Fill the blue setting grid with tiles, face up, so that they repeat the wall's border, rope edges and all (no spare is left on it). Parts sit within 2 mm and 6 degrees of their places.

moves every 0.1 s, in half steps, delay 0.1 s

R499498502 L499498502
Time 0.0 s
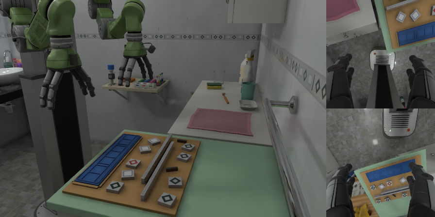C520 R427557429500600500555500583126t518426647i518574647m482574647r482426647e377516483 L472557491500600500445500417126t518574647i518426647m482426647r482574647e436510557

R504498501499500497500t500506500i500494500m500494500r500506500 L504498506498498499500
R514494503496498494500t500512500i500489500m500489500r500511500 L510496512499496497500
R533488504493496489500t500511500i500489500m500489500r500511500 L527490525498492495500
R556482504487494483500t500509499i500490499m500490499r500510499 L548482537495486492500
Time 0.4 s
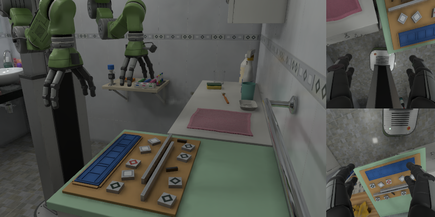C520 R430556429503600498555500584114t518435647i518565647m482565647r482435647e377517483 L475556492501600500447500415126t518574647i518426647m482426647r482574647e436510557

R580478504484492475500t500506500i500491500m500491500r500509500 L568478553493478489500
R599472504480490467500t500505500i500496500m500496500r500504500 L585474563494474487500
R609468504480490463500t500502500 L593470571495472485500
R612468503480490461500t500505501i500484500m500484500r500516500 L593470571495470483500
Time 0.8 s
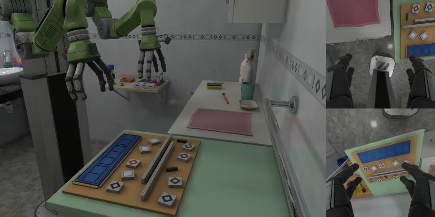C520 R450551429523596486549501587097t518443647i518556647m482556647r482444647e380522481 L491551504510599495462499408126t518574647i518426647m482426647r482574647e435510561

R612468503479490458500t500498500i500498500m500498500r500502500 L595470571496470482500
R610470502481488459500t500501500i500499500m500499500r500501500 L594470569498470482500
R599472502482490461500t500501499i500506499m500506499r500494499 L593468571498470482500
R583476501486492467500 L595468571499470480500
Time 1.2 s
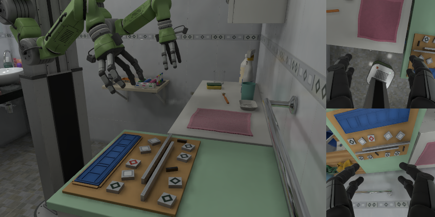C520 R475544429551583476542500591092t518444647i518552647m482552647r482448647e384527479 L513545519523597496484499401126t518574647i518426647m482426647r482574647e437510562

R559482501490494475500 L596470569501470481500
R536488500493496485500 L594470569501470481500
R516494502496498492500 L585472563502474484500
R504496501500498496500 L571474551503478486500
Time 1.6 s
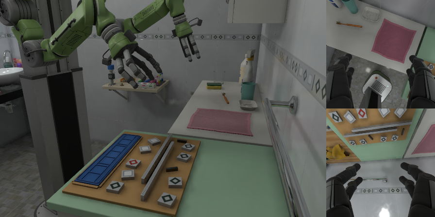C520 R488541429563573473539500592092t518446646i518554646m482554646r482446646e386529478 L534538535536593501506499400126t518574647i518426647m482426647r482574647e445510560

L552480538502484488500
L532488524501490492500
L513494511501494496500
hold
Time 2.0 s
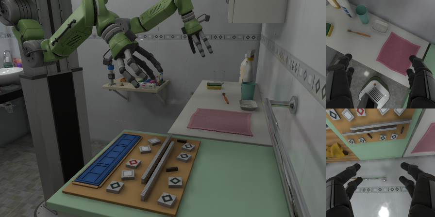C520 R488541429564572474538500593092t518446646i518554646m482554646r482446646e386529479 L545535542541591506516499401126t518574647i518426647m482426647r482574647e452510560

L498498499501500498500
hold
hold
hold
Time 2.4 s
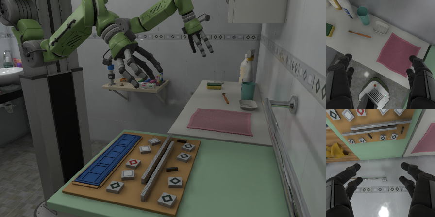C520 R488541429564572474538500593092t518446646i518554646m482554646r482446646e386529479 L545535542542591507517500401126t518574647i518426647m482426647r482574647e452510560

L497498501
L496498500
hold
hold
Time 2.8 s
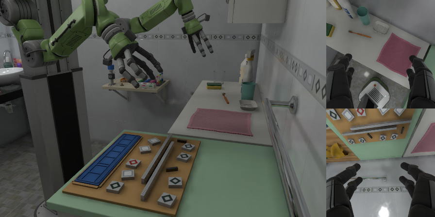C520 R488541429564572474538500593092t518446646i518554646m482554646r482446646e386529479 L545535542542591507517500401126t518574647i518426647m482426647r482574647e452510560

L497498501
B499496503
B498487511
B497475522
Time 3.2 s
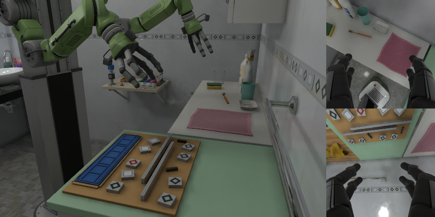C520 R488541429564572474537500593092t518446646i518554646m482554646r482446646e386529478 L544535543541591507517500402126t518574647i518426647m482426647r482574647e451510559

B496463531
B495453538
B494447544
B494444547
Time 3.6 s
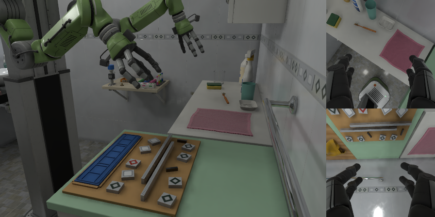C520 R487541426567572482526500597092t518446646i518554646m482554646r482446646e380529462 L529534545540591512529500404126t518574647i518426647m482426647r482574647e434510550

B494444547
B494448544
B495456538
B496464530
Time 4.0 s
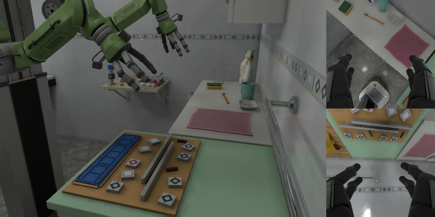C520 R486541422569572491514499599092t518446646i518554646m482554646r482446646e376529447 L513534545539591517540500408126t518574647i518426647m482426647r482574647e421510541

B497475521
R500498506 B499487511
hold
hold
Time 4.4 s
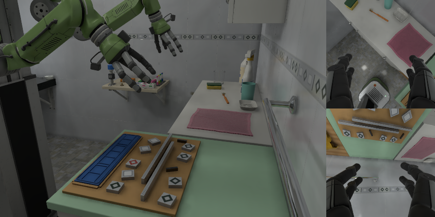C520 R486541420569572495509499600092t518446646i518554646m482554646r482446646e375529438 L507534545538591519545500411126t518574647i518426647m482426647r482574647e413510535

hold
hold
hold
hold
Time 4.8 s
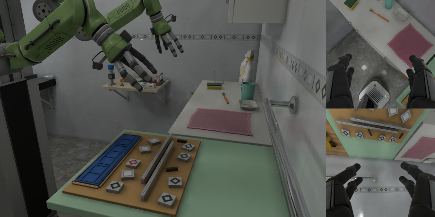C520 R487541422569572494509500600092t518446646i518554646m482554646r482446646e375529438 L508535547538591519545500411126t518574647i518426647m482426647r482574647e413510535

hold
hold
hold
hold
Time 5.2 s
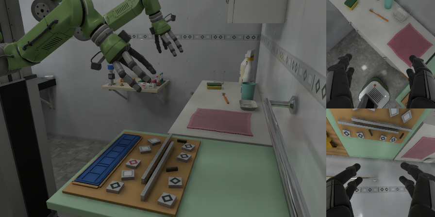C520 R487541421569572494509500600092t518446646i518554646m482554646r482446646e375529438 L507535546538591519545500411126t518574647i518426647m482426647r482574647e413510535

R497502501 L497502501
R496510499e500512500 L496510499e500512500
R496524499e503526499 L496522499e502526501
R498536499e503538499 L498534499e502538501
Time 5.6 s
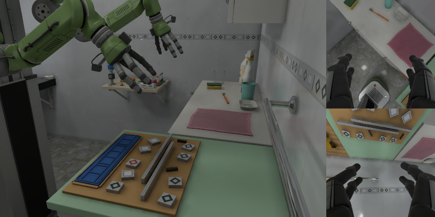C520 R486543421569572494509500600092t518446646i518554646m482554646r482446646e375530438 L507537546538591519545500411126t518574647i518426647m482426647r482574647e413511535

R500544500e500542500 L500544500e500542500
R499548502e497542501 L497550501e498546499
R497546501e497542501 L497548501e498546499
R496542500e500542500 L497542501e500542500
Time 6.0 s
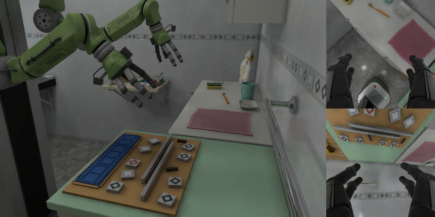C520 R487553421569572494509500600092t518446646i518554646m482554646r482446646e374539438 L507547546538591519545500411126t518574647i518426647m482426647r482574647e413520535

R496540499e502542501 L498538499e502540501
R498540499e503542499 L498538499e502542501
R498540499e503542499 L498538499e502542501
R498538499e502542501 L497540501e500542500
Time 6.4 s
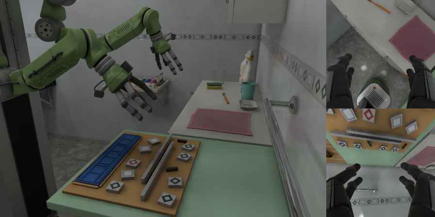C520 R487563421569572494509500600092t518446646i518554646m482554646r482446646e374548438 L507556546538591519545500411126t518574647i518426647m482426647r482574647e413529535

R497542501e500542500 L497542501e500542500
R497540501e502542501 L498540499e500542500
R497540501e503542499 L498540499e502542501
R498540499e503542499 L498540499e502542501
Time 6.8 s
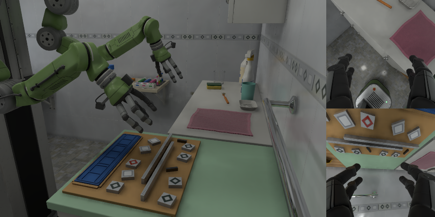C520 R487572421569572494509500600092t518446646i518554646m482554646r482446646e374558438 L507566546538591519545500411126t518574647i518426647m482426647r482574647e413539535

R498540499e502542501 L497540501e500542500
R498538499e503540499 L497538501e502540501
R498530499e504538500 L498530499e504536500
R498518499e507530498 L498518499e504526500
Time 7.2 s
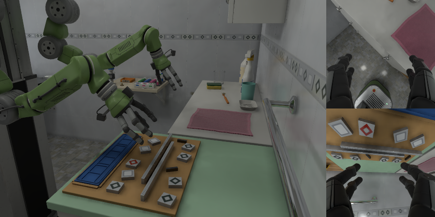C520 R487581421569572494509500600092t518446646i518554646m482554646r482446646e374567438 L507575546538591519545500411126t518574647i518426647m482426647r482574647e413548535

hold
hold
R497500501
hold
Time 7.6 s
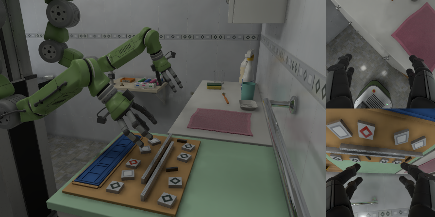C520 R487582421569572494509500600092t518446646i518554646m482554646r482446646e375571438 L507576546538591519545500411126t518574647i518426647m482426647r482574647e413551535

hold
R505490493499500502500t500506500i500496500m500496500r500504500
R512484485500500504500t500511500i500491500m500491500r500509500
R522488470501498509500t500513500i500487500m500487500r500513500
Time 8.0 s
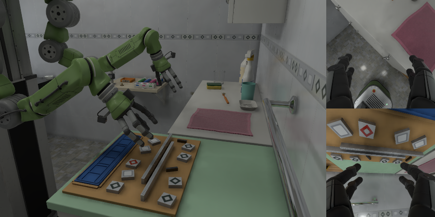C520 R487581420569573494509500600087t518449646i518552646m482552646r482448646e376570438 L507576546538591519545500411126t518574647i518426647m482426647r482574647e413551535

R532496454501498513500t500508500i500487500m500487500r500513500
R546498438502496518500i500487500m500487500r500513500
R556500429501496522500t500502500i500488500m500488500r500512500
R557500425500496523500t500505500i500494500m500494500r500506500
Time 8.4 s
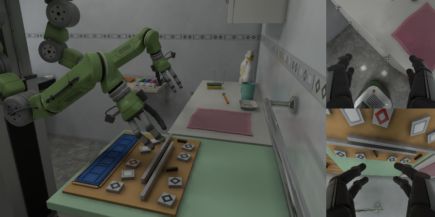C520 R496581409560580497506499600061t518459646i518537646m482537646r482463646e390566432 L507576546538591519545500411126t518574647i518426647m482426647r482574647e413551535

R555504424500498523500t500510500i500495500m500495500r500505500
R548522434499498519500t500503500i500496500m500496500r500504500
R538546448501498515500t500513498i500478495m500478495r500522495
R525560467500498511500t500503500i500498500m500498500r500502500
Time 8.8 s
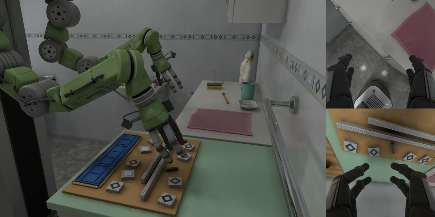C520 R509587392544590499503499600042t518468646i518526646m482526646r482474646e412553420 L507576546538591519545500411126t518574647i518426647m482426647r482574647e413551535

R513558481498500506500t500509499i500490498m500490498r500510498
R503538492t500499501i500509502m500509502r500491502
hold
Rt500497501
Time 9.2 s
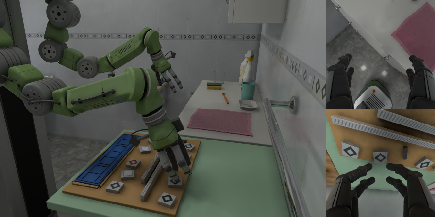C520 R511595389542591499503500600034t518473646i518523645m482523645r482476645e414552419 L507576546538591519545500411126t518574647i518426647m482426647r482574647e413551535

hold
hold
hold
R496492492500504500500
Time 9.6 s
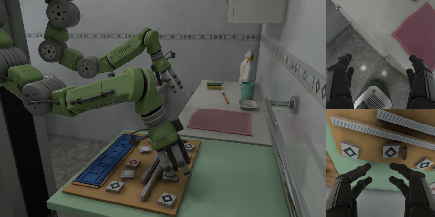C520 R511595390542591498503500600041t518471647i518529646m482529646r482471646e414553419 L507576546538591519545500411126t518574647i518426647m482426647r482574647e413551535

R492484480500512500500
R485486460500526500500
R478496445500536500500
R478500439500540500500
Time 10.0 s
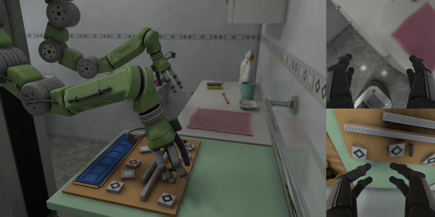C520 R509593383541591493517500598041t518471647i518529646m482529646r482471646e414552418 L507576546538591519545500411126t518574647i518426647m482426647r482574647e413551535

R480504439500540500500
R483508453500530500500
R489510472500518500500
R493506489498508499500
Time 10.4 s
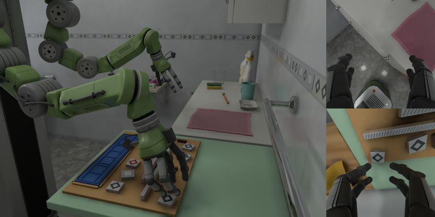C520 R505595371538591483541500591041t518471647i518529646m482529646r482471646e413553416 L507576546538591519545500411126t518574647i518426647m482426647r482574647e413551535

hold
hold
R500498500500500500500
hold
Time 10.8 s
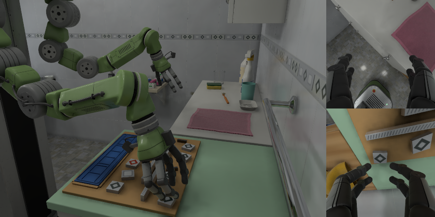C520 R505595371538591482543500590041t518471647i518529646m482529646r482471646e413553416 L507576546538591519545500411126t518574647i518426647m482426647r482574647e413551535

hold
R497520503
R495538502500502500500t500503500i500498501m500498501r500502501
R495534502t500505500i500496501m500496501r500504501
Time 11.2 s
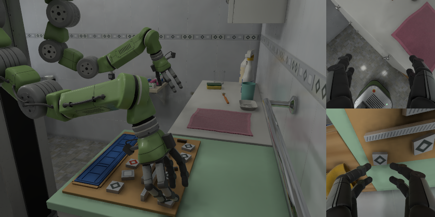C520 R504599371538591482544500590041t518471647i518529646m482529646r482471646e413553416 L507576546538591519545500411126t518574647i518426647m482426647r482574647e413551535

R497518501t500505500i500495500m500495500r500505500
Rt500501499i500498499m500498499r500502499
R498504499t500507498i500489497m500489497r500511497
Rt500514495i500480493m500481493r500519493
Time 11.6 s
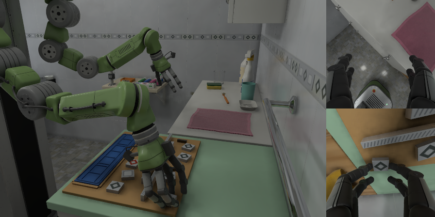C520 R504602371538591481544500590035t518475646i518526646m482524646r482476646e412555416 L507576546538591519545500411126t518574647i518426647m482426647r482574647e413551535

R496500499t500520493i500471489m500473489r500527489
R496488499t500516494i500473490m500483493r500517493
R496472500t500509497i500483495m500502501r500498501
R493456508501492498500t500502499i500494499m500513505r500487505
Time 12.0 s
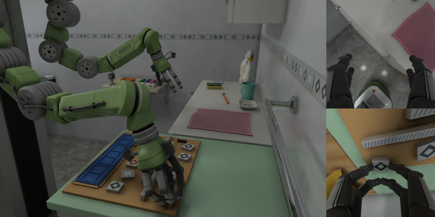C520 R504601371538591482544500590030t518478646i518524646m482506640r482494640e412555416 L507576546538591519545500411126t518574647i518426647m482426647r482574647e413551535

R482452519500484500500t500501500i500496500m500514505r500486505
R469464538500470500500
R456482556500454500500t500503499i500495499m500504501r500496501
R442494572500436500500t500507498i500491497m500497499r500503499
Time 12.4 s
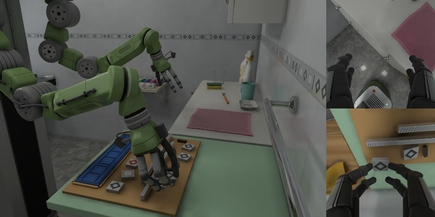C520 R498592379541591490523500597033t518476646i518525647m482519645r482481645e406557418 L507576546538591519545500411126t518574647i518426647m482426647r482574647e413551535

R432500586500424500500t500509497i500488496m500493498r500507498
R428500593500420500500t500511497i500484495m500490497r500510497
R427500595500420500500t500512496i500484495m500491497r500509497
R427500595502420501500t500510497i500485496m500496499r500504499
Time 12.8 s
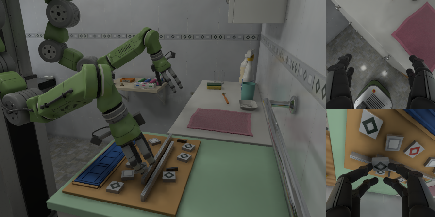C520 R485592396541590511473501596031t518477646i518524646m482512643r482488643e396561423 L507576546538591519545500411126t518574647i518426647m482426647r482574647e413551535

R429500595501418503500t500508498i500488497m500502501r500498501
R429500593501418503500t500505499i500491498m500507503r500493503
R429502593502420501500t500504500i500494499m500508503r500492503
R440506582502430501500t500503499i500496499m500508502r500492502
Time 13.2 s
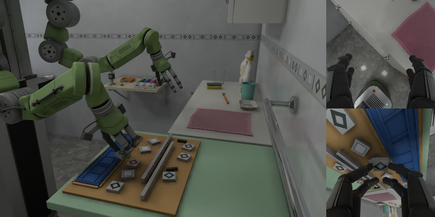C520 R469592417528591532423501564032t518476646i518524646m482513644r482487644e388562428 L507576546538591519545500411126t518574647i518426647m482426647r482574647e413551535

R452512568501444503500t500502499i500497499m500506501r500494501
R466516545501462503500i500498499m500505501r500495501
R480520527502476501500t500504499i500495499m500501500r500499500
R490512511t500505498i500493498m500498499r500502499
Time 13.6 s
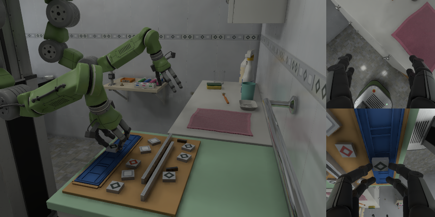C520 R459595430514591540405500532033t518476646i518525646m482520645r482480645e383561432 L507576546538591519545500411126t518574647i518426647m482426647r482574647e413551535

Ri500492498m500496499r500504499
Rt500505499
Rt500506499i500491498m500497500r500503500
R497502501
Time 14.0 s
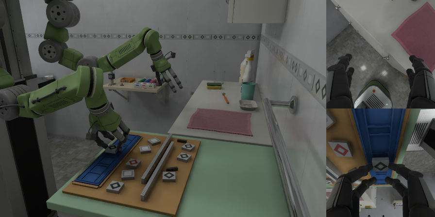C520 R459596431513590541404500529032t518477646i518525646m482517645r482483644e382561433 L507576546538591519545500411126t518574647i518426647m482426647r482574647e413551535

R498510499500498500500
R498516499500496500500t500505499i500493498m500501500r500499500
R498518499t500504499i500494499m500502501r500497501
R498514499t500503499i500496499
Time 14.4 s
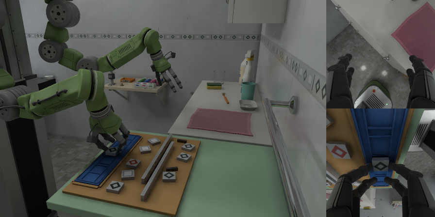C520 R459599431512590541404500528032t518476647i518525646m482516645r482484645e382562433 L507576546538591519545500411126t518574647i518426647m482426647r482574647e413551535

R498506499t500501500i500498500m500500501r500501500
R497504501t500499500i500501500m500499499
Rt500499500m500500499r500500499
Rt500498500i500503500m500502499r500498500
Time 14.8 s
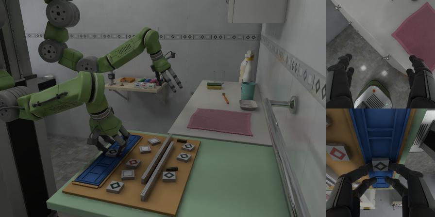C520 R459600430512591541404500528033t518475646i518525646m482517645r482483645e382562433 L507576546538591519545500411126t518574647i518426647m482426647r482574647e413551535

Rt500497500i500503500m500503500r500497500
Rt500493500i500507501m500508501r500492501
Rt500490500i500510501m500512501r500488501
Rt500490500i500512501m500511501r500489501
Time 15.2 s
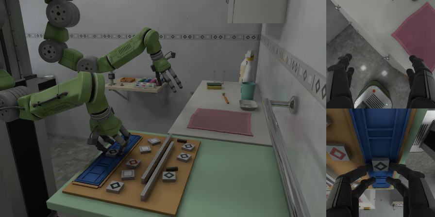C520 R459600430512591541404500528038t518473646i518527646m482522645r482478645e382562433 L507576546538591519545500411126t518574647i518426647m482426647r482574647e413551535

Rt500490501i500512501m500508501
Rt500490501i500511501r500496501
Rt500490502i500512502
Rt500489501i500513501
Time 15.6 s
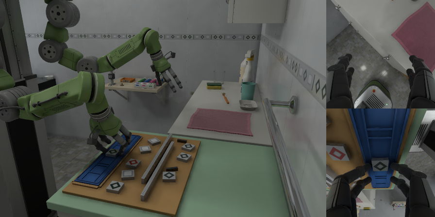C520 R459600431512591541404500528043t518471645i518530646m482531646r482469646e382562433 L507576546538591519545500411126t518574647i518426647m482426647r482574647e413551535

Rt500488502
Rt500487502i500514501
Rt500487502
Rt500486502i500515502
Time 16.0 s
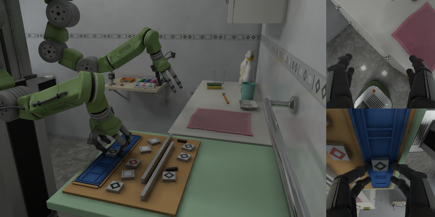C520 R459600431512591541404500528045t518470645i518531646m482531646r482468647e382562433 L507576546538591519545500411126t518574647i518426647m482426647r482574647e413551535

R498504499t500486502
R498492499t500485502i500516502
R500482500t500495502i500505502m500498500r500503500
R510472502496494500500t500510499i500489499m500492499r500509499
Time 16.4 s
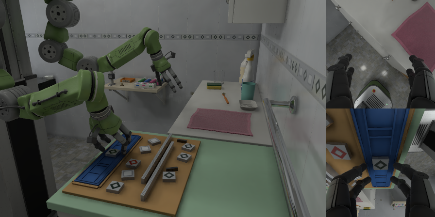C520 R459598430512591541404500528067t518459648i518542648m482531646r482469647e382561433 L507576546538591519545500411126t518574647i518426647m482426647r482574647e413551535

R522468504491486501500t500528494i500464491m500474493r500526492
R549480507482472502500t500501499i500500499m500500501r500499500
R575496510471460504500t500498501i500505501r500493502
R601502514461446501500t500495502i500508503m500511503r500489503
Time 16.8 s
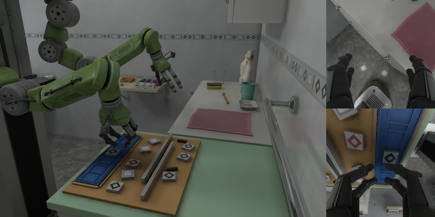C520 R467594431504595532401500512034t518474645i518524645m482520645r482481644e390557432 L507576546538591519545500411126t518574647i518426647m482426647r482574647e413551535

R618504516455436496500t500500501i500501501m500506501r500494501
R623500518451432488500i500499500m500502500
R623496520453430483500t500499500
R621492519456430475500
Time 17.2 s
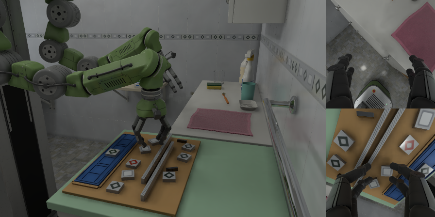C520 R496595434501600496409499458042t518471647i518529647m482529647r482471647e418544439 L508576546538591519545500411126t518574647i518426647m482426647r482574647e413551535

R618492516458432470500
R600496511467442469500
R579500510476452472500
R556504505485466477500
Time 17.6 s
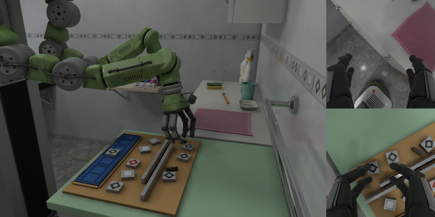C520 R517594437524594477433499426042t518471647i518529647m482529647r482471647e425541444 L507576546538591519545500411126t518574647i518426647m482426647r482574647e413551535

R532510501493480485500
R513508500
R503502499
R498498499
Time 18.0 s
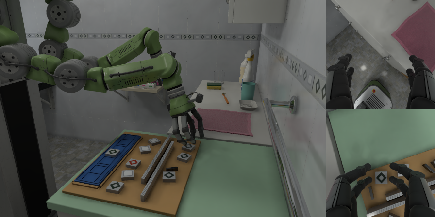C520 R524596437534591476443500417042t518471647i518529647m482529647r482471647e425543446 L507576546538591519545500411126t518574647i518426647m482426647r482574647e413551535

hold
hold
hold
hold
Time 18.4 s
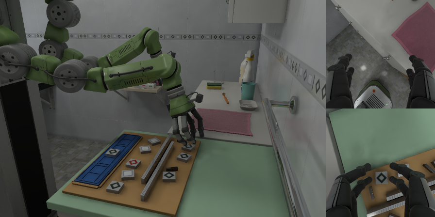C520 R524596437535591476443500418042t518471647i518529647m482529647r482471647e425543445 L507576546538591519545500411126t518574647i518426647m482426647r482574647e413551535

R497498497
hold
hold
hold
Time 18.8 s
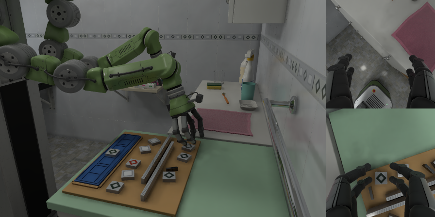C520 R524596437535591476443500418042t518471647i518529647m482529647r482471647e425543445 L507576546538591519545500411126t518574647i518426647m482426647r482574647e413551535

R496516499498498499500
R496534500t500503500i500497500m500497500r500503500
R496532500t500505500i500495500m500495500r500505500
R496518499t500505500i500495500m500495500
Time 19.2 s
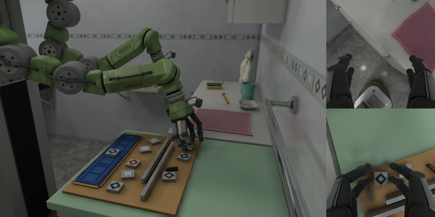C520 R524601437535591476444500417037t518473647i518527647m482527647r482473647e425545445 L507576546538591519545500411126t518574647i518426647m482426647r482574647e413551535

R496508499t500501500i500499500m500499500r500501500
Rt500506498i500491497m500490497r500510497
Rt500513496i500481494m500480494r500519494
R498500499t500517494i500476491m500474490r500526491
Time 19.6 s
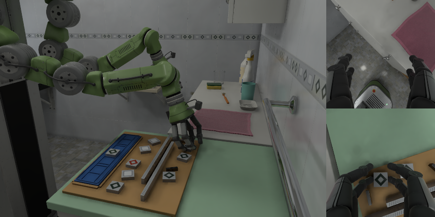C520 R524602437535590476444500417020t518481645i518517644m482524646r482477646e424545445 L507576546538591519545500411126t518574647i518426647m482426647r482574647e413551535

R498488499t500511496i500484494m500476491r500522492
R496472500t500490504i500514505m500498501r500500501
R489456502501506498500
R476452506500514500500
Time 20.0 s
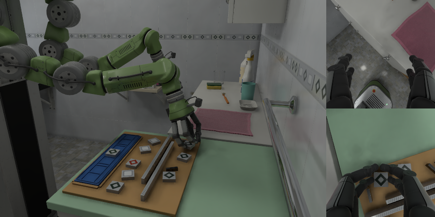C520 R523597437535590476443500418019t518481646i518516645m482525647r482476647e424545446 L507576546538591519545500411126t518574647i518426647m482426647r482574647e413551535

R455466513500528500500r500502500
R433484520500542500500m500496499r500503500
R411496529502556501500
R396498534501566503500m500496499r500504500
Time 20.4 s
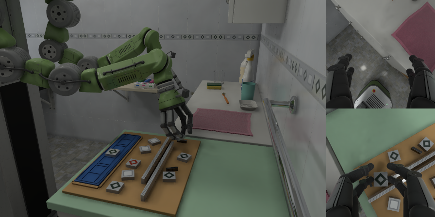C520 R512592441529590468425501434029t518477647i518522646m482524647r482475647e419546448 L507576546538591519545500411126t518574647i518426647m482426647r482574647e413551535

R390500534499570502500m500496499r500505499
R390500534499572502500m500495498
R390502534499574502500r500505498
R392502533499572502500r500506498
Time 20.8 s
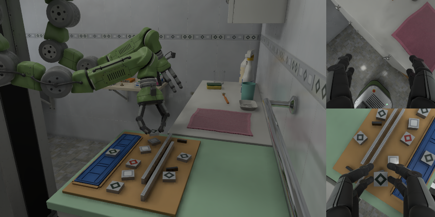C520 R488592448510591459402501480029t518477647i518523646m482524647r482475648e410550453 L507576546538591519545500411126t518574647i518426647m482426647r482574647e413551535

R406506529499562502500m500495499
R423512525501550503500m500494499r500506498
R446518514500536504500r500506498
R468520507499522504500m500493498r500507498
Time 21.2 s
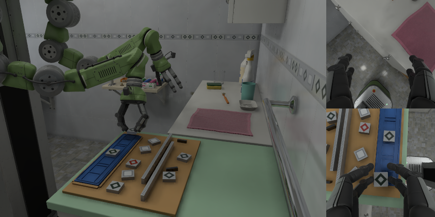C520 R469594454492591459402501522029t518477647i518523646m482524647r482476647e402549454 L507576546538591519545500411126t518574647i518426647m482426647r482574647e413551535

R484514503499510502500
hold
Rm500492498r500507498
hold
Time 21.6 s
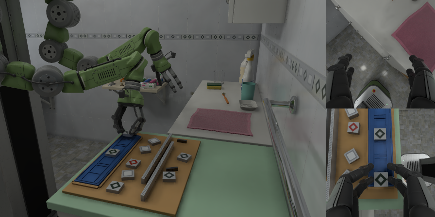C520 R466597455488590459404500528029t518477647i518523646m482524647r482476647e401549454 L507576546538591519545500411126t518574647i518426647m482426647r482574647e413551535

Rr500508498
R498506499
R497514501m500491498
R497516501
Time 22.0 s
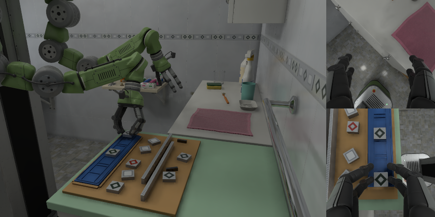C520 R466598455488590459404500529029t518477647i518523646m482524647r482476647e401550454 L507576546538591519545500411126t518574647i518426647m482426647r482574647e413551535

R498514499t500497500i500503500m500494498r500506498e500504500
R498508499t500492500i500508500m500500498r500499498e501500498
Rt500491499i500509500m500503498r500497498e501500498
Rt500494500m500504499r500495499
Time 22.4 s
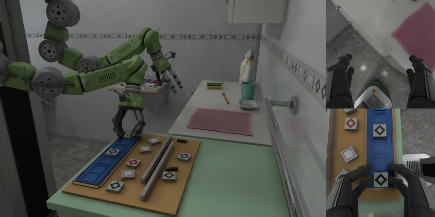C520 R466600455488590459404500528042t518471647i518529647m482525645r482475645e401551454 L507576546538591519545500411126t518574647i518426647m482426647r482574647e413551535

Rm500505500r500495500
Rm500505501r500495501
Rm500505501r500495501
Rm500505501
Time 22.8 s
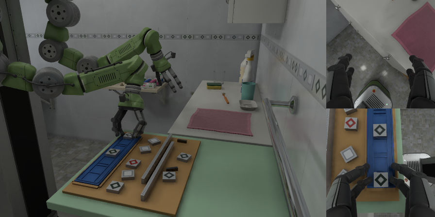C520 R466600455488591459404500528048t518468647i518532647m482528645r482471645e401551454 L507576546538591519545500411126t518574647i518426647m482426647r482574647e413551535

Rm500505501r500495501
Rm500506502
Rr500495501
R498498499m500506502r500494501
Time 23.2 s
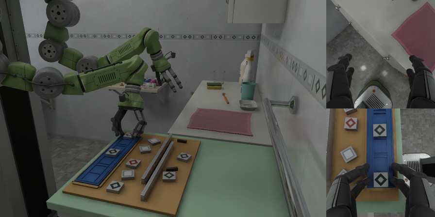C520 R466600455488591459404500528048t518468647i518532647m482529646r482470646e401551454 L507576546538591519545500411126t518574647i518426647m482426647r482574647e413551535

R496488499m500507501
R499478497t500503500i500497500m500500501r500499501
R507468498500494500500t500509500i500492500m500490500r500509501
R518464498500484500500t500513500i500488500m500487500r500512500
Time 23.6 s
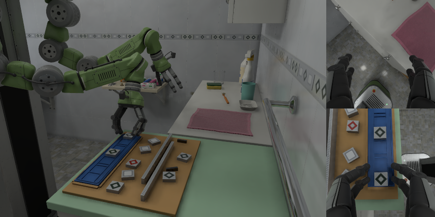C520 R466597455488590459404500528045t518470647i518531647m482533647r482467647e401549454 L507576546538591519545500411126t518574647i518426647m482426647r482574647e413551535

R536476494500468500500t500512500i500488500m500487500r500512500
R556492493500450500500t500506500i500495500m500494500r500511500
R578498490500434500500t500504500i500495500m500494500r500506500
R591500489501422498500i500499499m500497499r500501499
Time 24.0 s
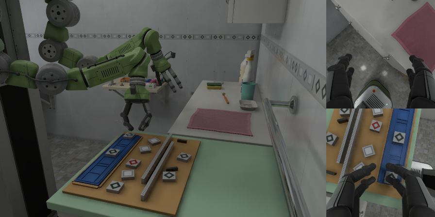C520 R477593454500590457400499498021t518483647i518520647m482520647r482481647e404548455 L507576546538591519545500411126t518574647i518426647m482426647r482574647e413551535

R596498488501416498500t500506498i500493498m500492497r500505498
R598498487501414498500t500500499i500498500m500498500r500502500
R598498487503414497500t500499500
R597498486503416497500m500502501
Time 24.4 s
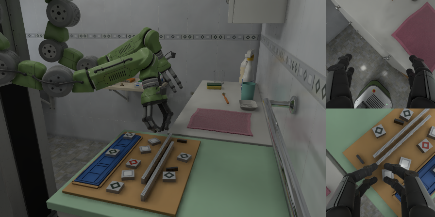C520 R499593452524591466420498440014t518486646i518515646m482515646r482484646e410549454 L507576546538591519545500411126t518574647i518426647m482426647r482574647e413551535

R585498489501426496500
R570502489501440496500
R545508493501460496500
R525510496501476496500
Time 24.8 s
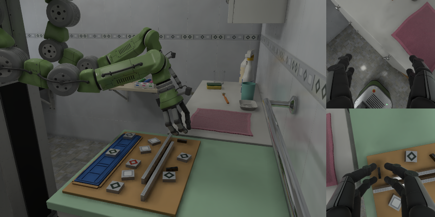C520 R517594450538591482458499409016t518484647i518516646m482516647r482484647e417547449 L507576546538591519545500411126t518574647i518426647m482426647r482574647e413551535

R508506496
R501500498501496498500
hold
hold
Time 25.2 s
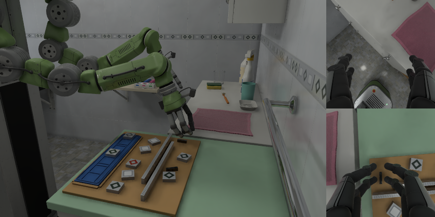C520 R520595450540591486466500406016t518484647i518516646m482516647r482484647e419547448 L507576546538591519545500411126t518574647i518426647m482426647r482574647e413551535

R496520499
R496538500t500503500i500498500m500497500r500503500
R496534500t500505500i500495500m500495500r500505500
R498518499t500505500r500505500
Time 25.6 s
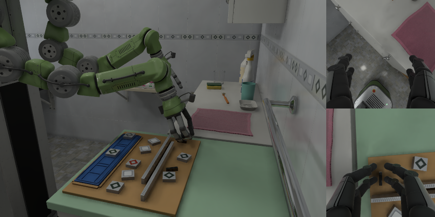C520 R519601450540591486466500406014t518486647i518515646m482515647r482485647e418548448 L507576546538591519545500411126t518574647i518426647m482426647r482574647e413551535

R498508499t500505500i500495500m500495500r500505500
Rt500505500i500495500m500495500r500505500
Rt500505500i500495500m500494500r500506500
R498502499t500505500i500495500m500494499r500506499
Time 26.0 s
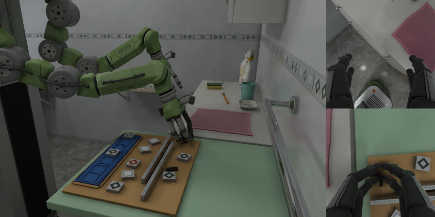C520 R519602450540591486466500406001t518492647i518510647m482512647r482489647e418549448 L507576546538591519545500411126t518574647i518426647m482426647r482574647e413551535

R498490499t500501500i500497500m500497499r500503499
R496476499t500507496i500488494m500486493r500514493
R486458497t500511494i500483491m500480490r500519490
R470452495t500513492i500481489m500477488r500523488
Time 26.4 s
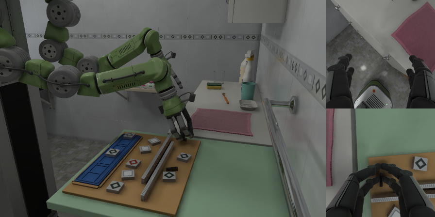C520 R519598450540591486466500406000t518495646i518506646m482510647r482491647e418548448 L508576546538591519545500411126t518574647i518426647m482426647r482574647e413551535

R446466491t500506497i500491496m500487495r500512495
R419484487499498502500t500500499i500499499m500494498r500506498
R392496482499496502500
R376500478500496500500
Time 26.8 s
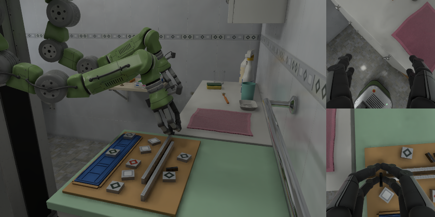C520 R502592448540591486467500405000t518494646i518507646m482510647r482491647e402554446 L507576546538591519545500411126t518574647i518426647m482426647r482574647e413551535

R365500478500496500500
R367500479
R385506481499498502500
R408514483
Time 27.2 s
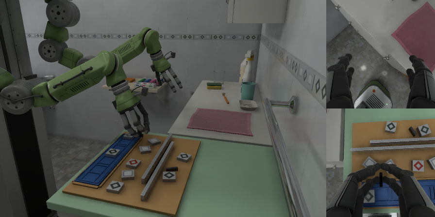C520 R475592443542590488470501405000t518494646i518507646m482510647r482491647e376561442 L507576546538591519545500411126t518574647i518426647m482426647r482574647e413551535

R438520488499498502500
R464522493
R482514498
Re491468501
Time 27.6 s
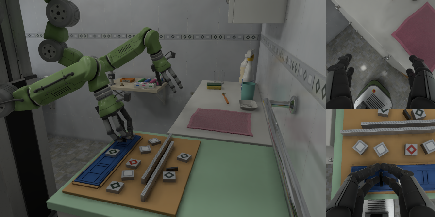C520 R466596442541590488471500404000t518494646i518507646m482510647r482491647e366562440 L507576546538591519545500411126t518574647i518426647m482426647r482574647e413551535

Ri500497499e496468499
Re498474499
hold
Rt500503500
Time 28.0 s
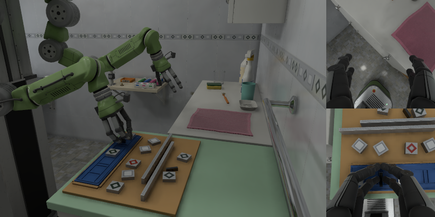C520 R465597442541590488471500404000t518493646i518507646m482510647r482491647e366561440 L507576546538591519545500411126t518574647i518426647m482426647r482574647e413551535

Ri500497499
R500506500500498500500
R500512500
R500514500
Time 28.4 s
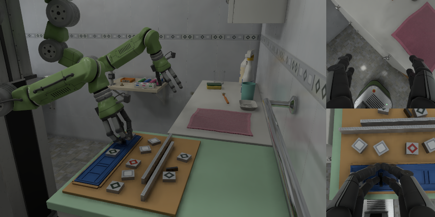C520 R466598442541591488472500404000t518494646i518507646m482510647r482491647e366561440 L507576546538591519545500411126t518574647i518426647m482426647r482574647e413551535

R497514501r500506497
R497508501t500499499i500500499m500497498r500503498
Rt500493500i500505500m500502499r500497499
R498502499t500490500i500509500m500506499r500493499
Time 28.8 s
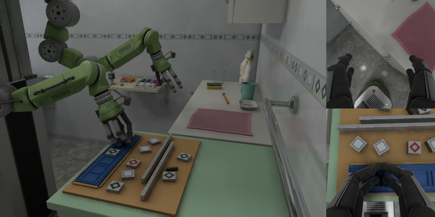C520 R466600442541590488472500404000t518493646i518508646m482511647r482490647e366562440 L507576546538591519545500411126t518574647i518426647m482426647r482574647e413551535

Rt500491501i500509501m500507500r500493500
Rr500493501
Rt500498500m500505501r500495501
Rm500504501r500496501
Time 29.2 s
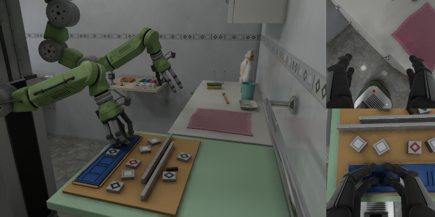C520 R466600442541591488472500404017t518483647i518517646m482516646r482484646e366562440 L507576546538591519545500411126t518574647i518426647m482426647r482574647e413551535

Rr500496501
Rm500503501
hold
hold
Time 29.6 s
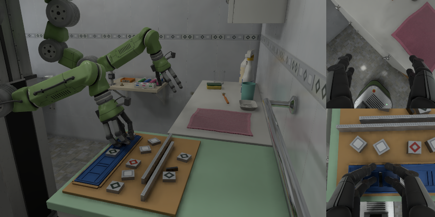C520 R466600442541591488472500404018t518483646i518517647m482518646r482482646e366562440 L507576546538591519545500411126t518574647i518426647m482426647r482574647e413551535

R498488499r500498501
R500476500t500496500i500503500m500506500r500495500
R508466496500500500500t500491500i500509500m500508500r500492500
R518466492500502500500t500489500i500512500m500509499r500491499
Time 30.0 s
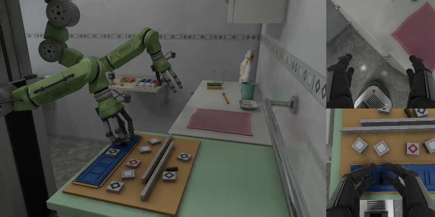C520 R466597442541591488472500404021t518481646i518518647m482521647r482479647e366561440 L507576546538591519545500411126t518574647i518426647m482426647r482574647e413551535

R538478484500506500500i500509500
R560494477500508500500t500496500m500504500
R580498468500512500500r500499500
R595498462500514500500
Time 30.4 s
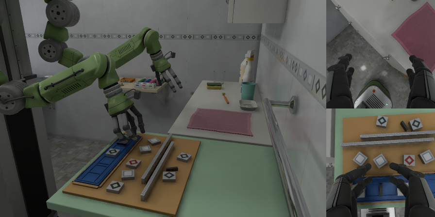C520 R477593438540591486467500406041t518472647i518528647m482529646r482471646e376560441 L507576546538591519545500411126t518574647i518426647m482426647r482574647e413551535

R600498460500514500500
R600498460501514498500
R600496460499514497500
R598496459499514497500
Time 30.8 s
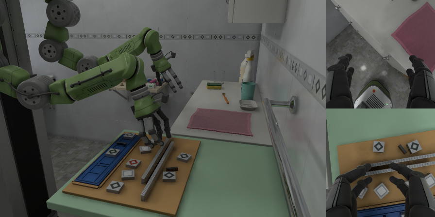C520 R499593429537591482457500410041t518471647i518529647m482529647r482471646e398555440 L507576546538591519545500411126t518574647i518426647m482426647r482574647e413551535

R585500465499512497500
R570502472499510497500
R545506482501508498500
R523510489
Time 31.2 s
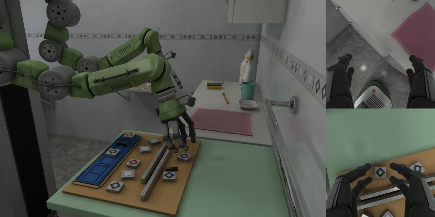C520 R517594422535591479449499414041t518471647i518529647m482529647r482471646e417547438 L507576546538591519545500411126t518574647i518426647m482426647r482574647e413551535

R508508495
hold
hold
hold
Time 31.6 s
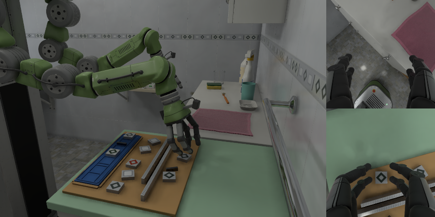C520 R519595421535591478448500414041t518471647i518529647m482529647r482471646e420545438 L507576546538591519545500411126t518574647i518426647m482426647r482574647e413551535

hold
hold
hold
R499500502
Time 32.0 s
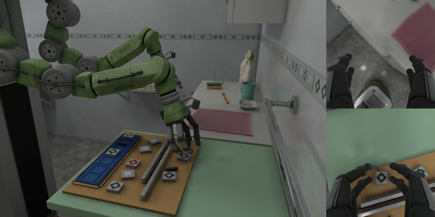C520 R519595421536591478448500414041t518471647i518529647m482529647r482471646e420546438 L507576546538591519545500411126t518574647i518426647m482426647r482574647e413551535

hold
hold
hold
R495516496501502498500
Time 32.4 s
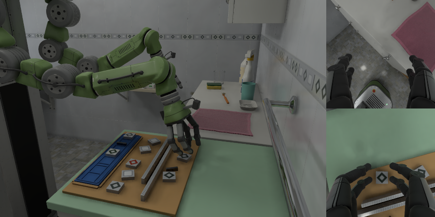C520 R519596421536591478448500414041t518471647i518529647m482529647r482471646e420545438 L507576546538591519545500411126t518574647i518426647m482426647r482574647e413551535

R494534493t500503500i500497500m500497500r500502500
R495532496499502497500t500505500i500495500m500495500r500504500
R498518499t500505500i500495500m500495500r500504500
R498506499t500504500i500496500m500495500r500504500
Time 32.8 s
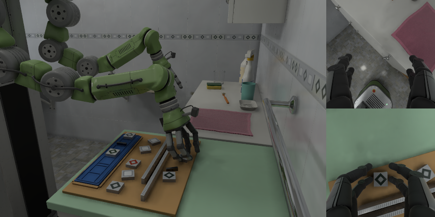C520 R519602421537590478447500415033t518476647i518525647m482526647r482474646e419548438 L507576546538591519545500411126t518574647i518426647m482426647r482574647e413551535

Rt500503499i500496499m500495499r500504499
R498502499t500508497i500488496m500487496r500512496
R498500499t500512496i500481493m500479493r500519494
R497488501i500485495m500481494
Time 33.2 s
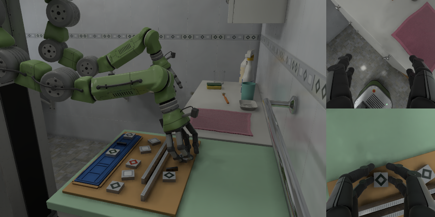C520 R519602420536590477447500415013t518484644i518514643m482524646r482477646e419548438 L507576546538591519545500411126t518574647i518426647m482426647r482574647e413551535

R497472501t500493502i500509503m500498500r500501501
R490456505500506500500t500490504m500499501
R475452510500514500500r500502501
R456466520500528500500t500497501
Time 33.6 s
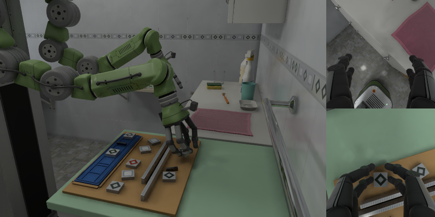C520 R517595421536590477444500417024t518479646i518519646m482525647r482475647e418547438 L507576546538591519545500411126t518574647i518426647m482426647r482574647e413551535

R437484528500544500500i500502501m500497500r500504500
R415494539502558501500m500496499
R402498547501568503500r500504499
R394500551499574502500m500495499r500504499
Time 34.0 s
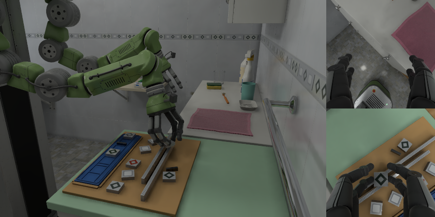C520 R499592429523591465415501447029t518478646i518523647m482525647r482476648e409550444 L507576546538591519545500411126t518574647i518426647m482426647r482574647e413551535

R392500550499576502500r500505498
R395502549501574503500m500495498
R397502548501572503500m500494498r500505498
R408506541499564502500
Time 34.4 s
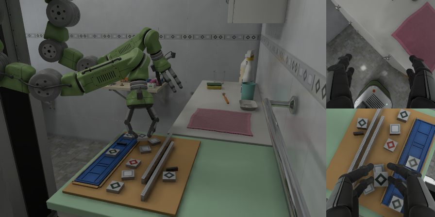C520 R478592439504591458400502493029t518478646i518523647m482524647r482476647e402551448 L507576546538591519545500411126t518574647i518426647m482426647r482574647e413551535

R426512533499552502500m500494498r500506498
R449518522501538503500m500493498
R470520512501522503500
R485514505501510503500r500507498
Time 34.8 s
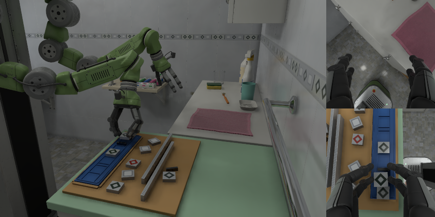C520 R464595445490591459404501527029t518478646i518523647m482524647r482476647e397550450 L507576546538591519545500411126t518574647i518426647m482426647r482574647e413551535

Rm500493498
Rm500492498
Rr500508498
R498500499
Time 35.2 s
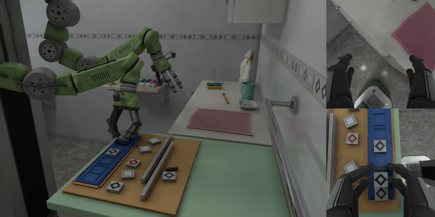C520 R463596446488591460404500529029t518478646i518523647m482524647r482476647e397550450 L507576546538591519545500411126t518574647i518426647m482426647r482574647e413551535

R498506499
R496514499m500491498
R496516499r500509498
R498514499t500497500i500503500m500494498r500506499
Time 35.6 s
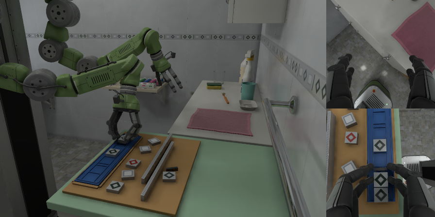C520 R463599446488591460404500529029t518478646i518523647m482524647r482476647e397552450 L507576546538591519545500411126t518574647i518426647m482426647r482574647e413551535

Rt500491500i500509500m500501499r500499499
Rt500491500i500509500m500503499r500497499
Rm500504499r500495499
Rm500505500r500495500
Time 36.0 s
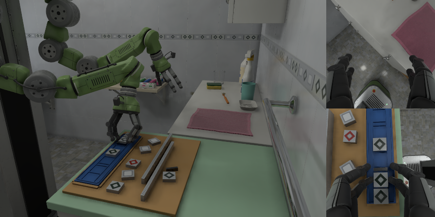C520 R463600446488591460404500529045t518469646i518530647m482525646r482474646e397552450 L507576546538591519545500411126t518574647i518426647m482426647r482574647e413551535

R498500499m500505500r500495500
Rm500505501r500495501
Rm500505501r500495501
Rm500505501r500495501
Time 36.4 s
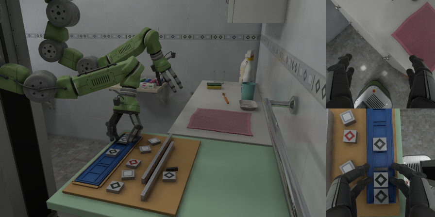C520 R463600446488591460404500529048t518468646i518532647m482529645r482471646e397553450 L507576546538591519545500411126t518574647i518426647m482426647r482574647e413551535

Rm500505501r500495501
Rm500506501
Rr500494501
R498488499m500507501
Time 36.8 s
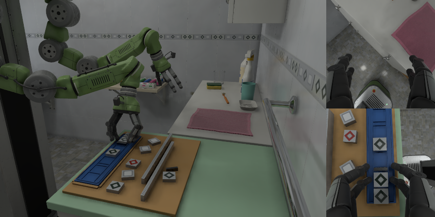C520 R463600446488591460404500529048t518468646i518532647m482530646r482470646e397553450 L507576546538591519545500411126t518574647i518426647m482426647r482574647e413551535

R499476497t500503500i500497500m500502501r500498501
R504468495497494501500i500494499m500494500r500506500
R510466491496490500500t500511498i500483496m500480496r500520496
R523478483493480502500t500501500i500499500m500497500r500503500
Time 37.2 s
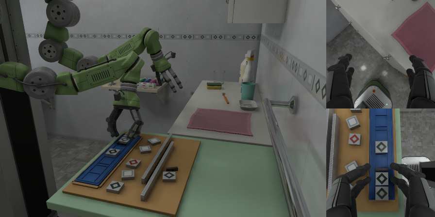C520 R464594445490590458403501526037t518473646i518525646m482527646r482473646e398549450 L507576546538591519545500411126t518574647i518426647m482426647r482574647e413551535

R539492476490470503500i500504501
R552498468487460501500
R561498463483452500500
R556500463484454498500
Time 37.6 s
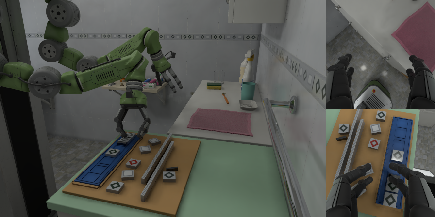C520 R476593438501586448400499497041t518471646i518528647m482529647r482472647e402550450 L507576546538591519545500411126t518574647i518426647m482426647r482574647e413551535

R545502472488464498500
R528506481492476497500
R516510487495486496500
R507506494497492497500
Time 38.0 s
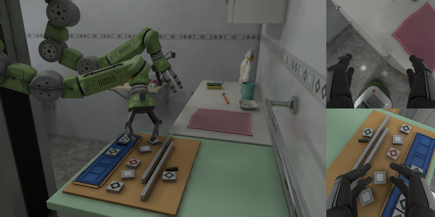C520 R484594433512582444402499478041t518471646i518529647m482529647r482471647e402553450 L507576546538591519545500411126t518574647i518426647m482426647r482574647e413551535

hold
R498500499
hold
hold
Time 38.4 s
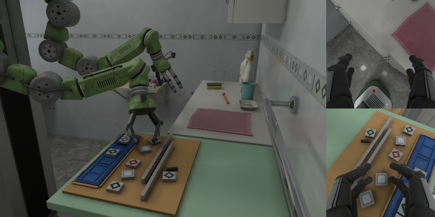C520 R484595433514582444403500476041t518471646i518529647m482529647r482471647e402554450 L507576546538591519545500411126t518574647i518426647m482426647r482574647e413551535

R496498499
R494510498
R494530498503500499500
R494536498t500505500i500495500m500495500r500505500
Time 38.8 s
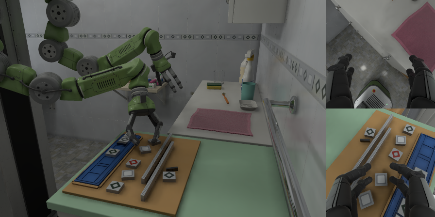C520 R484597433514582444403500476041t518471646i518529647m482529647r482471647e401554450 L507576546538591519545500411126t518574647i518426647m482426647r482574647e413551535

R496526499
R498514499t500505500i500495500m500495500r500505500
Rt500503499i500495499m500496499r500505499
Rt500508498i500487496m500486496r500514496
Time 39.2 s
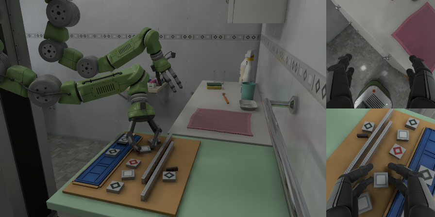C520 R484601433514582445403501476031t518477646i518524647m482526647r482475647e400556449 L507576546538591519545500411126t518574647i518426647m482426647r482574647e413551535

Rt500514495i500479492m500477492r500522492
R498494499r500521492
R498480499t500494503i500509504m500497501r500499501
R492464499500504500500
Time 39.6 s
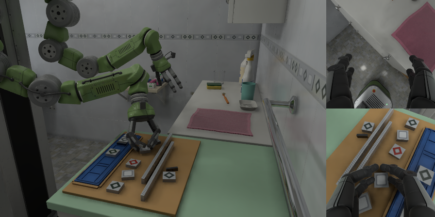C520 R484600433514582445403500476000t518489642i518505640m482524646r482478646e400556449 L507576546538591519545500411126t518574647i518426647m482426647r482574647e413551535

R480454501500510500500t500490504m500496501
R461460503500524500500
R437476503500540500500m500495499
R423494501500550500500r500503499
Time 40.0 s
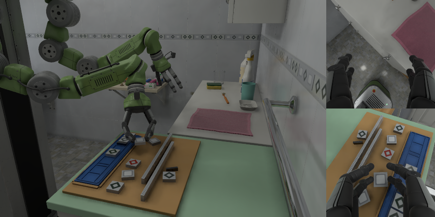C520 R475592433505582443400501493028t518478647i518522647m482524648r482475647e399552449 L507576546538591519545500411126t518574647i518426647m482426647r482574647e413551535

R416506501499556502500m500496498r500504499
R429514502499548502500m500496498r500505499
R452518502499532502500m500496498
R473516499499518502500r500506498
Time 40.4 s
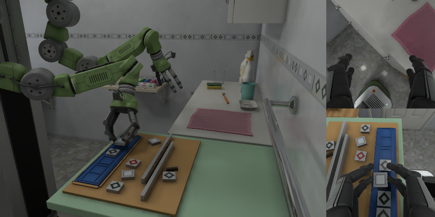C520 R461594434487582445403501524028t518478647i518522647m482524647r482475647e396550449 L507576546538591519545500411126t518574647i518426647m482426647r482574647e413551535

Rm500495498r500506498
Rr500507498
hold
R497500501m500494499
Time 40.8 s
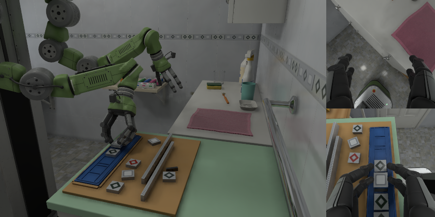C520 R459596434483582445404500529028t518478647i518522647m482524646r482476647e395550448 L507576546538591519545500411126t518574647i518426647m482426647r482574647e413551535

R497504501r500507498
R498512499e498490499 Le502502501
R500518500500498500500m500493499r500508499e498494499
R500518500r500508498e500506500
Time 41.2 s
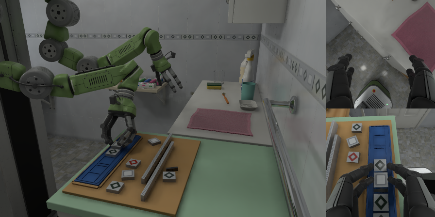C520 R459597434483582445404500529028t518478647i518522647m482524647r482476647e395549448 L507576546538591519545500411126t518574647i518426647m482426647r482574647e413551535

R498512499t500495500i500506500m500498499r500503499
Rt500490500i500510500m500503499r500497499
Rm500505499r500495499
Rm500506499r500494499
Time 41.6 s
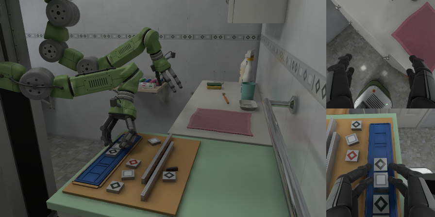C520 R459599434484582445404500528044t518470647i518530647m482526646r482475646e395550448 L507576546538591519545500411126t518574647i518426647m482426647r482574647e414552535

Rm500507500r500493500
Rm500507501r500493501
Rm500506501r500494501
Rm500506501r500493501
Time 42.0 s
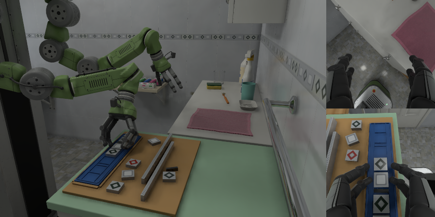C520 R460599434484582445404500528048t518468647i518532647m482529645r482471645e395550448 L507576546538591519545500411126t518574647i518426647m482426647r482574647e414552535

Rm500507501
Rm500507502r500493502
Rm500508502r500492502
R496496499m500508502
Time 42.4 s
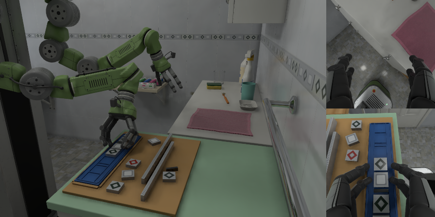C520 R460599434484582445404500528048t518468647i518532647m482529645r482471645e395550448 L507576546538591519545500411126t518574647i518426647m482426647r482574647e414552535

R496484499m500509502r500491502
R498472493t500503499i500496499m500499500r500501500
R500466487500496500500t500509498i500488497m500485497r500515497
R506472472500492500500t500517496i500476493m500472493r500528493
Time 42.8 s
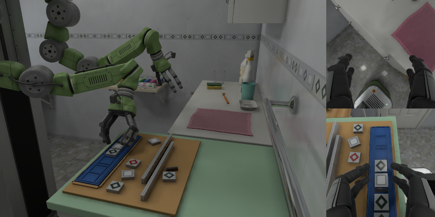C520 R460595433484582445404500528044t518470647i518530647m482534647r482466647e395548448 L507576546538591519545500411126t518574647i518426647m482426647r482574647e414552535

R515486454500486500500t500500501i500501500m500499500r500501500
R522496435500480500500
R528500419500476500500t500491502m500512503r500488503e494514476
R531500409501472498500
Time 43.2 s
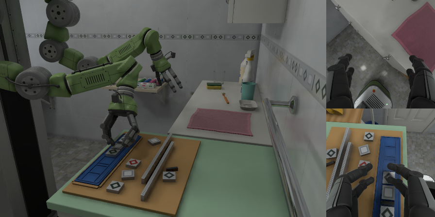C520 R464593422491582444401499516036t518473647i518525646m482526646r482474646e394549446 L507576546538591519545500411126t518574647i518426647m482426647r482574647e413552535

R532498407501470498500i500502501
R527500414499474497500
R524502428499478497500
R517506447498482499500
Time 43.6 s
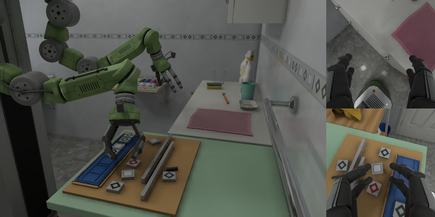C520 R471593402502583444400500496042t518471647i518529647m482528646r482472646e393552440 L507576546538591519545500411126t518574647i518426647m482426647r482574647e413552535

R510510467498488499500
R504508484
hold
hold
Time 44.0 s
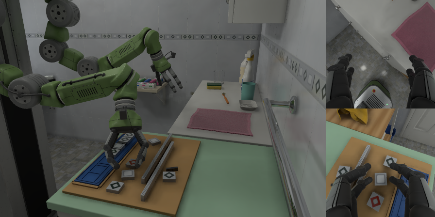C520 R474595396506582443401500489042t518471647i518529647m482528646r482472646e393553438 L507576546538591519545500411126t518574647i518426647m482426647r482574647e413552535

R500498500
hold
R498500499
R498510499500498500500
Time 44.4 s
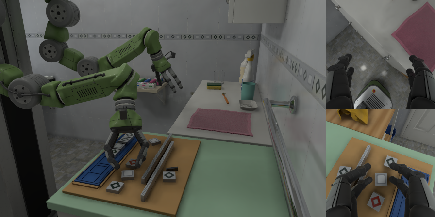C520 R474595396506582443401500489042t518471647i518529647m482528646r482472646e394553438 L507576546538591519545500411126t518574647i518426647m482426647r482574647e413552535

R498528499
R496534499t500505500i500495500m500496500r500504500
R498526499501498498500
R497514501t500505500i500495500m500496500r500504500
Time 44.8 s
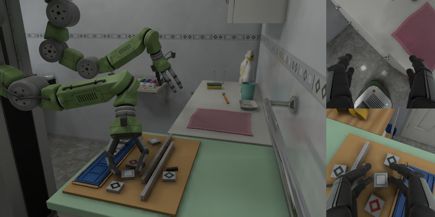C520 R474601396507582443401500488037t518473647i518527647m482527646r482473646e393555438 L507576546538591519545500411126t518574647i518426647m482426647r482574647e413552535

R497504501500500500500t500503499i500496499m500497499r500503499
Rt500509497i500486495m500486496r500513496
Rt500515494i500478491m500477492r500523492
R497496501t500514495i500479492m500475492r500523492
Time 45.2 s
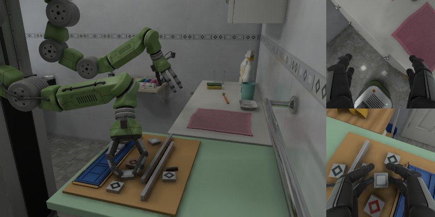C520 R474601396507582443401500487019t518481645i518516644m482525646r482477645e393556438 L507576546538591519545500411126t518574647i518426647m482426647r482574647e413552535

R497482501t500493503i500510504m500497501r500499501
R495464502500502500500r500499502
R489452507500506500500
R479458518500512500500m500496500
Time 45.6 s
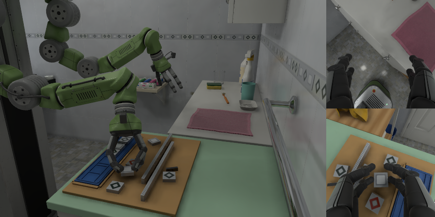C520 R473596396507582444401500488023t518479646i518518646m482525647r482475647e393554438 L507576546538591519545500411126t518574647i518426647m482426647r482574647e414552535

R465476532500520500500r500503500
R452490544500528500500m500496499r500504499
R442498553500534500500m500496499
R441504555500536500500r500505499
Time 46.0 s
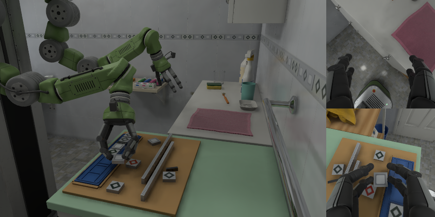C520 R463592406496582443400501509028t518478647i518522646m482524647r482475648e389552440 L507576546538591519545500411126t518574647i518426647m482426647r482574647e413552535

R446510548499532502500m500496499r500505498
R459514536501524503500m500495498r500506498
R475518523502516501500
R485518512500510500500
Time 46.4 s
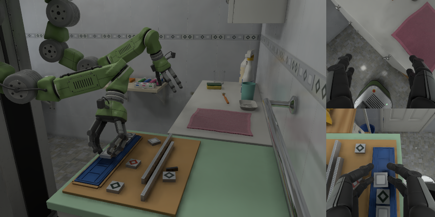C520 R455594414486582445403501525028t518478647i518522646m482524647r482476647e387551442 L507576546538591519545500411126t518574647i518426647m482426647r482574647e414552535

Rr500506498
Rm500494499
Rr500507498
Rm500493498
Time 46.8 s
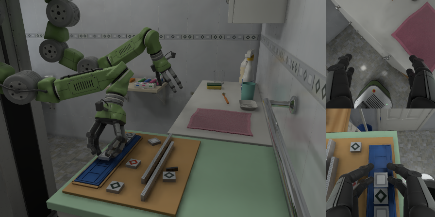C520 R453596415484582445404501528028t518478647i518522646m482524647r482476647e387551442 L507576546538591519545500411126t518574647i518426647m482426647r482574647e414552535

R498500499
R498506499m500492498r500507498
R500514500r500508498
R500516500
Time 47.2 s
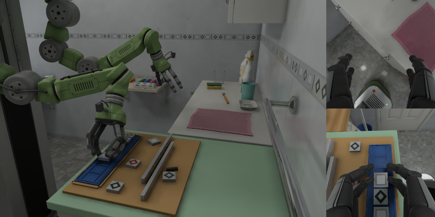C520 R453597415484582445404501528028t518478647i518522646m482524647r482476647e387552442 L507576546538591519545500411126t518574647i518426647m482426647r482574647e414552535

R498514499t500497500i500503500m500494498r500506498
R498508499t500492500i500509500m500501499r500499499
Rt500491500i500509500m500504499r500496499
Ri500507500m500505499r500495499
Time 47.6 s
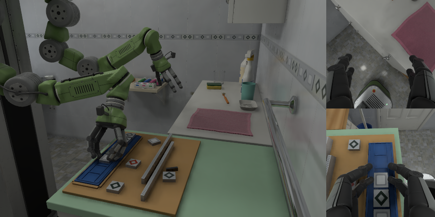C520 R454599414484582445404501528038t518472647i518527647m482525646r482475646e387553442 L507576546538591519545500411126t518574647i518426647m482426647r482574647e414552535

Rm500506500r500495500
Rm500506500r500495500
Rm500506501r500495501
Rm500506501r500495501
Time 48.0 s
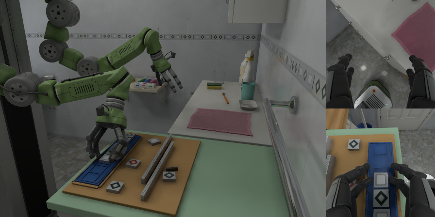C520 R454599415484582445404501528048t518468647i518532647m482529645r482472645e387553442 L507576546538591519545500411126t518574647i518426647m482426647r482574647e414552535

Rm500506501r500494501
hold
Rm500507502r500494501
R498500499r500493501
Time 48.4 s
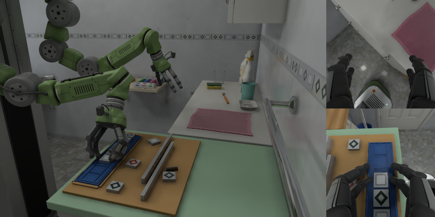C520 R454599415485582445404501528048t518468647i518532647m482530645r482471646e387553442 L507576546538591519545500411126t518574647i518426647m482426647r482574647e414552535

R498490499m500507502
R496478499t500502500i500498500m500502501r500498501
R499468491502502501500t500505499i500493499m500492499r500507499
R506464479t500513496i500481495m500478494r500522495
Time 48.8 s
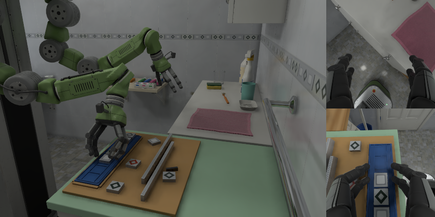C520 R454596414484582445404500528046t518469647i518531647m482534647r482466647e387552442 L507576546538591519545500411126t518574647i518426647m482426647r482574647e414552535

R515476459505500498500t500501500i500499500m500499500r500501500
R523492436510500497500m500503501r500497501
R530500413511500498500
R535502398514498497500r500497501
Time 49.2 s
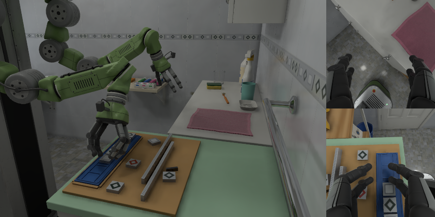C520 R458593403484585450404500529038t518472646i518526646m482527646r482473646e391550439 L507576546538591519545500411126t518574647i518426647m482426647r482574647e414552535

R533502404513498494500
R527504420510498495500
R516508446508500496500
R509510469
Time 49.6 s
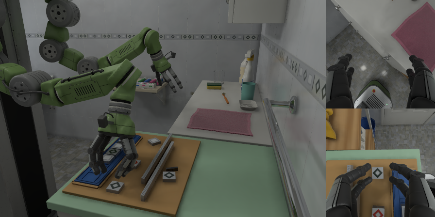C520 R465594384486590459404499529041t518471646i518528646m482528646r482471647e399549431 L507576546538591519545500411126t518574647i518426647m482426647r482574647e413552535

R503506486
hold
hold
hold
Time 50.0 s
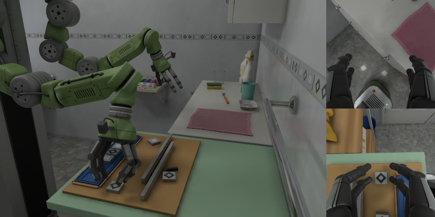C520 R466595382487590459404499529041t518471646i518528646m482528646r482471647e401550429 L507576546538591519545500411126t518574647i518426647m482426647r482574647e413552535

hold
R499520502501498498500
R497538503t500502500i500498500m500498500r500503500
R497534501501500498500t500505500i500496500m500495500r500505500
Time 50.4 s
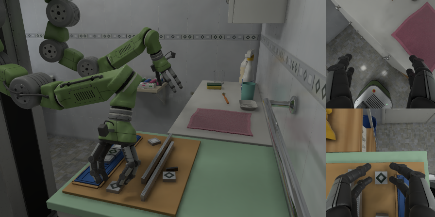C520 R466598382488591459404500528041t518471646i518528646m482528646r482471647e401550429 L507576546538591519545500411126t518574647i518426647m482426647r482574647e413552535

R498520499i500496500r500505500
Rt500504500i500496500m500496500r500504500
Rt500506499i500491498m500490498r500510498
R498504499t500513496i500480494m500478493r500521493
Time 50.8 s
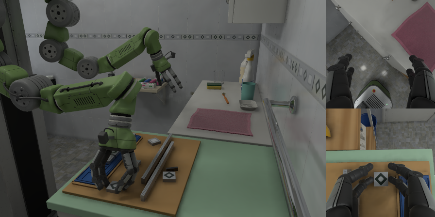C520 R466602382489591460404500528031t518477646i518524646m482526647r482475647e400553429 L507576546538591519545500411126t518574647i518426647m482426647r482574647e413552535

R498502499t500517493i500475489m500471488r500528488
R498490499t500496501i500506502m500497500r500499500
R497474501r500499501
R490458505m500497501r500499501
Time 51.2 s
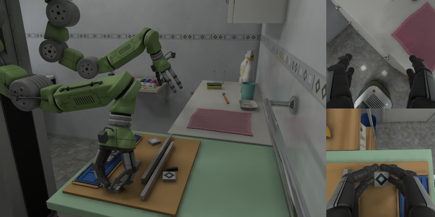C520 R466600382488591460404500528018t518482645i518515644m482525647r482476647e400552429 L507576546538591519545500411126t518574647i518426647m482426647r482574647e414552535

R477452511m500496500
R458466523m500495500r500502500
R439486533r500503499
R434500535m500495499r500504499
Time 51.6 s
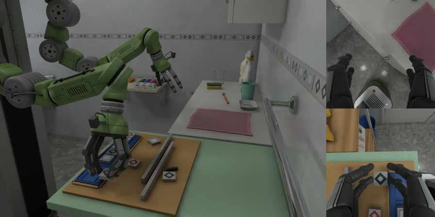C520 R458593387489591460404501528028t518478646i518522646m482524648r482475647e391551432 L507576546538591519545500411126t518574647i518426647m482426647r482574647e413552535

R436510534r500505499
R452518525
R471520515m500495498r500506498
R485514507
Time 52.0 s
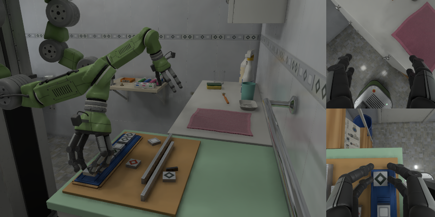C520 R447596392489591460404501528028t518478646i518522646m482523647r482475647e381554436 L507576546538591519545500411126t518574647i518426647m482426647r482574647e414552535

Rr500506498
Rr500506498
Rm500494498r500507499
R498500499
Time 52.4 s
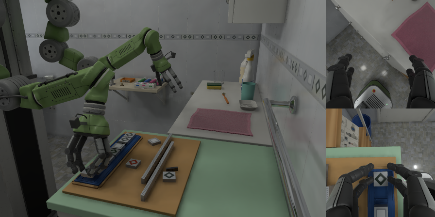C520 R447596392489591460404500528028t518478646i518522646m482524647r482476647e380554436 L507576546538591519545500411126t518574647i518426647m482426647r482574647e414552535

R500506500500502500500r500507499
R499514502r500508498
R499516502500502500500m500493498
R498514499t500496500i500504500m500497498r500505498
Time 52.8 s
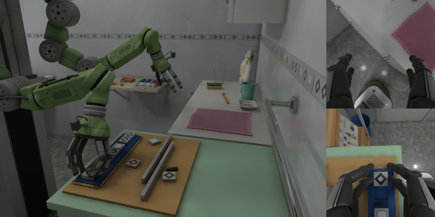C520 R447599393488591460404500529028t518478646i518522646m482524647r482476647e381555436 L507576546538591519545500411126t518574647i518426647m482426647r482574647e414552535

R498508499t500490500i500509500m500503498r500498498
Rm500505499r500496499
Ri500506500m500505499r500494499
Rm500505500r500494500
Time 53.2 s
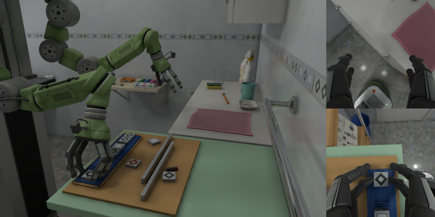C520 R447600392488591460405500530045t518469646i518530646m482527645r482474645e381556436 L507576546538591519545500411126t518574647i518426647m482426647r482574647e414552535

Rm500505500r500494500
Rm500505501r500494501
hold
Rm500505502r500494502
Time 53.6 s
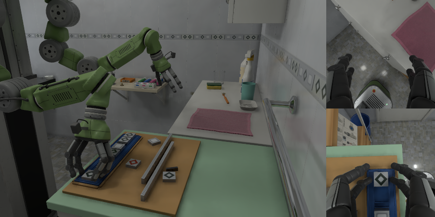C520 R447600392488591460404500530047t518468646i518532646m482530645r482471645e381556436 L507576546538591519545500411126t518574647i518426647m482426647r482574647e414552535

Rr500494502
Rm500505502r500494502
R498500499m500506502r500493502
R498490499
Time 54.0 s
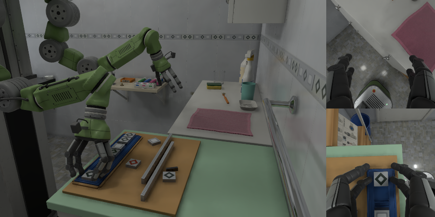C520 R447600393488591460404500530047t518468646i518532646m482530646r482470646e381556436 L507576546538591519545500411126t518574647i518426647m482426647r482574647e414552535

R498476499r500492501
R498456499
R497446501m500498499r500502499
R497452501m500497499r500504499
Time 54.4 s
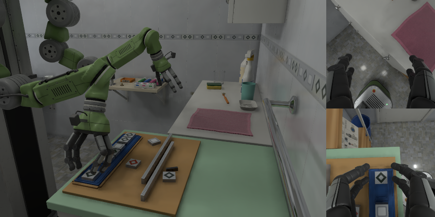C520 R447593392488591460404500530048t518468646i518532646m482535648r482463647e381553436 L507576546538591519545500411126t518574647i518426647m482426647r482574647e414552535

R498466499r500505499
R498484499
Rm500499500
hold
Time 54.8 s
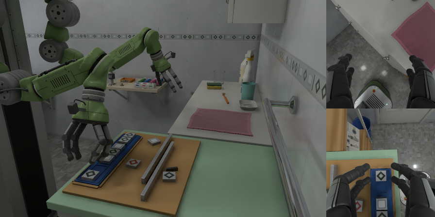C520 R447587393488591460404500530048t518468646i518532646m482533647r482468646e382550435 L507576546538591519545500411126t518574647i518426647m482426647r482574647e414552535

hold
Ri500501500
Rt500494502i500507502m500506501r500494502
Rt500480504i500520504m500519503r500480504
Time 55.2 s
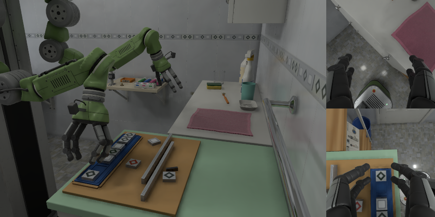C520 R447587393488591460404500530048t518468646i518532646m482532647r482468646e382550435 L507576546538591519545500411126t518574647i518426647m482426647r482574647e414552535

Rt500467502i500533502m500533502r500467502
R498498499t500469499i500534498m500535498r500466498
Rt500478496i500524496r500476496
Rt500489497r500488497
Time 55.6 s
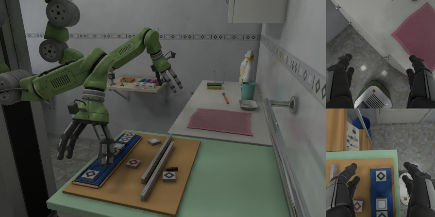C520 R447587392488591460404500530117t518433649i518567649m482567649r482434649e382550435 L507576546538591519545500411126t518574647i518426647m482426647r482574647e414552535

Rm500504499
hold
hold
R504488501503500499500t500506500i500497500m500497500r500503500
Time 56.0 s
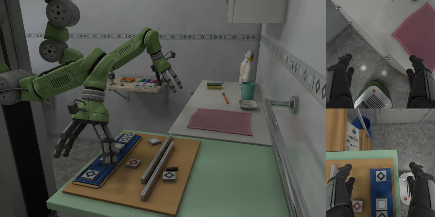C520 R447587392488591460404500530126t518426646i518574647m482574647r482426647e382550435 L507576546538591519545500411126t518574647i518426647m482426647r482574647e414552535

R509478503t500514500i500491500m500491500r500509500
R521482508505500498500i500488500m500488500r500512500
R532494512508500496500t500509500i500489500m500489500r500511500
R546500515512500496500t500506500i500489500m500489500r500511500
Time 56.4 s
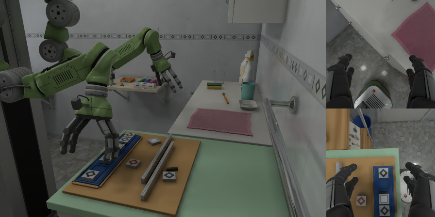C520 R452584394489593464405500530106t518440646i518562647m482562647r482438647e387547434 L507576546538591519545500411126t518574647i518426647m482426647r482574647e414552535

R554500516514498497500i500489500m500489500r500511500
R556500516515498495500t500504500i500489500m500489500r500511500
R555500518513500494500t500505500i500489500m500489500r500511500
R555500518513500494500t500507500i500489495m500489495r500511495
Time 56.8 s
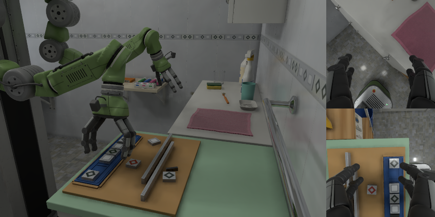C520 R463585398491596472404500529089t518445647i518550647m482550647r482450647e395545433 L507576546538591519545500411126t518574647i518426647m482426647r482574647e414552535

R555498518515500495500t500508500i500488491m500489491r500511491
R555500518515500495500t500509499i500488485m500488485r500512485
R555500518515498493500t500509495i500489488m500488488r500511488
R557500519515498493500t500509492i500489493m500489493r500511493
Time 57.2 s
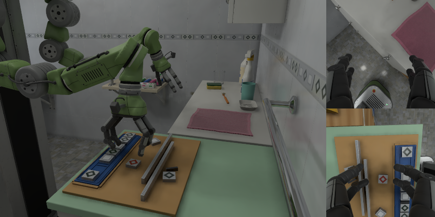C520 R476585402494598483404499529063t518455646i518534635m482534635r482466635e405543430 L507576546538591519545500411126t518574647i518426647m482426647r482574647e413552535

R556500516513500494500t500509489i500489498m500489498r500511498
R556500516513500494500t500511488i500489499m500489499r500511499
R553504517514498492500t500510492i500489499m500489499r500511499
R546524515513500494500t500508496i500495500m500495500r500505500
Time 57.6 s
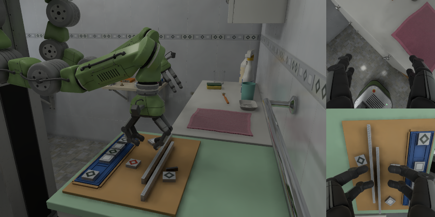C520 R490586407498600494404500528033t518470631i518520631m482520631r482480631e418540427 L507576546538591519545500411126t518574647i518426647m482426647r482574647e413552535

R536546511510500495500t500506499i500496500m500496500r500504500
R524558509506500496500t500505500i500498500r500502500
R513558505503500497500t500507500r500502500
R504536501501500496500t500506500
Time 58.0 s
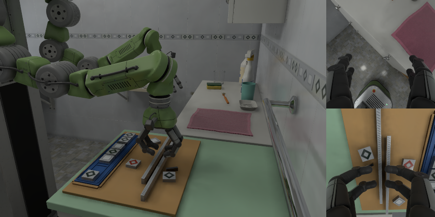C520 R497596409499600500404499529023t518477631i518516631m482516631r482484631e422541426 L507576546538591519545500411126t518574647i518426647m482426647r482574647e413552535

Rt500506500
R496500500t500501499i500497499m500497499r500503499
Rt500503498i500493497m500493497r500507497
Rt500501500i500499500m500499500r500501500
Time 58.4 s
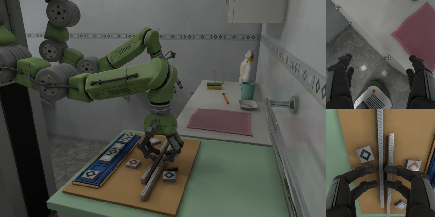C520 R497599409500600500404500529015t518483630i518513630m482513630r482487630e422544426 L507576546538591519545500411126t518574647i518426647m482426647r482574647e413552535

Rt500502501i500502501m500502501r500498501
R496506499
R494520498
R494524498
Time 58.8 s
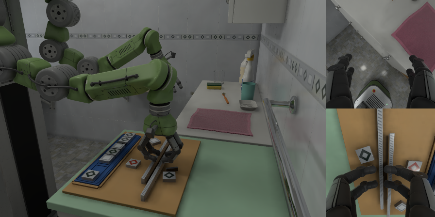C520 R497600409500600500404500528014t518484631i518515630m482515630r482485630e422544426 L507576546538591519545500411126t518574647i518426647m482426647r482574647e413552535

R496518499
R498510499
hold
hold
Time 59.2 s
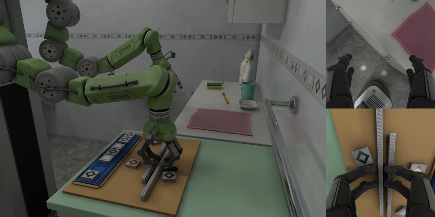C520 R497604408500600500404500528014t518485631i518515630m482515630r482485631e421545426 L507576546538591519545500411126t518574647i518426647m482426647r482574647e413552535

Rt500503500i500498501m500498501r500503500
Rt500505500i500496501m500496501r500505500
Rt500505500i500496501m500496501r500505500
Rt500504500i500495500m500495500r500505500
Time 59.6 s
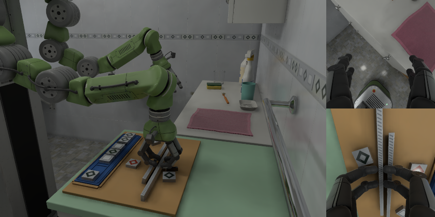C520 R497604408500600500404500529006t518489631i518511630m482511630r482489631e421545426 L507576546538591519545500411126t518574647i518426647m482426647r482574647e413552535

Rt500504500i500495500m500495500r500505500
Rt500499500i500499500m500499500r500501500
Rt500506495i500489493m500488493r500512492
Rt500514489i500479484m500478484r500522483
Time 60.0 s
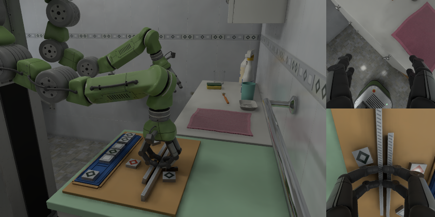C520 R497604408501600500404501529004t518490631i518510631m482510631r482490632e421545426 L507576546538591519545500411126t518574647i518426647m482426647r482574647e413552535

R497500501t500519485i500472476m500472476r500529475
R497490501
R496476500
R492458499
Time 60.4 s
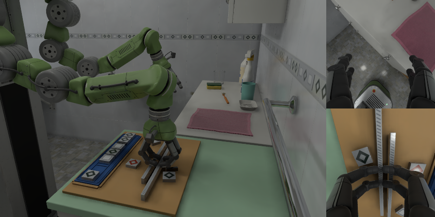C520 R497603409500600500404500529004t518490631i518510631m482510631r482490631e421545426 L507576546538591519545500411126t518574647i518426647m482426647r482574647e413552535

R482452498
R467464496
R455482496
R448502496
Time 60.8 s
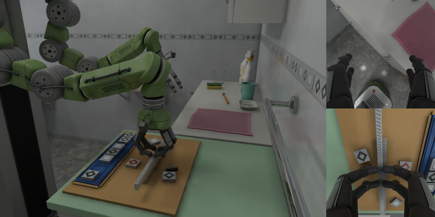C520 R490595408501600500404501529004t518490631i518510631m482510631r482490631e416546427 L507576546538591519545500411126t518574647i518426647m482426647r482574647e413552535

R450516497
R463526497
R477528498
R490516498
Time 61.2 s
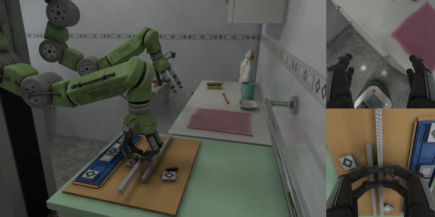C520 R483599407501600500404501528004t518490631i518510631m482510631r482490631e409550427 L507576546538591519545500411126t518574647i518426647m482426647r482574647e413552535

hold
R498498499
hold
R496500500
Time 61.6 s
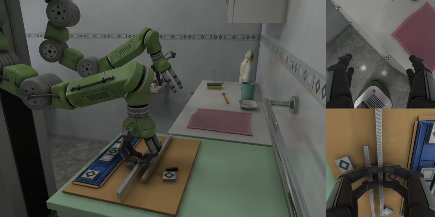C520 R482600407500600500404500529004t518490631i518510631m482510631r482490631e408551428 L507576546538591519545500411126t518574647i518426647m482426647r482574647e413552535

R496508500500502500500
R497516501
R500516500
R498514499t501515489i500478483m500477483r500523482
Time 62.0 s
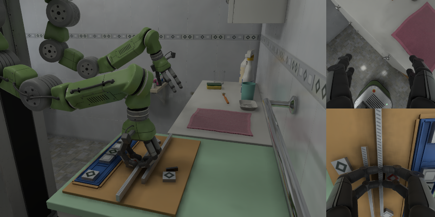C520 R482603407500600500404500529004t518490631i518510631m482510631r482490631e408552428 L507576546538591519545500411126t518574647i518426647m482426647r482574647e413552535

R498506499t500505497i500491496m500491496r500509495
Rt500499500i500500501m500500501r500500501
Rt500498500i500501500m500501500r500499500
Rt500497500i500502500m500502500r500498500
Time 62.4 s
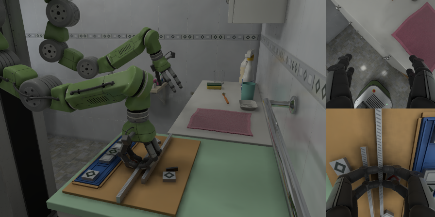C520 R482604407501600500404501529004t518490631i518510631m482510631r482490632e408552428 L507576546538591519545500411126t518574647i518426647m482426647r482574647e413552535

Rt500497500i500503500m500503500r500497500
Rt500496500i500506500m500506500r500494500
Ri500506500m500506500r500494500
R497500501t500497500i500503500m500503500r500494500
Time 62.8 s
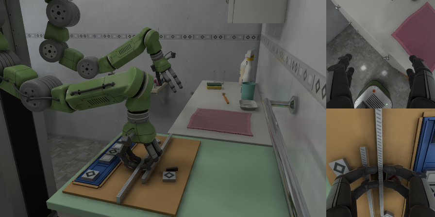C520 R482604407500600500404500529012t518486631i518514631m482514631r482487630e408553428 L507576546538591519545500411126t518574647i518426647m482426647r482574647e413552535

Ri500501500
hold
hold
Rr500498501
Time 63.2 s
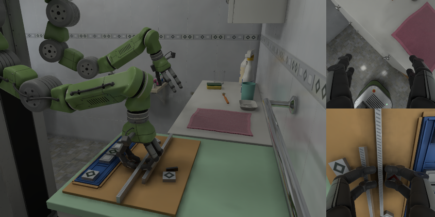C520 R482604407501600500404501529016t518484630i518516631m482516631r482484630e408553428 L507576546538591519545500411126t518574647i518426647m482426647r482574647e413552535

hold
hold
R498488499
R498474499
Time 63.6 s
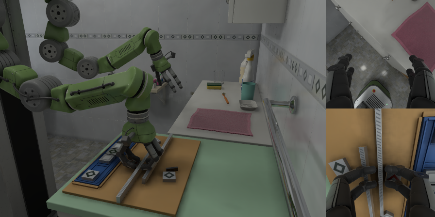C520 R482604407500600500404500529017t518484630i518516631m482516631r482483630e408553428 L507576546538591519545500411126t518574647i518426647m482426647r482574647e413552535

R498456499r500501500
R497446501
R497452501r500502500
R497468501t500501500e507474498 Le502502501
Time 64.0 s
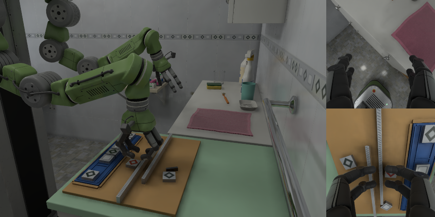C520 R482594407501600500404501529017t518483631i518516631m482516631r482483631e409549427 L507576546538591519545500411126t518574647i518426647m482426647r482574647e413552535

R498484499
hold
R498498499
hold
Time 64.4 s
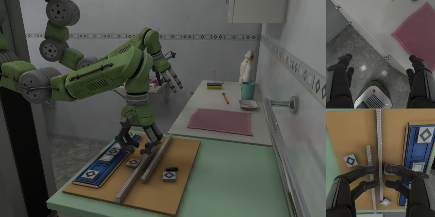C520 R482592407500600500404500529016t518484631i518516631m482516631r482484631e409546427 L507576546538591519545500411126t518574647i518426647m482426647r482574647e414552535

Rt500499500
Rt500493506i500506506m500506506r500493506
Rt500478514i500524515m500524515r500476515
Rt500459517i500539517m500539517r500461517
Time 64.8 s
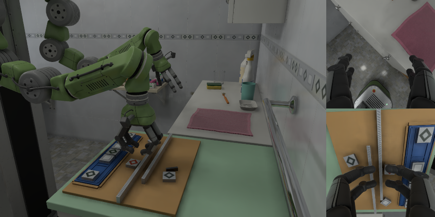C520 R482592407500600500404500529023t518480634i518520635m482520635r482480634e409546427 L507576546538591519545500411126t518574647i518426647m482426647r482574647e414552535

Rt500456511i500545510m500545510r500455510
Rt500466502
Rt500481497i500521497m500521497r500479497
Rr500490498
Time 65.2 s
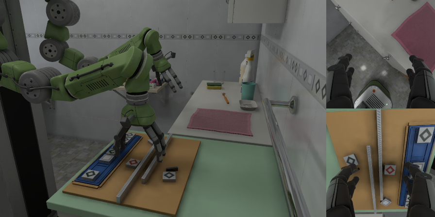C520 R482592407500600500404500529119t518432648i518567649m482566649r482434648e409546427 L507576546538591519545500411126t518574647i518426647m482426647r482574647e414552535

hold
Rt500499500
R498498499t500505501i500497500m500497500r500503500
R501490498t500515500i500491500m500491500r500509500
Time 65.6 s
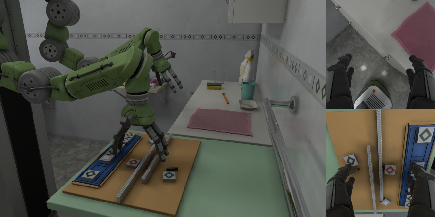C520 R482592407500600500404500529126t518426646i518574646m482574646r482426647e409546427 L507576546538591519545500411126t518574647i518426647m482426647r482574647e414552535

R507482494496498500500t500512500i500488500m500488500r500512500
R514486490490494503500t500509500i500488500m500489500r500511500
R522494487485490505500t500505500i500488500m500489500r500511500
R530496481481488506500t500504500i500488500m500489500r500511500
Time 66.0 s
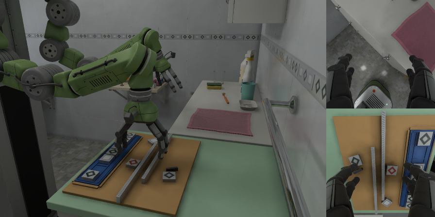C520 R484589405499600495404500526103t518441647i518560647m482560647r482440647e411544427 L507576546538591519545500411126t518574647i518426647m482426647r482574647e414552535

R537494475477486504500t500504500i500488500m500489500r500511500e523492502 Le498492499
R539494474475484504500t500505500i500488500m500489500r500511500
R539494476475484504500t500507500i500488500m500489500r500511500
R539494476476486502500t500508500i500488500m500488500r500511500
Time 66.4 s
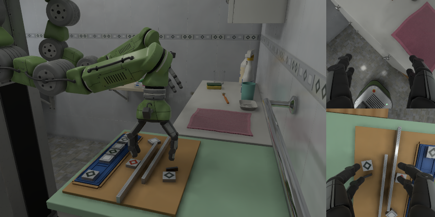C520 R493588400496597478401499516083t518447647i518545647m482547647r482453647e419540428 L507576546538591519545500411126t518574647i518426647m482426647r482574647e413551535

R539498476477484500500t500509500i500488500m500488500r500511500
R532508478478486501500t500509500i500489500m500488500r500512500
R523522483483490500500t500509500i500495500m500495500r500506500
R515532488490492498500t500509500i500496500m500495500r500506500
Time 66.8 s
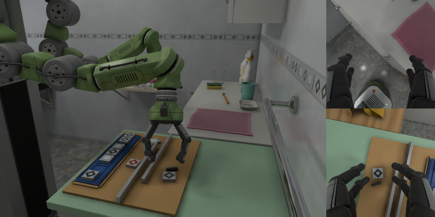C520 R501589394497592462400499505058t518458647i518532647m482533647r482466647e426537430 L507576546538591519545500411126t518574647i518426647m482426647r482574647e413551535

R508532495494496498500t500512500m500496500r500504500
R501520498496498499500t500508498i500486497m500486497r500514497
R498506499t500502500i500499500m500498500r500502500
Rt500503499i500498499m500498499r500503499
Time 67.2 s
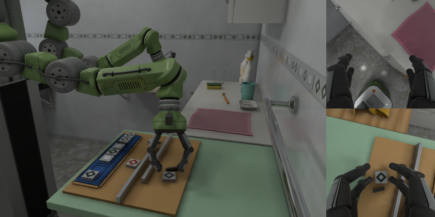C520 R503595393499591458400500502038t518469646i518523645m482524646r482476646e427539431 L507576546538591519545500411126t518574647i518426647m482426647r482574647e413551535

Rt500502501i500506501m500505501r500495501
Rt500502500
Ri500503501
R496510499
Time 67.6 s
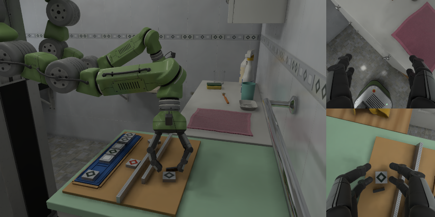C520 R503595393499591458400500502041t518471647i518528646m482528646r482472647e427539431 L507576546538591519545500411126t518574647i518426647m482426647r482574647e413551535

R496530500
R496536500498502499500t500505500i500495500m500495500r500505500
R496526499
R498514499t500505500i500495500m500495500r500505500
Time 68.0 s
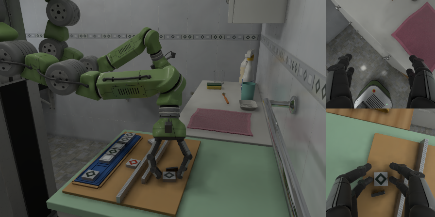C520 R503602393499590457400500503035t518475646i518526647m482526647r482474647e427541431 L507576546538591519545500411126t518574647i518426647m482426647r482574647e413551535

Rt500503499i500495499m500495499r500505499
Rt500509497i500486495m500485495r500514495
Rt500515494i500478491m500476491r500523491
R496494500t500512496i500482493
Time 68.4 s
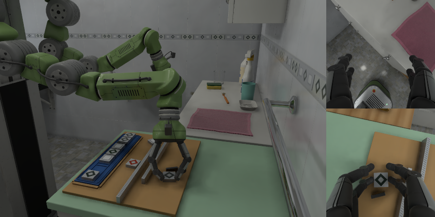C520 R503602393499590457400500503019t518481645i518517644m482524646r482477646e427541431 L507576546538591519545500411126t518574647i518426647m482426647r482574647e413551535

R496480500t500493503i500510504m500498501r500500501
R491464501
R482452502501502498500r500501501
R459458506500506500500m500497500
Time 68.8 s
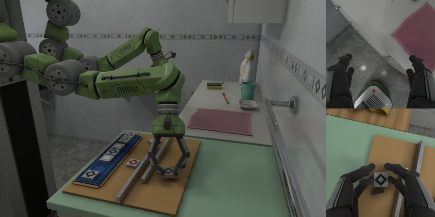C520 R502597393499590457400500503023t518479646i518519646m482525647r482475647e426541431 L507576546538591519545500411126t518574647i518426647m482426647r482574647e413551535

R435476510500510500500r500503500
R409492516500514500500m500496499r500504499
R386498520501516503500
R373500521501518503500r500505499
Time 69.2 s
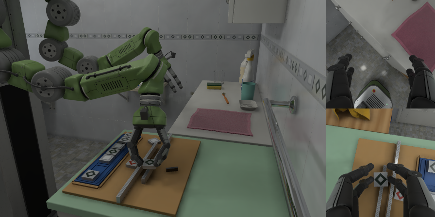C520 R482592396496591458401501512029t518478646i518522646m482524647r482475647e409549433 L507576546538591519545500411126t518574647i518426647m482426647r482574647e413551535

R368500522499520502500m500495499
R377504521499520504500r500505499
R398510518500516504500r500506499
R425516513501512503500m500494498
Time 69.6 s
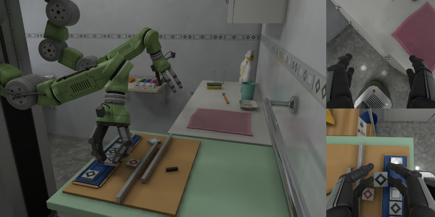C520 R456593401491591459403501525029t518478646i518522646m482524647r482476647e388554437 L507576546538591519545500411126t518574647i518426647m482426647r482574647e413551535

R452522508501508503500r500506498
R475518504r500506498
R489508500499502502500m500494498r500507498
Rm500493498r500507498
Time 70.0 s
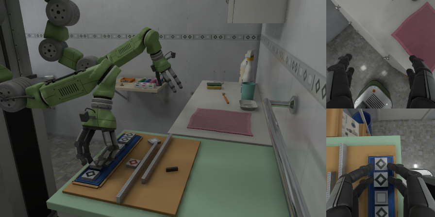C520 R450596402489591460404501528029t518478646i518522646m482524647r482476647e383556437 L507576546538591519545500411126t518574647i518426647m482426647r482574647e413551535

hold
Rr500508498
R498504499m500492498
R498512499
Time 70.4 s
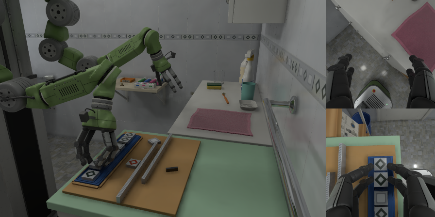C520 R450596402488591460404500529029t518478646i518522646m482524647r482476647e382556437 L507576546538591519545500411126t518574647i518426647m482426647r482574647e413551535

R498516499
R498516499r500509497
R498512499t500494500i500506500m500498498r500502497
Rt500490500i500510500m500503499r500497498
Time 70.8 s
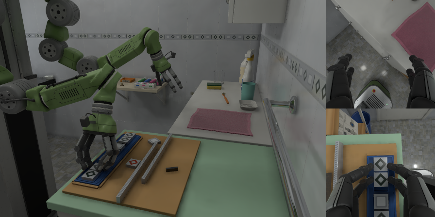C520 R450600402488591459404500529029t518477646i518522646m482524647r482476647e382558437 L507576546538591519545500411126t518574647i518426647m482426647r482574647e413551535

Rm500504499r500496499
Rm500505500r500495500
Rt500499500m500506501r500495501
Rm500506501r500495501
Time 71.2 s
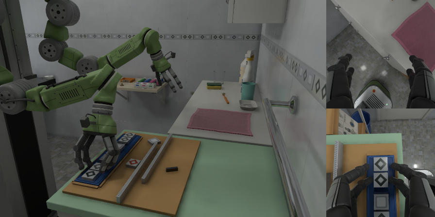C520 R450600402488591460404500529048t518468646i518532646m482527645r482472645e382558437 L507576546538591519545500411126t518574647i518426647m482426647r482574647e413551535

Rm500506501r500495501
Rm500506501r500495501
Rm500506501
Rr500495501
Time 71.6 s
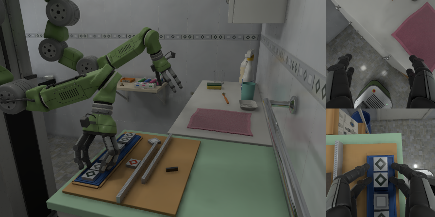C520 R450600402488591460404500529048t518468646i518532646m482530646r482471646e382558437 L507576546538591519545500411126t518574647i518426647m482426647r482574647e413551535

Rm500506501r500494501
R497496501m500507502r500493502
R497484501
R503472499t500501500i500499500m500500501r500500501
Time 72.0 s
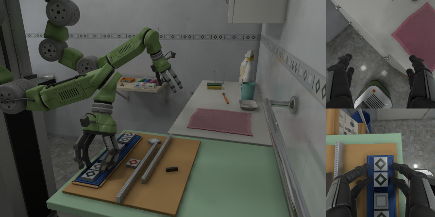C520 R450598402488591460404500529048t518468646i518532646m482534647r482466647e382557437 L507576546538591519545500411126t518574647i518426647m482426647r482574647e413551535

R511464498500498500500t500507498i500490498m500487497r500513497
R530470500500492500500t500516495i500476493m500473492r500527492
R551486502500486500500t500501501i500499501m500498500r500502500
R574496502500482500500
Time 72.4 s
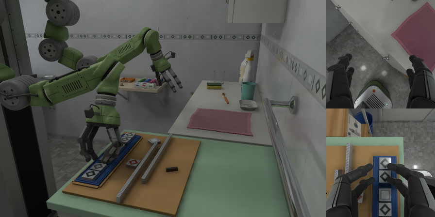C520 R455593402490591459403500525023t518479644i518518643m482518643r482483643e386554437 L507576546538591519545500411126t518574647i518426647m482426647r482574647e413551535

R594498500500476500500e570482496 Le502502501
R603498499501474498500i500505501
R604498500499474497500t500499500
R606498501499472497500
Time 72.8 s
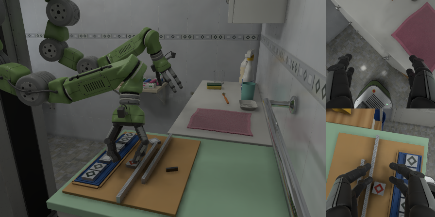C520 R476593402496591458400499508041t518471647i518528647m482528647r482472647e401551436 L507576546538591519545500411126t518574647i518426647m482426647r482574647e413551535

R606496503501472498500
R597498502501474496500
R581502500500478496500
R558506500500484496500
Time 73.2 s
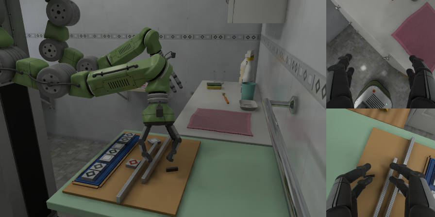C520 R498593402504591458401499489042t518471647i518529647m482529647r482472647e418544435 L507576546538591519545500411126t518574647i518426647m482426647r482574647e413551535

R536508500501488496500
R517508500
R505504498
hold
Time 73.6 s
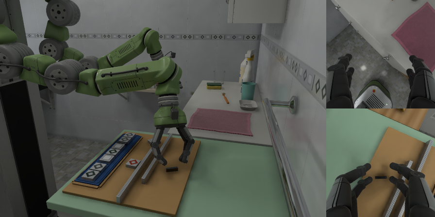C520 R506595402507591458402500482042t518471647i518529647m482529647r482472647e424541435 L507576546538591519545500411126t518574647i518426647m482426647r482574647e413551535

R498498499
hold
R498510499
R496530500500498500500
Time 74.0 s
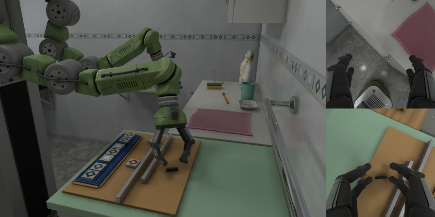C520 R506596402508591459402500482042t518471647i518529647m482529647r482472647e424541435 L507576546538591519545500411126t518574647i518426647m482426647r482574647e413551535

R496536500t500506500i500494500m500495500r500505500
R498524499
R498512499t500506500m500495500r500505500
Rt500503499i500495499m500495499r500505499
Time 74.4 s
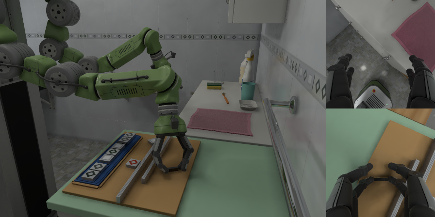C520 R506602402508591459402500481031t518477647i518524647m482526647r482475647e424543435 L507576546538591519545500411126t518574647i518426647m482426647r482574647e413551535

Rt500507498i500490497m500488497r500511497
Rt501500500i500499500m500496500r500503500
R496496499t500498501i500502501r500502500
R496482500i500505501m500496500r500502500
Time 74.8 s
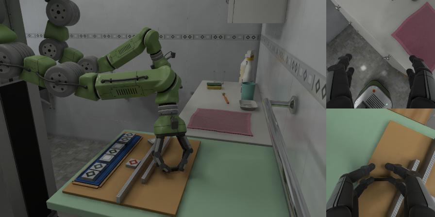C520 R506602402508591459402500481023t519480646i518519646m482525647r482476647e424543435 L507576546538591519545500411126t518574647i518426647m482426647r482574647e413551535

R491464501
R482452502498504499500m500495499
R458458504500510500500r500504499
R433476507500518500500m500495499
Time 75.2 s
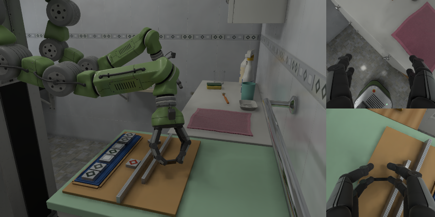C520 R503594403508590458401500483029t518477647i518522646m482524647r482475647e422543435 L507576546538591519545500411126t518574647i518426647m482426647r482574647e413551535

R407490509500524500500m500495499r500505499
R383498510499530502500m500494499
R370502512501534503500m500494498
R365502514501536503500r500506498
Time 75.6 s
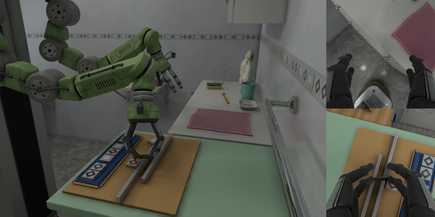C520 R481592405500591458400501502029t518477647i518523646m482524647r482475647e408549437 L507576546538591519545500411126t518574647i518426647m482426647r482574647e413551535

R378504513499534502500m500494498
R396510511499528502500m500494498r500507498
R423516508500520504500m500493498
R451520505500514504500r500507498
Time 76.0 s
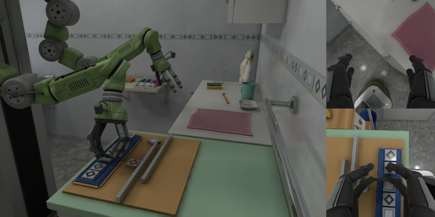C520 R455594407491591459403501525029t518477647i518523646m482524647r482476647e386554438 L507576546538591519545500411126t518574647i518426647m482426647r482574647e413551535

R474518501499508502500r500508498
R489510500
Rm500492498
Rr500509498
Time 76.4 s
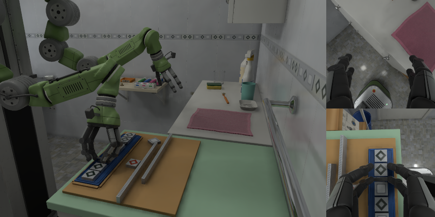C520 R452596408489591459404501528029t518477647i518523646m482524647r482476647e383555439 L507576546538591519545500411126t518574647i518426647m482426647r482574647e413551535

hold
R497504501
R497512503r500509498
R499516504m500491498
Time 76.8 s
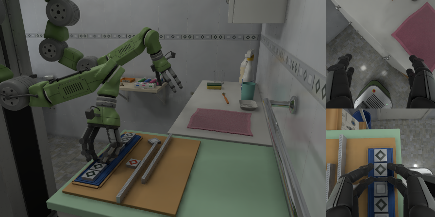C520 R452597408488591459404500528029t518477647i518523646m482524647r482476647e383555439 L507576546538591519545500411126t518574647i518426647m482426647r482574647e413551535

R499514502r500510498
R498510499t500495499i500505500m500497498r500504498
Rt500491499i500509500m500502498r500499498
Rt500492500m500503499r500497499
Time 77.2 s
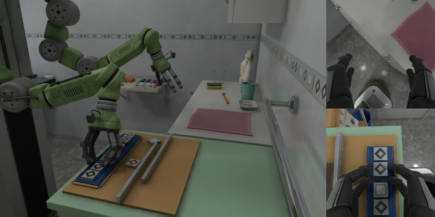C520 R452600408488591459404500528034t518475647i518525646m482524646r482476646e383557439 L507576546538591519545500411126t518574647i518426647m482426647r482574647e413551535

Rm500504499r500496499
R497500501m500505500r500495500
Ri500501500m500505500r500495500
Rm500505501r500495501
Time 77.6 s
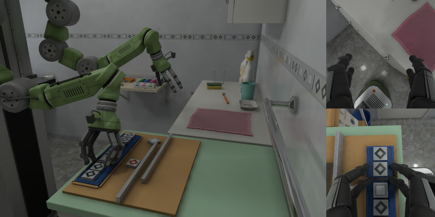C520 R452600408488591459404500528047t518468647i518531646m482528645r482472645e383557439 L507576546538591519545500411126t518574647i518426647m482426647r482574647e413551535

R498500499
Rm500505502
Rm500505502r500497501
Rm500506502
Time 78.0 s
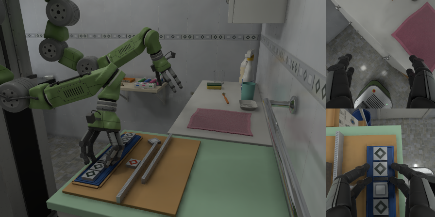C520 R452600408489591459404501528047t518468647i518532646m482529646r482470646e383557439 L507576546538591519545500411126t518574647i518426647m482426647r482574647e413551535

R498494499r500496501
R496482499m500507501
R496466499r500498501
R498450499m500500499r500501500
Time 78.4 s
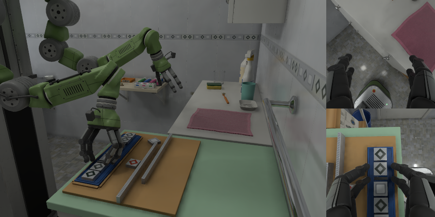C520 R451597408488591459404500528047t518468647i518532646m482535647r482467647e383556439 L507576546538591519545500411126t518574647i518426647m482426647r482574647e413551535

R499448502m500497500
R497460501m500497500
R498476499
hold
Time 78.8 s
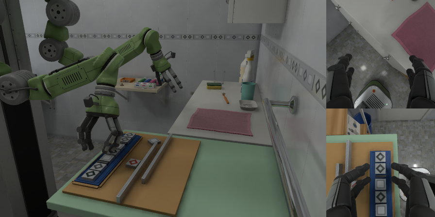C520 R451588408489591459404501528047t518468647i518532646m482533647r482468647e384551439 L507576546538591519545500411126t518574647i518426647m482426647r482574647e413551535

R498498499
hold
hold
Rt500497501i500502501m500502501r500498501
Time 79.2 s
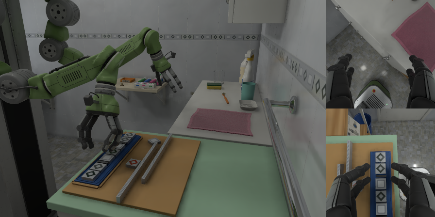C520 R452587408488591459404500528047t518468647i518532646m482532647r482468647e384550439 L507576546538591519545500411126t518574647i518426647m482426647r482574647e413551535

Rt500487503i500512503m500512503r500488503
Rt500474503i500527503m500526503r500473503
Rt500468500i500536499m500535499r500465499
Rt500473498i500530497m500530497r500470497
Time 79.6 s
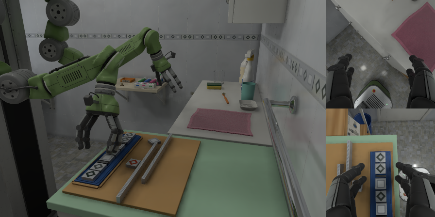C520 R452587408488591459404500528097t518443650i518556650m482556650r482443650e384550439 L507576546538591519545500411126t518574647i518426647m482426647r482574647e413551535

Rt500483497
Rt500490497
Rm500502499r500498499
Rt500499500i500501500
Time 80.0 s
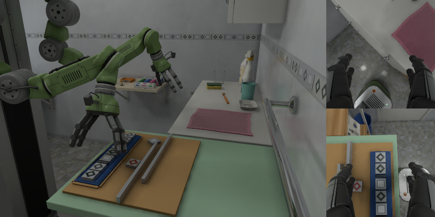C520 R452587408488591459404500528126t518425646i518573647m482574647r482426647e384550439 L507576546538591519545500411126t518574647i518426647m482426647r482574647e413551535

R500492500t500511500i500495500m500495500r500506500
R503482499503500499500t500514500i500489500m500489500r500511500
R509480499504500500500i500489500m500489500r500511500
R515490499507500498500t500507499i500490499m500490499r500510499
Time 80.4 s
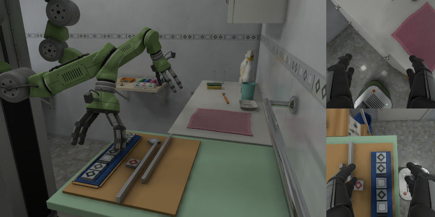C520 R452585408489591460404500528112t518437647i518565647m482566647r482435647e385548439 L507576546538591519545500411126t518574647i518426647m482426647r482574647e413551535

R524498498510500497500t500506500i500489499m500490499r500511499
R529502496512500496500t500506501i500489500m500489500r500511500
R533500497515500495500t500506500i500488500m500488500r500512500
R533500497515500495500t500506500i500487497m500488498r500513497
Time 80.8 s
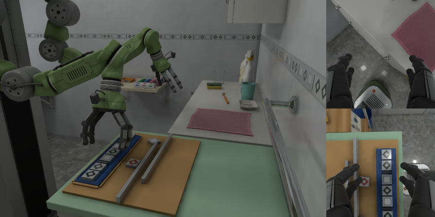C520 R460585408491595469404500528089t518445647i518551647m482551647r482449647e392547436 L507576546538591519545500411126t518574647i518426647m482426647r482574647e413551535

R531500497515500495500t500507500i500488493m500488494r500512493
R533500497515500495500t500507500i500487487m500487488r500513487
R533500497513500494500t500508498i500488487m500488486r500512487
R533500497513500494500t500509494i500489491m500489490r500511491
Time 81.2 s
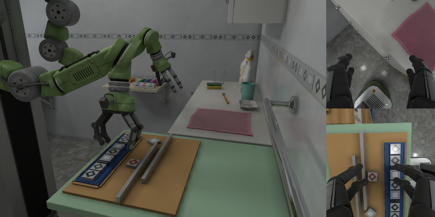C520 R466585408493597479404500529066t518453647i518535637m482536638r482465637e397547434 L507576546538591519545500411126t518574647i518426647m482426647r482574647e413551535

R533500497515500495500t500509490i500490496m500490495r500510496
R533500497515500495500t500510487i500491499m500491499r500509499
R533500497515500495500t500511490i500488500m500488500r500512500
R533500497515500495500t500509494i500495500m500495500r500505500
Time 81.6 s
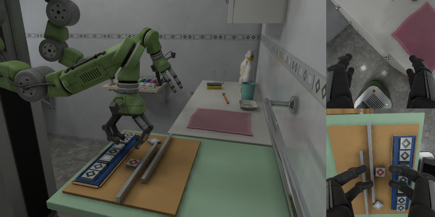C520 R474586407496599489404500529041t518466635i518523631m482524631r482477631e404546431 L507576546538591519545500411126t518574647i518426647m482426647r482574647e413551535

R530512498513500494500t500508498i500495500m500494500r500505500
R524534498510502495500t500507499i500497500r500503500
R518552498508500496500t500509500m500497500
R509562499505500498500t500505500
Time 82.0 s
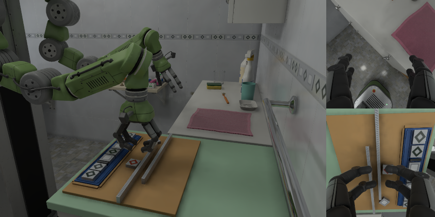C520 R481591407499600498404499529024t518477631i518517631m482517631r482483631e409547428 L507576546538591519545500411126t518574647i518426647m482426647r482574647e413551535

R504548500t500505500
R500522500t500500499i500499499m500499499r500501499
Rt500502499i500495498m500495498r500505498
Rt500502500i500500499m500499500r500500499
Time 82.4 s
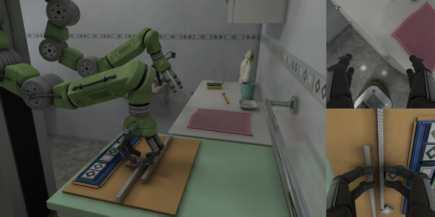C520 R482599407499600500404499529018t518481630i518515631m482516631r482485631e410551427 L507576546538591519545500411126t518574647i518426647m482426647r482574647e413551535

Rt500503499i500498499m500497499r500502499
R496506500501500498500t500502500i500502501m500502501r500498501
R494518500
R493522502499500497500i500502501
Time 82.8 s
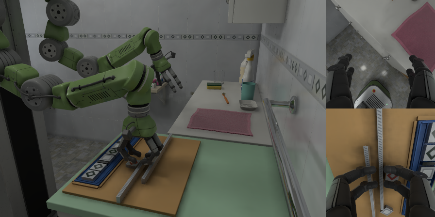C520 R482601407500600500404500529014t518484630i518514630m482514630r482486630e409552427 L507576546538591519545500411126t518574647i518426647m482426647r482574647e413551535

R497518501
R497512501
hold
hold
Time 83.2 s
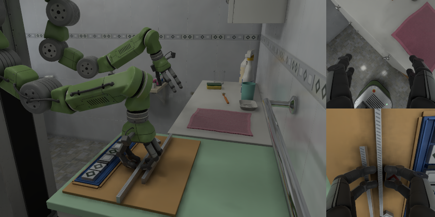C520 R482604407501600500404501529015t518484630i518515631m482515631r482485631e408554428 L507576546538591519545500411126t518574647i518426647m482426647r482574647e413551535

Rt500503500i500497500m500497500r500503500
Rt500505500i500495500m500495500r500505500
Rt500505500i500495500m500495500
Rt500504500i500495500m500495500r500505500
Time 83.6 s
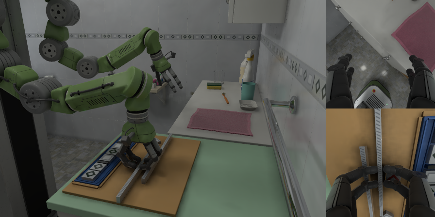C520 R482604407501600500404501529008t518488630i518512631m482512631r482488631e408554428 L507576546538591519545500411126t518574647i518426647m482426647r482574647e413551535

Rt500500501i500495500m500495500r500499500
Rt500502498i500495497m500494497r500506497
R498498499
R498488499m500496497
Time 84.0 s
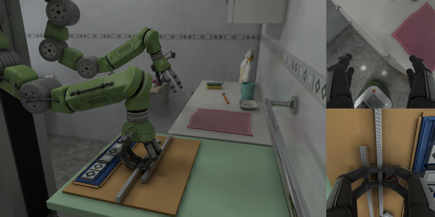C520 R482604407501600500404501529005t518489631i518509631m482509631r482489631e408554428 L507576546538591519545500411126t518574647i518426647m482426647r482574647e413551535

R497474501i500496497r500507496
R492460505t500503498i500495497m500494496r500507496
R483454511i500494496m500493495r500508495
R469464521t500504498i500493496m500492495r500509495
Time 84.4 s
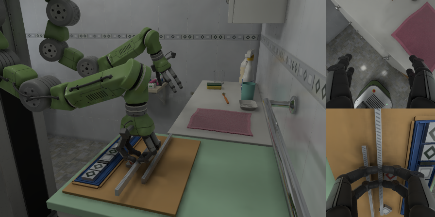C520 R481598408501600500404501529005t518489630i518510630m482510631r482489631e407553428 L507576546538591519545500411126t518574647i518426647m482426647r482574647e413551535

R454480532t500505497i500492495r500510494
R437492543m500491494r500511494
R428498550t500506496i500491494m500490493r500511493
R423500553i500490494m500489493r500512492
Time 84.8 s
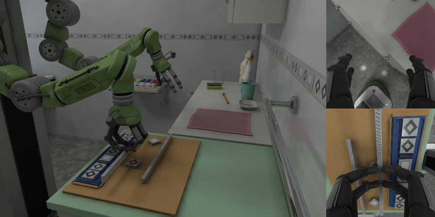C520 R468594417502600499404502529005t518489630i518510630m482510631r482489631e395555433 L507576546538591519545500411126t518574647i518426647m482426647r482574647e413551535

R425502553t500507496i500489494r500513492
R436506547t500507495i500488493m500488492r500514491
R446512536t500508495m500487491r500515491
R463518525i500487492m500486491r500515490
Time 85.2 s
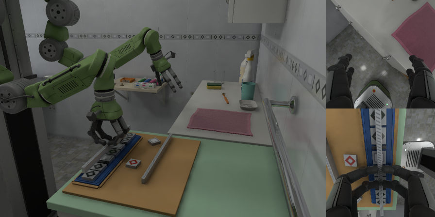C520 R453595427502600499404502529004t518489630i518510630m482510631r482489631e380558438 L507576546538591519545500411126t518574647i518426647m482426647r482574647e413551535

R479522516
R491512507t500509494i500485491m500485490r500517489
R496502500502500501500t500510493i500485490m500484489r500518488
hold
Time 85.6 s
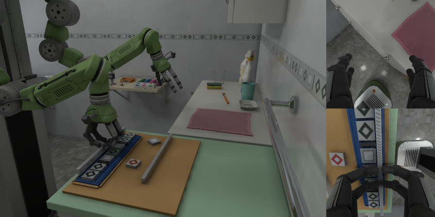C520 R451598429501600500404501529004t518489630i518510630m482510631r482489631e377560438 L507576546538591519545500411126t518574647i518426647m482426647r482574647e413551535

Rt500511493i500483489m500482488r500519487
R497500501
R497510501t500512492i500482488m500481487r500520486
R498518499t500512491i500481487m500480486r500521485
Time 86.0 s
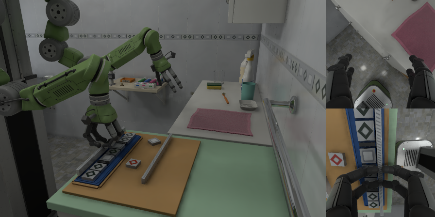C520 R451599429501600500404501529004t518489630i518510630m482510631r482489631e377560438 L507576546538591519545500411126t518574647i518426647m482426647r482574647e413551535

R498520499
R498516499t500510493i500484490m500484489r500517489
R497508501t500503498i500494497m500494497r500506497
Rt500499500i500500501m500501500r500499500
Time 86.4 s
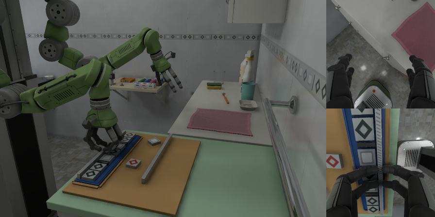C520 R451602429501600500404501529005t518489630i518510630m482510631r482489631e377562438 L507576546538591519545500411126t518574647i518426647m482426647r482574647e413551535

Rt500498500i500501500
Rt500498500i500503500m500503500r500498500
Rt500497500i500504500m500503500r500497500
Rt500494500i500507500m500507500r500494500
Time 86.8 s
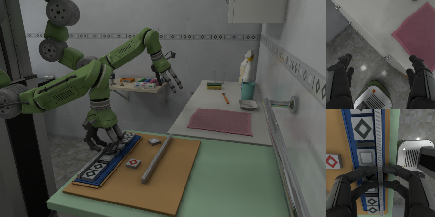C520 R451603429501600500404501529008t518487630i518511630m482512631r482488630e377562438 L507576546538591519545500411126t518574647i518426647m482426647r482574647e413551535

Rt500492500i500508500m500508500r500491500
Rt500495500r500494500
hold
hold
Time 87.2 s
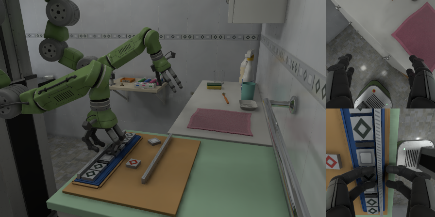C520 R451603429501600500404501529023t518480630i518519630m482519631r482480630e377562438 L507576546538591519545500411126t518574647i518426647m482426647r482574647e413551535

Rt501500501
hold
hold
R498486499
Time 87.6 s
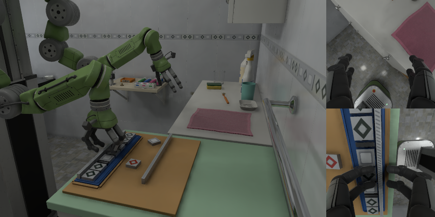C520 R451603429501600500404501529024t519480631i518520630m482520631r482480630e377562438 L507576546538591519545500411126t518574647i518426647m482426647r482574647e413551535

R500474500t500503500i500498500m500498500r500502500
R506470500t500503499i500496499m500496499r500504499
R520472499t500502500i500498500m500498500r500502500e524474498 Le500502500
R542482496t500502498i500496498m500496498r500504498
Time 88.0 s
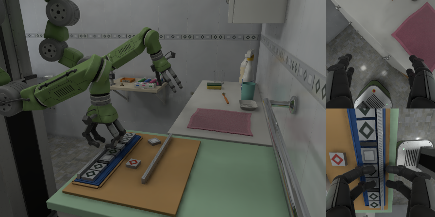C520 R452598429501600500404501529019t519482630i518518630m482518630r482482630e378560438 L507576546538591519545500411126t518574647i518426647m482426647r482574647e413551535

R564494494t500506497i500492496m500491496r500508496
R586500493t500500501i500501501m500500501r500500501
R603498493500500500500t500498502i500503502m500503502
R610496491
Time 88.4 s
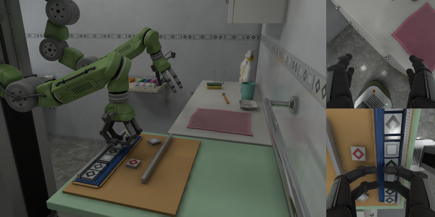C520 R468597428500600500404500529013t519485630i518514629m482514629r482486629e392556437 L507576546538591519545500411126t518574647i518426647m482426647r482574647e413551535

R606496490
R592500493499500497500
R572504495
R548510496
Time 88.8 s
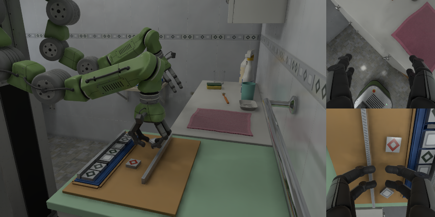C520 R492597426499600500404499529019t519483631i518517630m482517631r482483631e417547434 L507576546538591519545500411126t518574647i518426647m482426647r482574647e413551535

R527514497
R511510500
hold
hold
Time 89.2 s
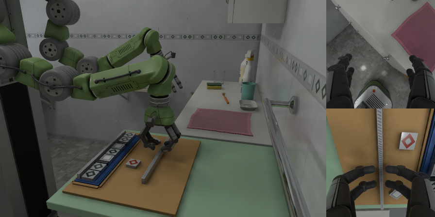C520 R496600426500600500404500529019t519483631i518517630m482517631r482483631e420546434 L507576546538591519545500411126t518574647i518426647m482426647r482574647e413551535

hold
R496512499500498500500
R494524498
R494522498501500498500
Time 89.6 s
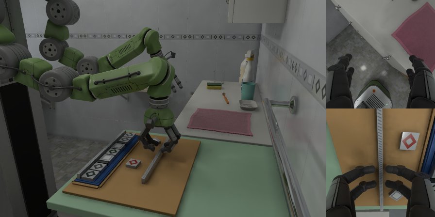C520 R496602426500600500404500528019t519483631i518517630m482517631r482483631e420547434 L507576546538591519545500411126t518574647i518426647m482426647r482574647e413551535

R496514499
R498506499
hold
hold
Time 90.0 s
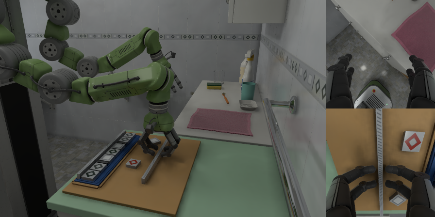C520 R496604426501600500404501528019t519483631i518517630m482517631r482483631e419549434 L507576546538591519545500411126t518574647i518426647m482426647r482574647e413551535

Rt500504500i500498500m500497500r500503500
Rt500506500i500495500m500495500r500505500
Rm500495500r500505500
Rt500504500i500495500m500495500r500505500
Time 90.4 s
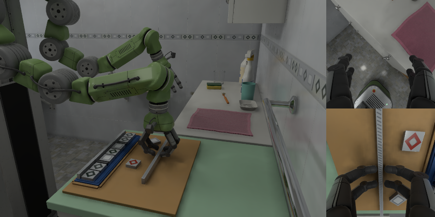C520 R496604426501600500404500528010t519488631i518514630m482513631r482487631e419549434 L507576546538591519545500411126t518574647i518426647m482426647r482574647e413551535

Rt500503500i500495500m500495500r500505500
Rt500501500i500495500m500495500r500505500
Rt500499499i500499500m500499499r500501499
Rt500502497i500495497m500495496r500506496
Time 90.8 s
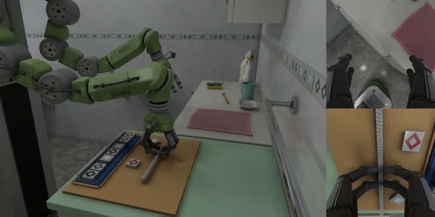C520 R496604426501600500404501528006t519489631i518511631m482511632r482489632e419548434 L507576546538591519545500411126t518574647i518426647m482426647r482574647e413551535

R496498499
R498488499
R498474499m500494497
R492458499t500503499i500495497r500507496
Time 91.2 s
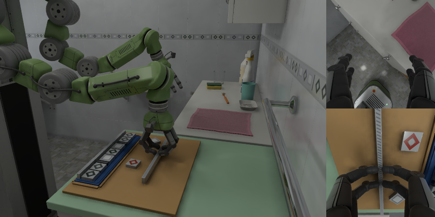C520 R496603426500600500404500528005t519489630i518510630m482510630r482489631e419548434 L507576546538591519545500411126t518574647i518426647m482426647r482574647e413551535

R481454499t500504498i500494496m500493496r500508495
R467462498i500493496m500492496r500509495
R451480499i500492495m500491495
R437492498t499505497i500491495m500490495r500510494
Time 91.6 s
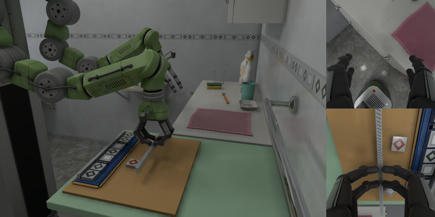C520 R490595426501600500404501528005t519489630i518510630m482510630r482489631e416548434 L507576546538591519545500411126t518574647i518426647m482426647r482574647e413551535

R426498498i500491494m500490494r500511493
R420500498t500506497i500490494m500489494r500512493
R422500497t500507496i500489493m500488493r500513492
R432506499
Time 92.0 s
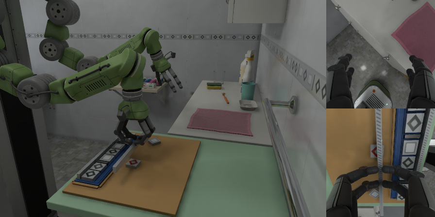C520 R473594425502600500404501528004t518490630i518510630m482510630r482489631e398554435 L507576546538591519545500411126t518574647i518426647m482426647r482574647e413551535

R445512499t500508495i500487492m500487492r500515491
R462516499m500486491r500515490
R479520499t500509494i500486491m500485490r500516489
R490514498
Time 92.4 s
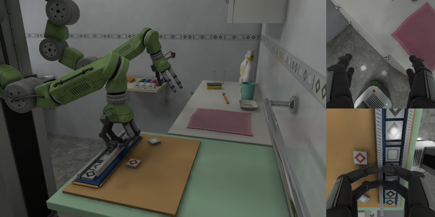C520 R464597425501600500404501528004t518490630i518510630m482510630r482489631e391556436 L507576546538591519545500411126t518574647i518426647m482426647r482574647e413551535

Ri500484490m500484490r500517489
R497498501t500510493i500484489m500483489r500518488
hold
Rt500511492i500482488m500481487r500520486
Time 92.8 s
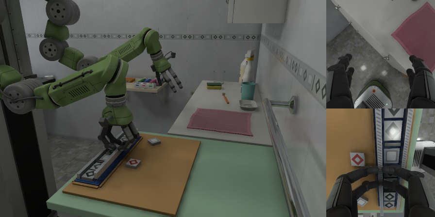C520 R464599425501600500404500528004t518490630i518510630m482510630r482489631e390557436 L507576546538591519545500411126t518574647i518426647m482426647r482574647e413551535

hold
R498502499t500512492i500481487m500480486r500521485
R500512500500502500500
R500518500t500513491i500480486m500479485r500522484
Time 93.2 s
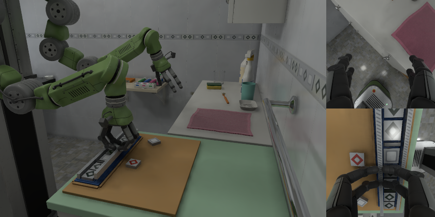C520 R464599425500600500404500529004t518490630i518510630m482510630r482489631e390557436 L507576546538591519545500411126t518574647i518426647m482426647r482574647e413551535

R498518499t500514490i500479485m500478484r500523483
R497512501t500507495i500489493m500488493r500513492
Rt500500501i500499500m500499500r500501500
Rt500499500i500501500m500501500r500499500
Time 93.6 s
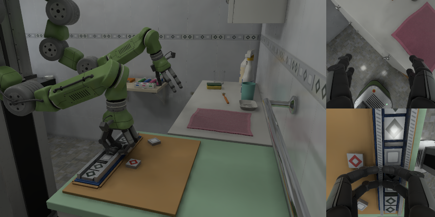C520 R464602425501600500404501529004t518490630i518510630m482510630r482490631e390559436 L507576546538591519545500411126t518574647i518426647m482426647r482574647e413551535

Rt500498500i500502500m500502500r500498500
Rt500497500i500503500m500503500r500497500
Rt500496500i500503500m500503500r500496500
Rt500492500i500509500m500509500r500491500
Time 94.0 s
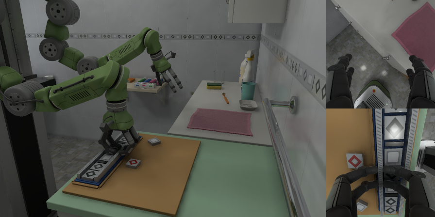C520 R464603425500600500404500529009t518487630i518512630m482512630r482487631e390559436 L507576546538591519545500411126t518574647i518426647m482426647r482574647e413551535

Rm500507500r500493500
Ri500506500
hold
hold
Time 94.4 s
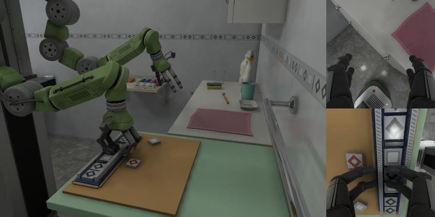C520 R464603425501600500404500529024t518480630i518520630m482520630r482480631e390559436 L507576546538591519545500411126t518574647i518426647m482426647r482574647e413551535

hold
hold
hold
R498486499
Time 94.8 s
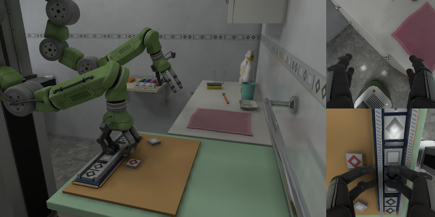C520 R464603425500600500404500529025t518480630i518520630m482520630r482480631e390559436 L507576546538591519545500411126t518574647i518426647m482426647r482574647e413551535

R498472499t500498500i500502500m500503500r500497500
R498454499t500492501i500508500m500508500r500492500
R497438497t500490502i500510500m500510500r500490500
R497426486t500492501
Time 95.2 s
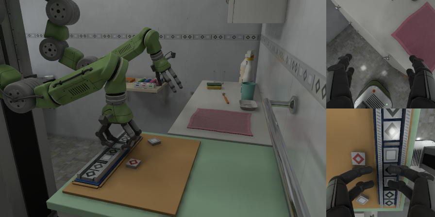C520 R464595425501600500404501529034t518475631i518525630m482524630r482475631e390556436 L507576546538591519545500411126t518574647i518426647m482426647r482574647e413551535

R494420475
R491426461t500499499
R491440450
R493460455
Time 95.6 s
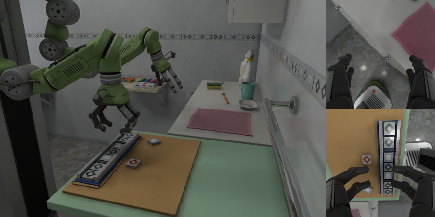C520 R463579418501600500404501529045t518469631i518530630m482530630r482470631e392545434 L507576546538591519545500411126t518574647i518426647m482426647r482574647e413551535

R495476466
R496490482
hold
hold
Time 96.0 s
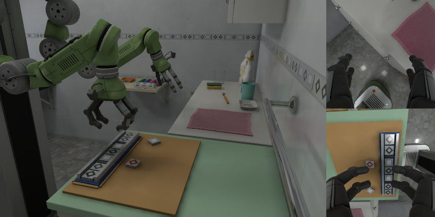C520 R462575412501600500404500529045t518469631i518531630m482530630r482470631e393540432 L507576546538591519545500411126t518574647i518426647m482426647r482574647e413551535

hold
hold
hold
hold
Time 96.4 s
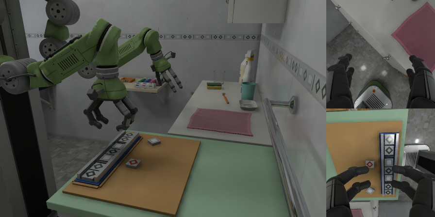C520 R462575412500600500404500529045t518469631i518531630m482530630r482470631e393540432 L507576546538591519545500411126t518574647i518426647m482426647r482574647e413551535

hold
hold
hold
hold
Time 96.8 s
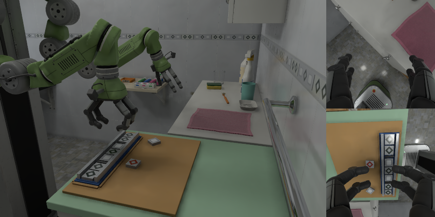C520 R462575412500600500404500529045t518469631i518531630m482530630r482470631e393540432 L507576546538591519545500411126t518574647i518426647m482426647r482574647e413551535

hold
hold
hold
hold
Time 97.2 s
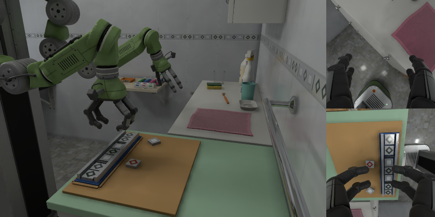C520 R462575412500600500404500529045t518469631i518531630m482530630r482470631e393540432 L507576546538591519545500411126t518574647i518426647m482426647r482574647e413551535

hold
hold
hold
hold
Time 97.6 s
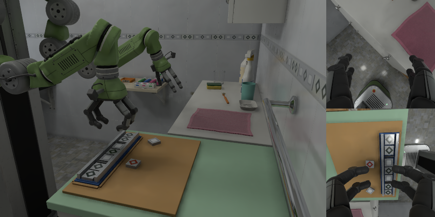C520 R462575412500600500404500529045t518469631i518531630m482530630r482470631e393540432 L507576546538591519545500411126t518574647i518426647m482426647r482574647e413551535

done
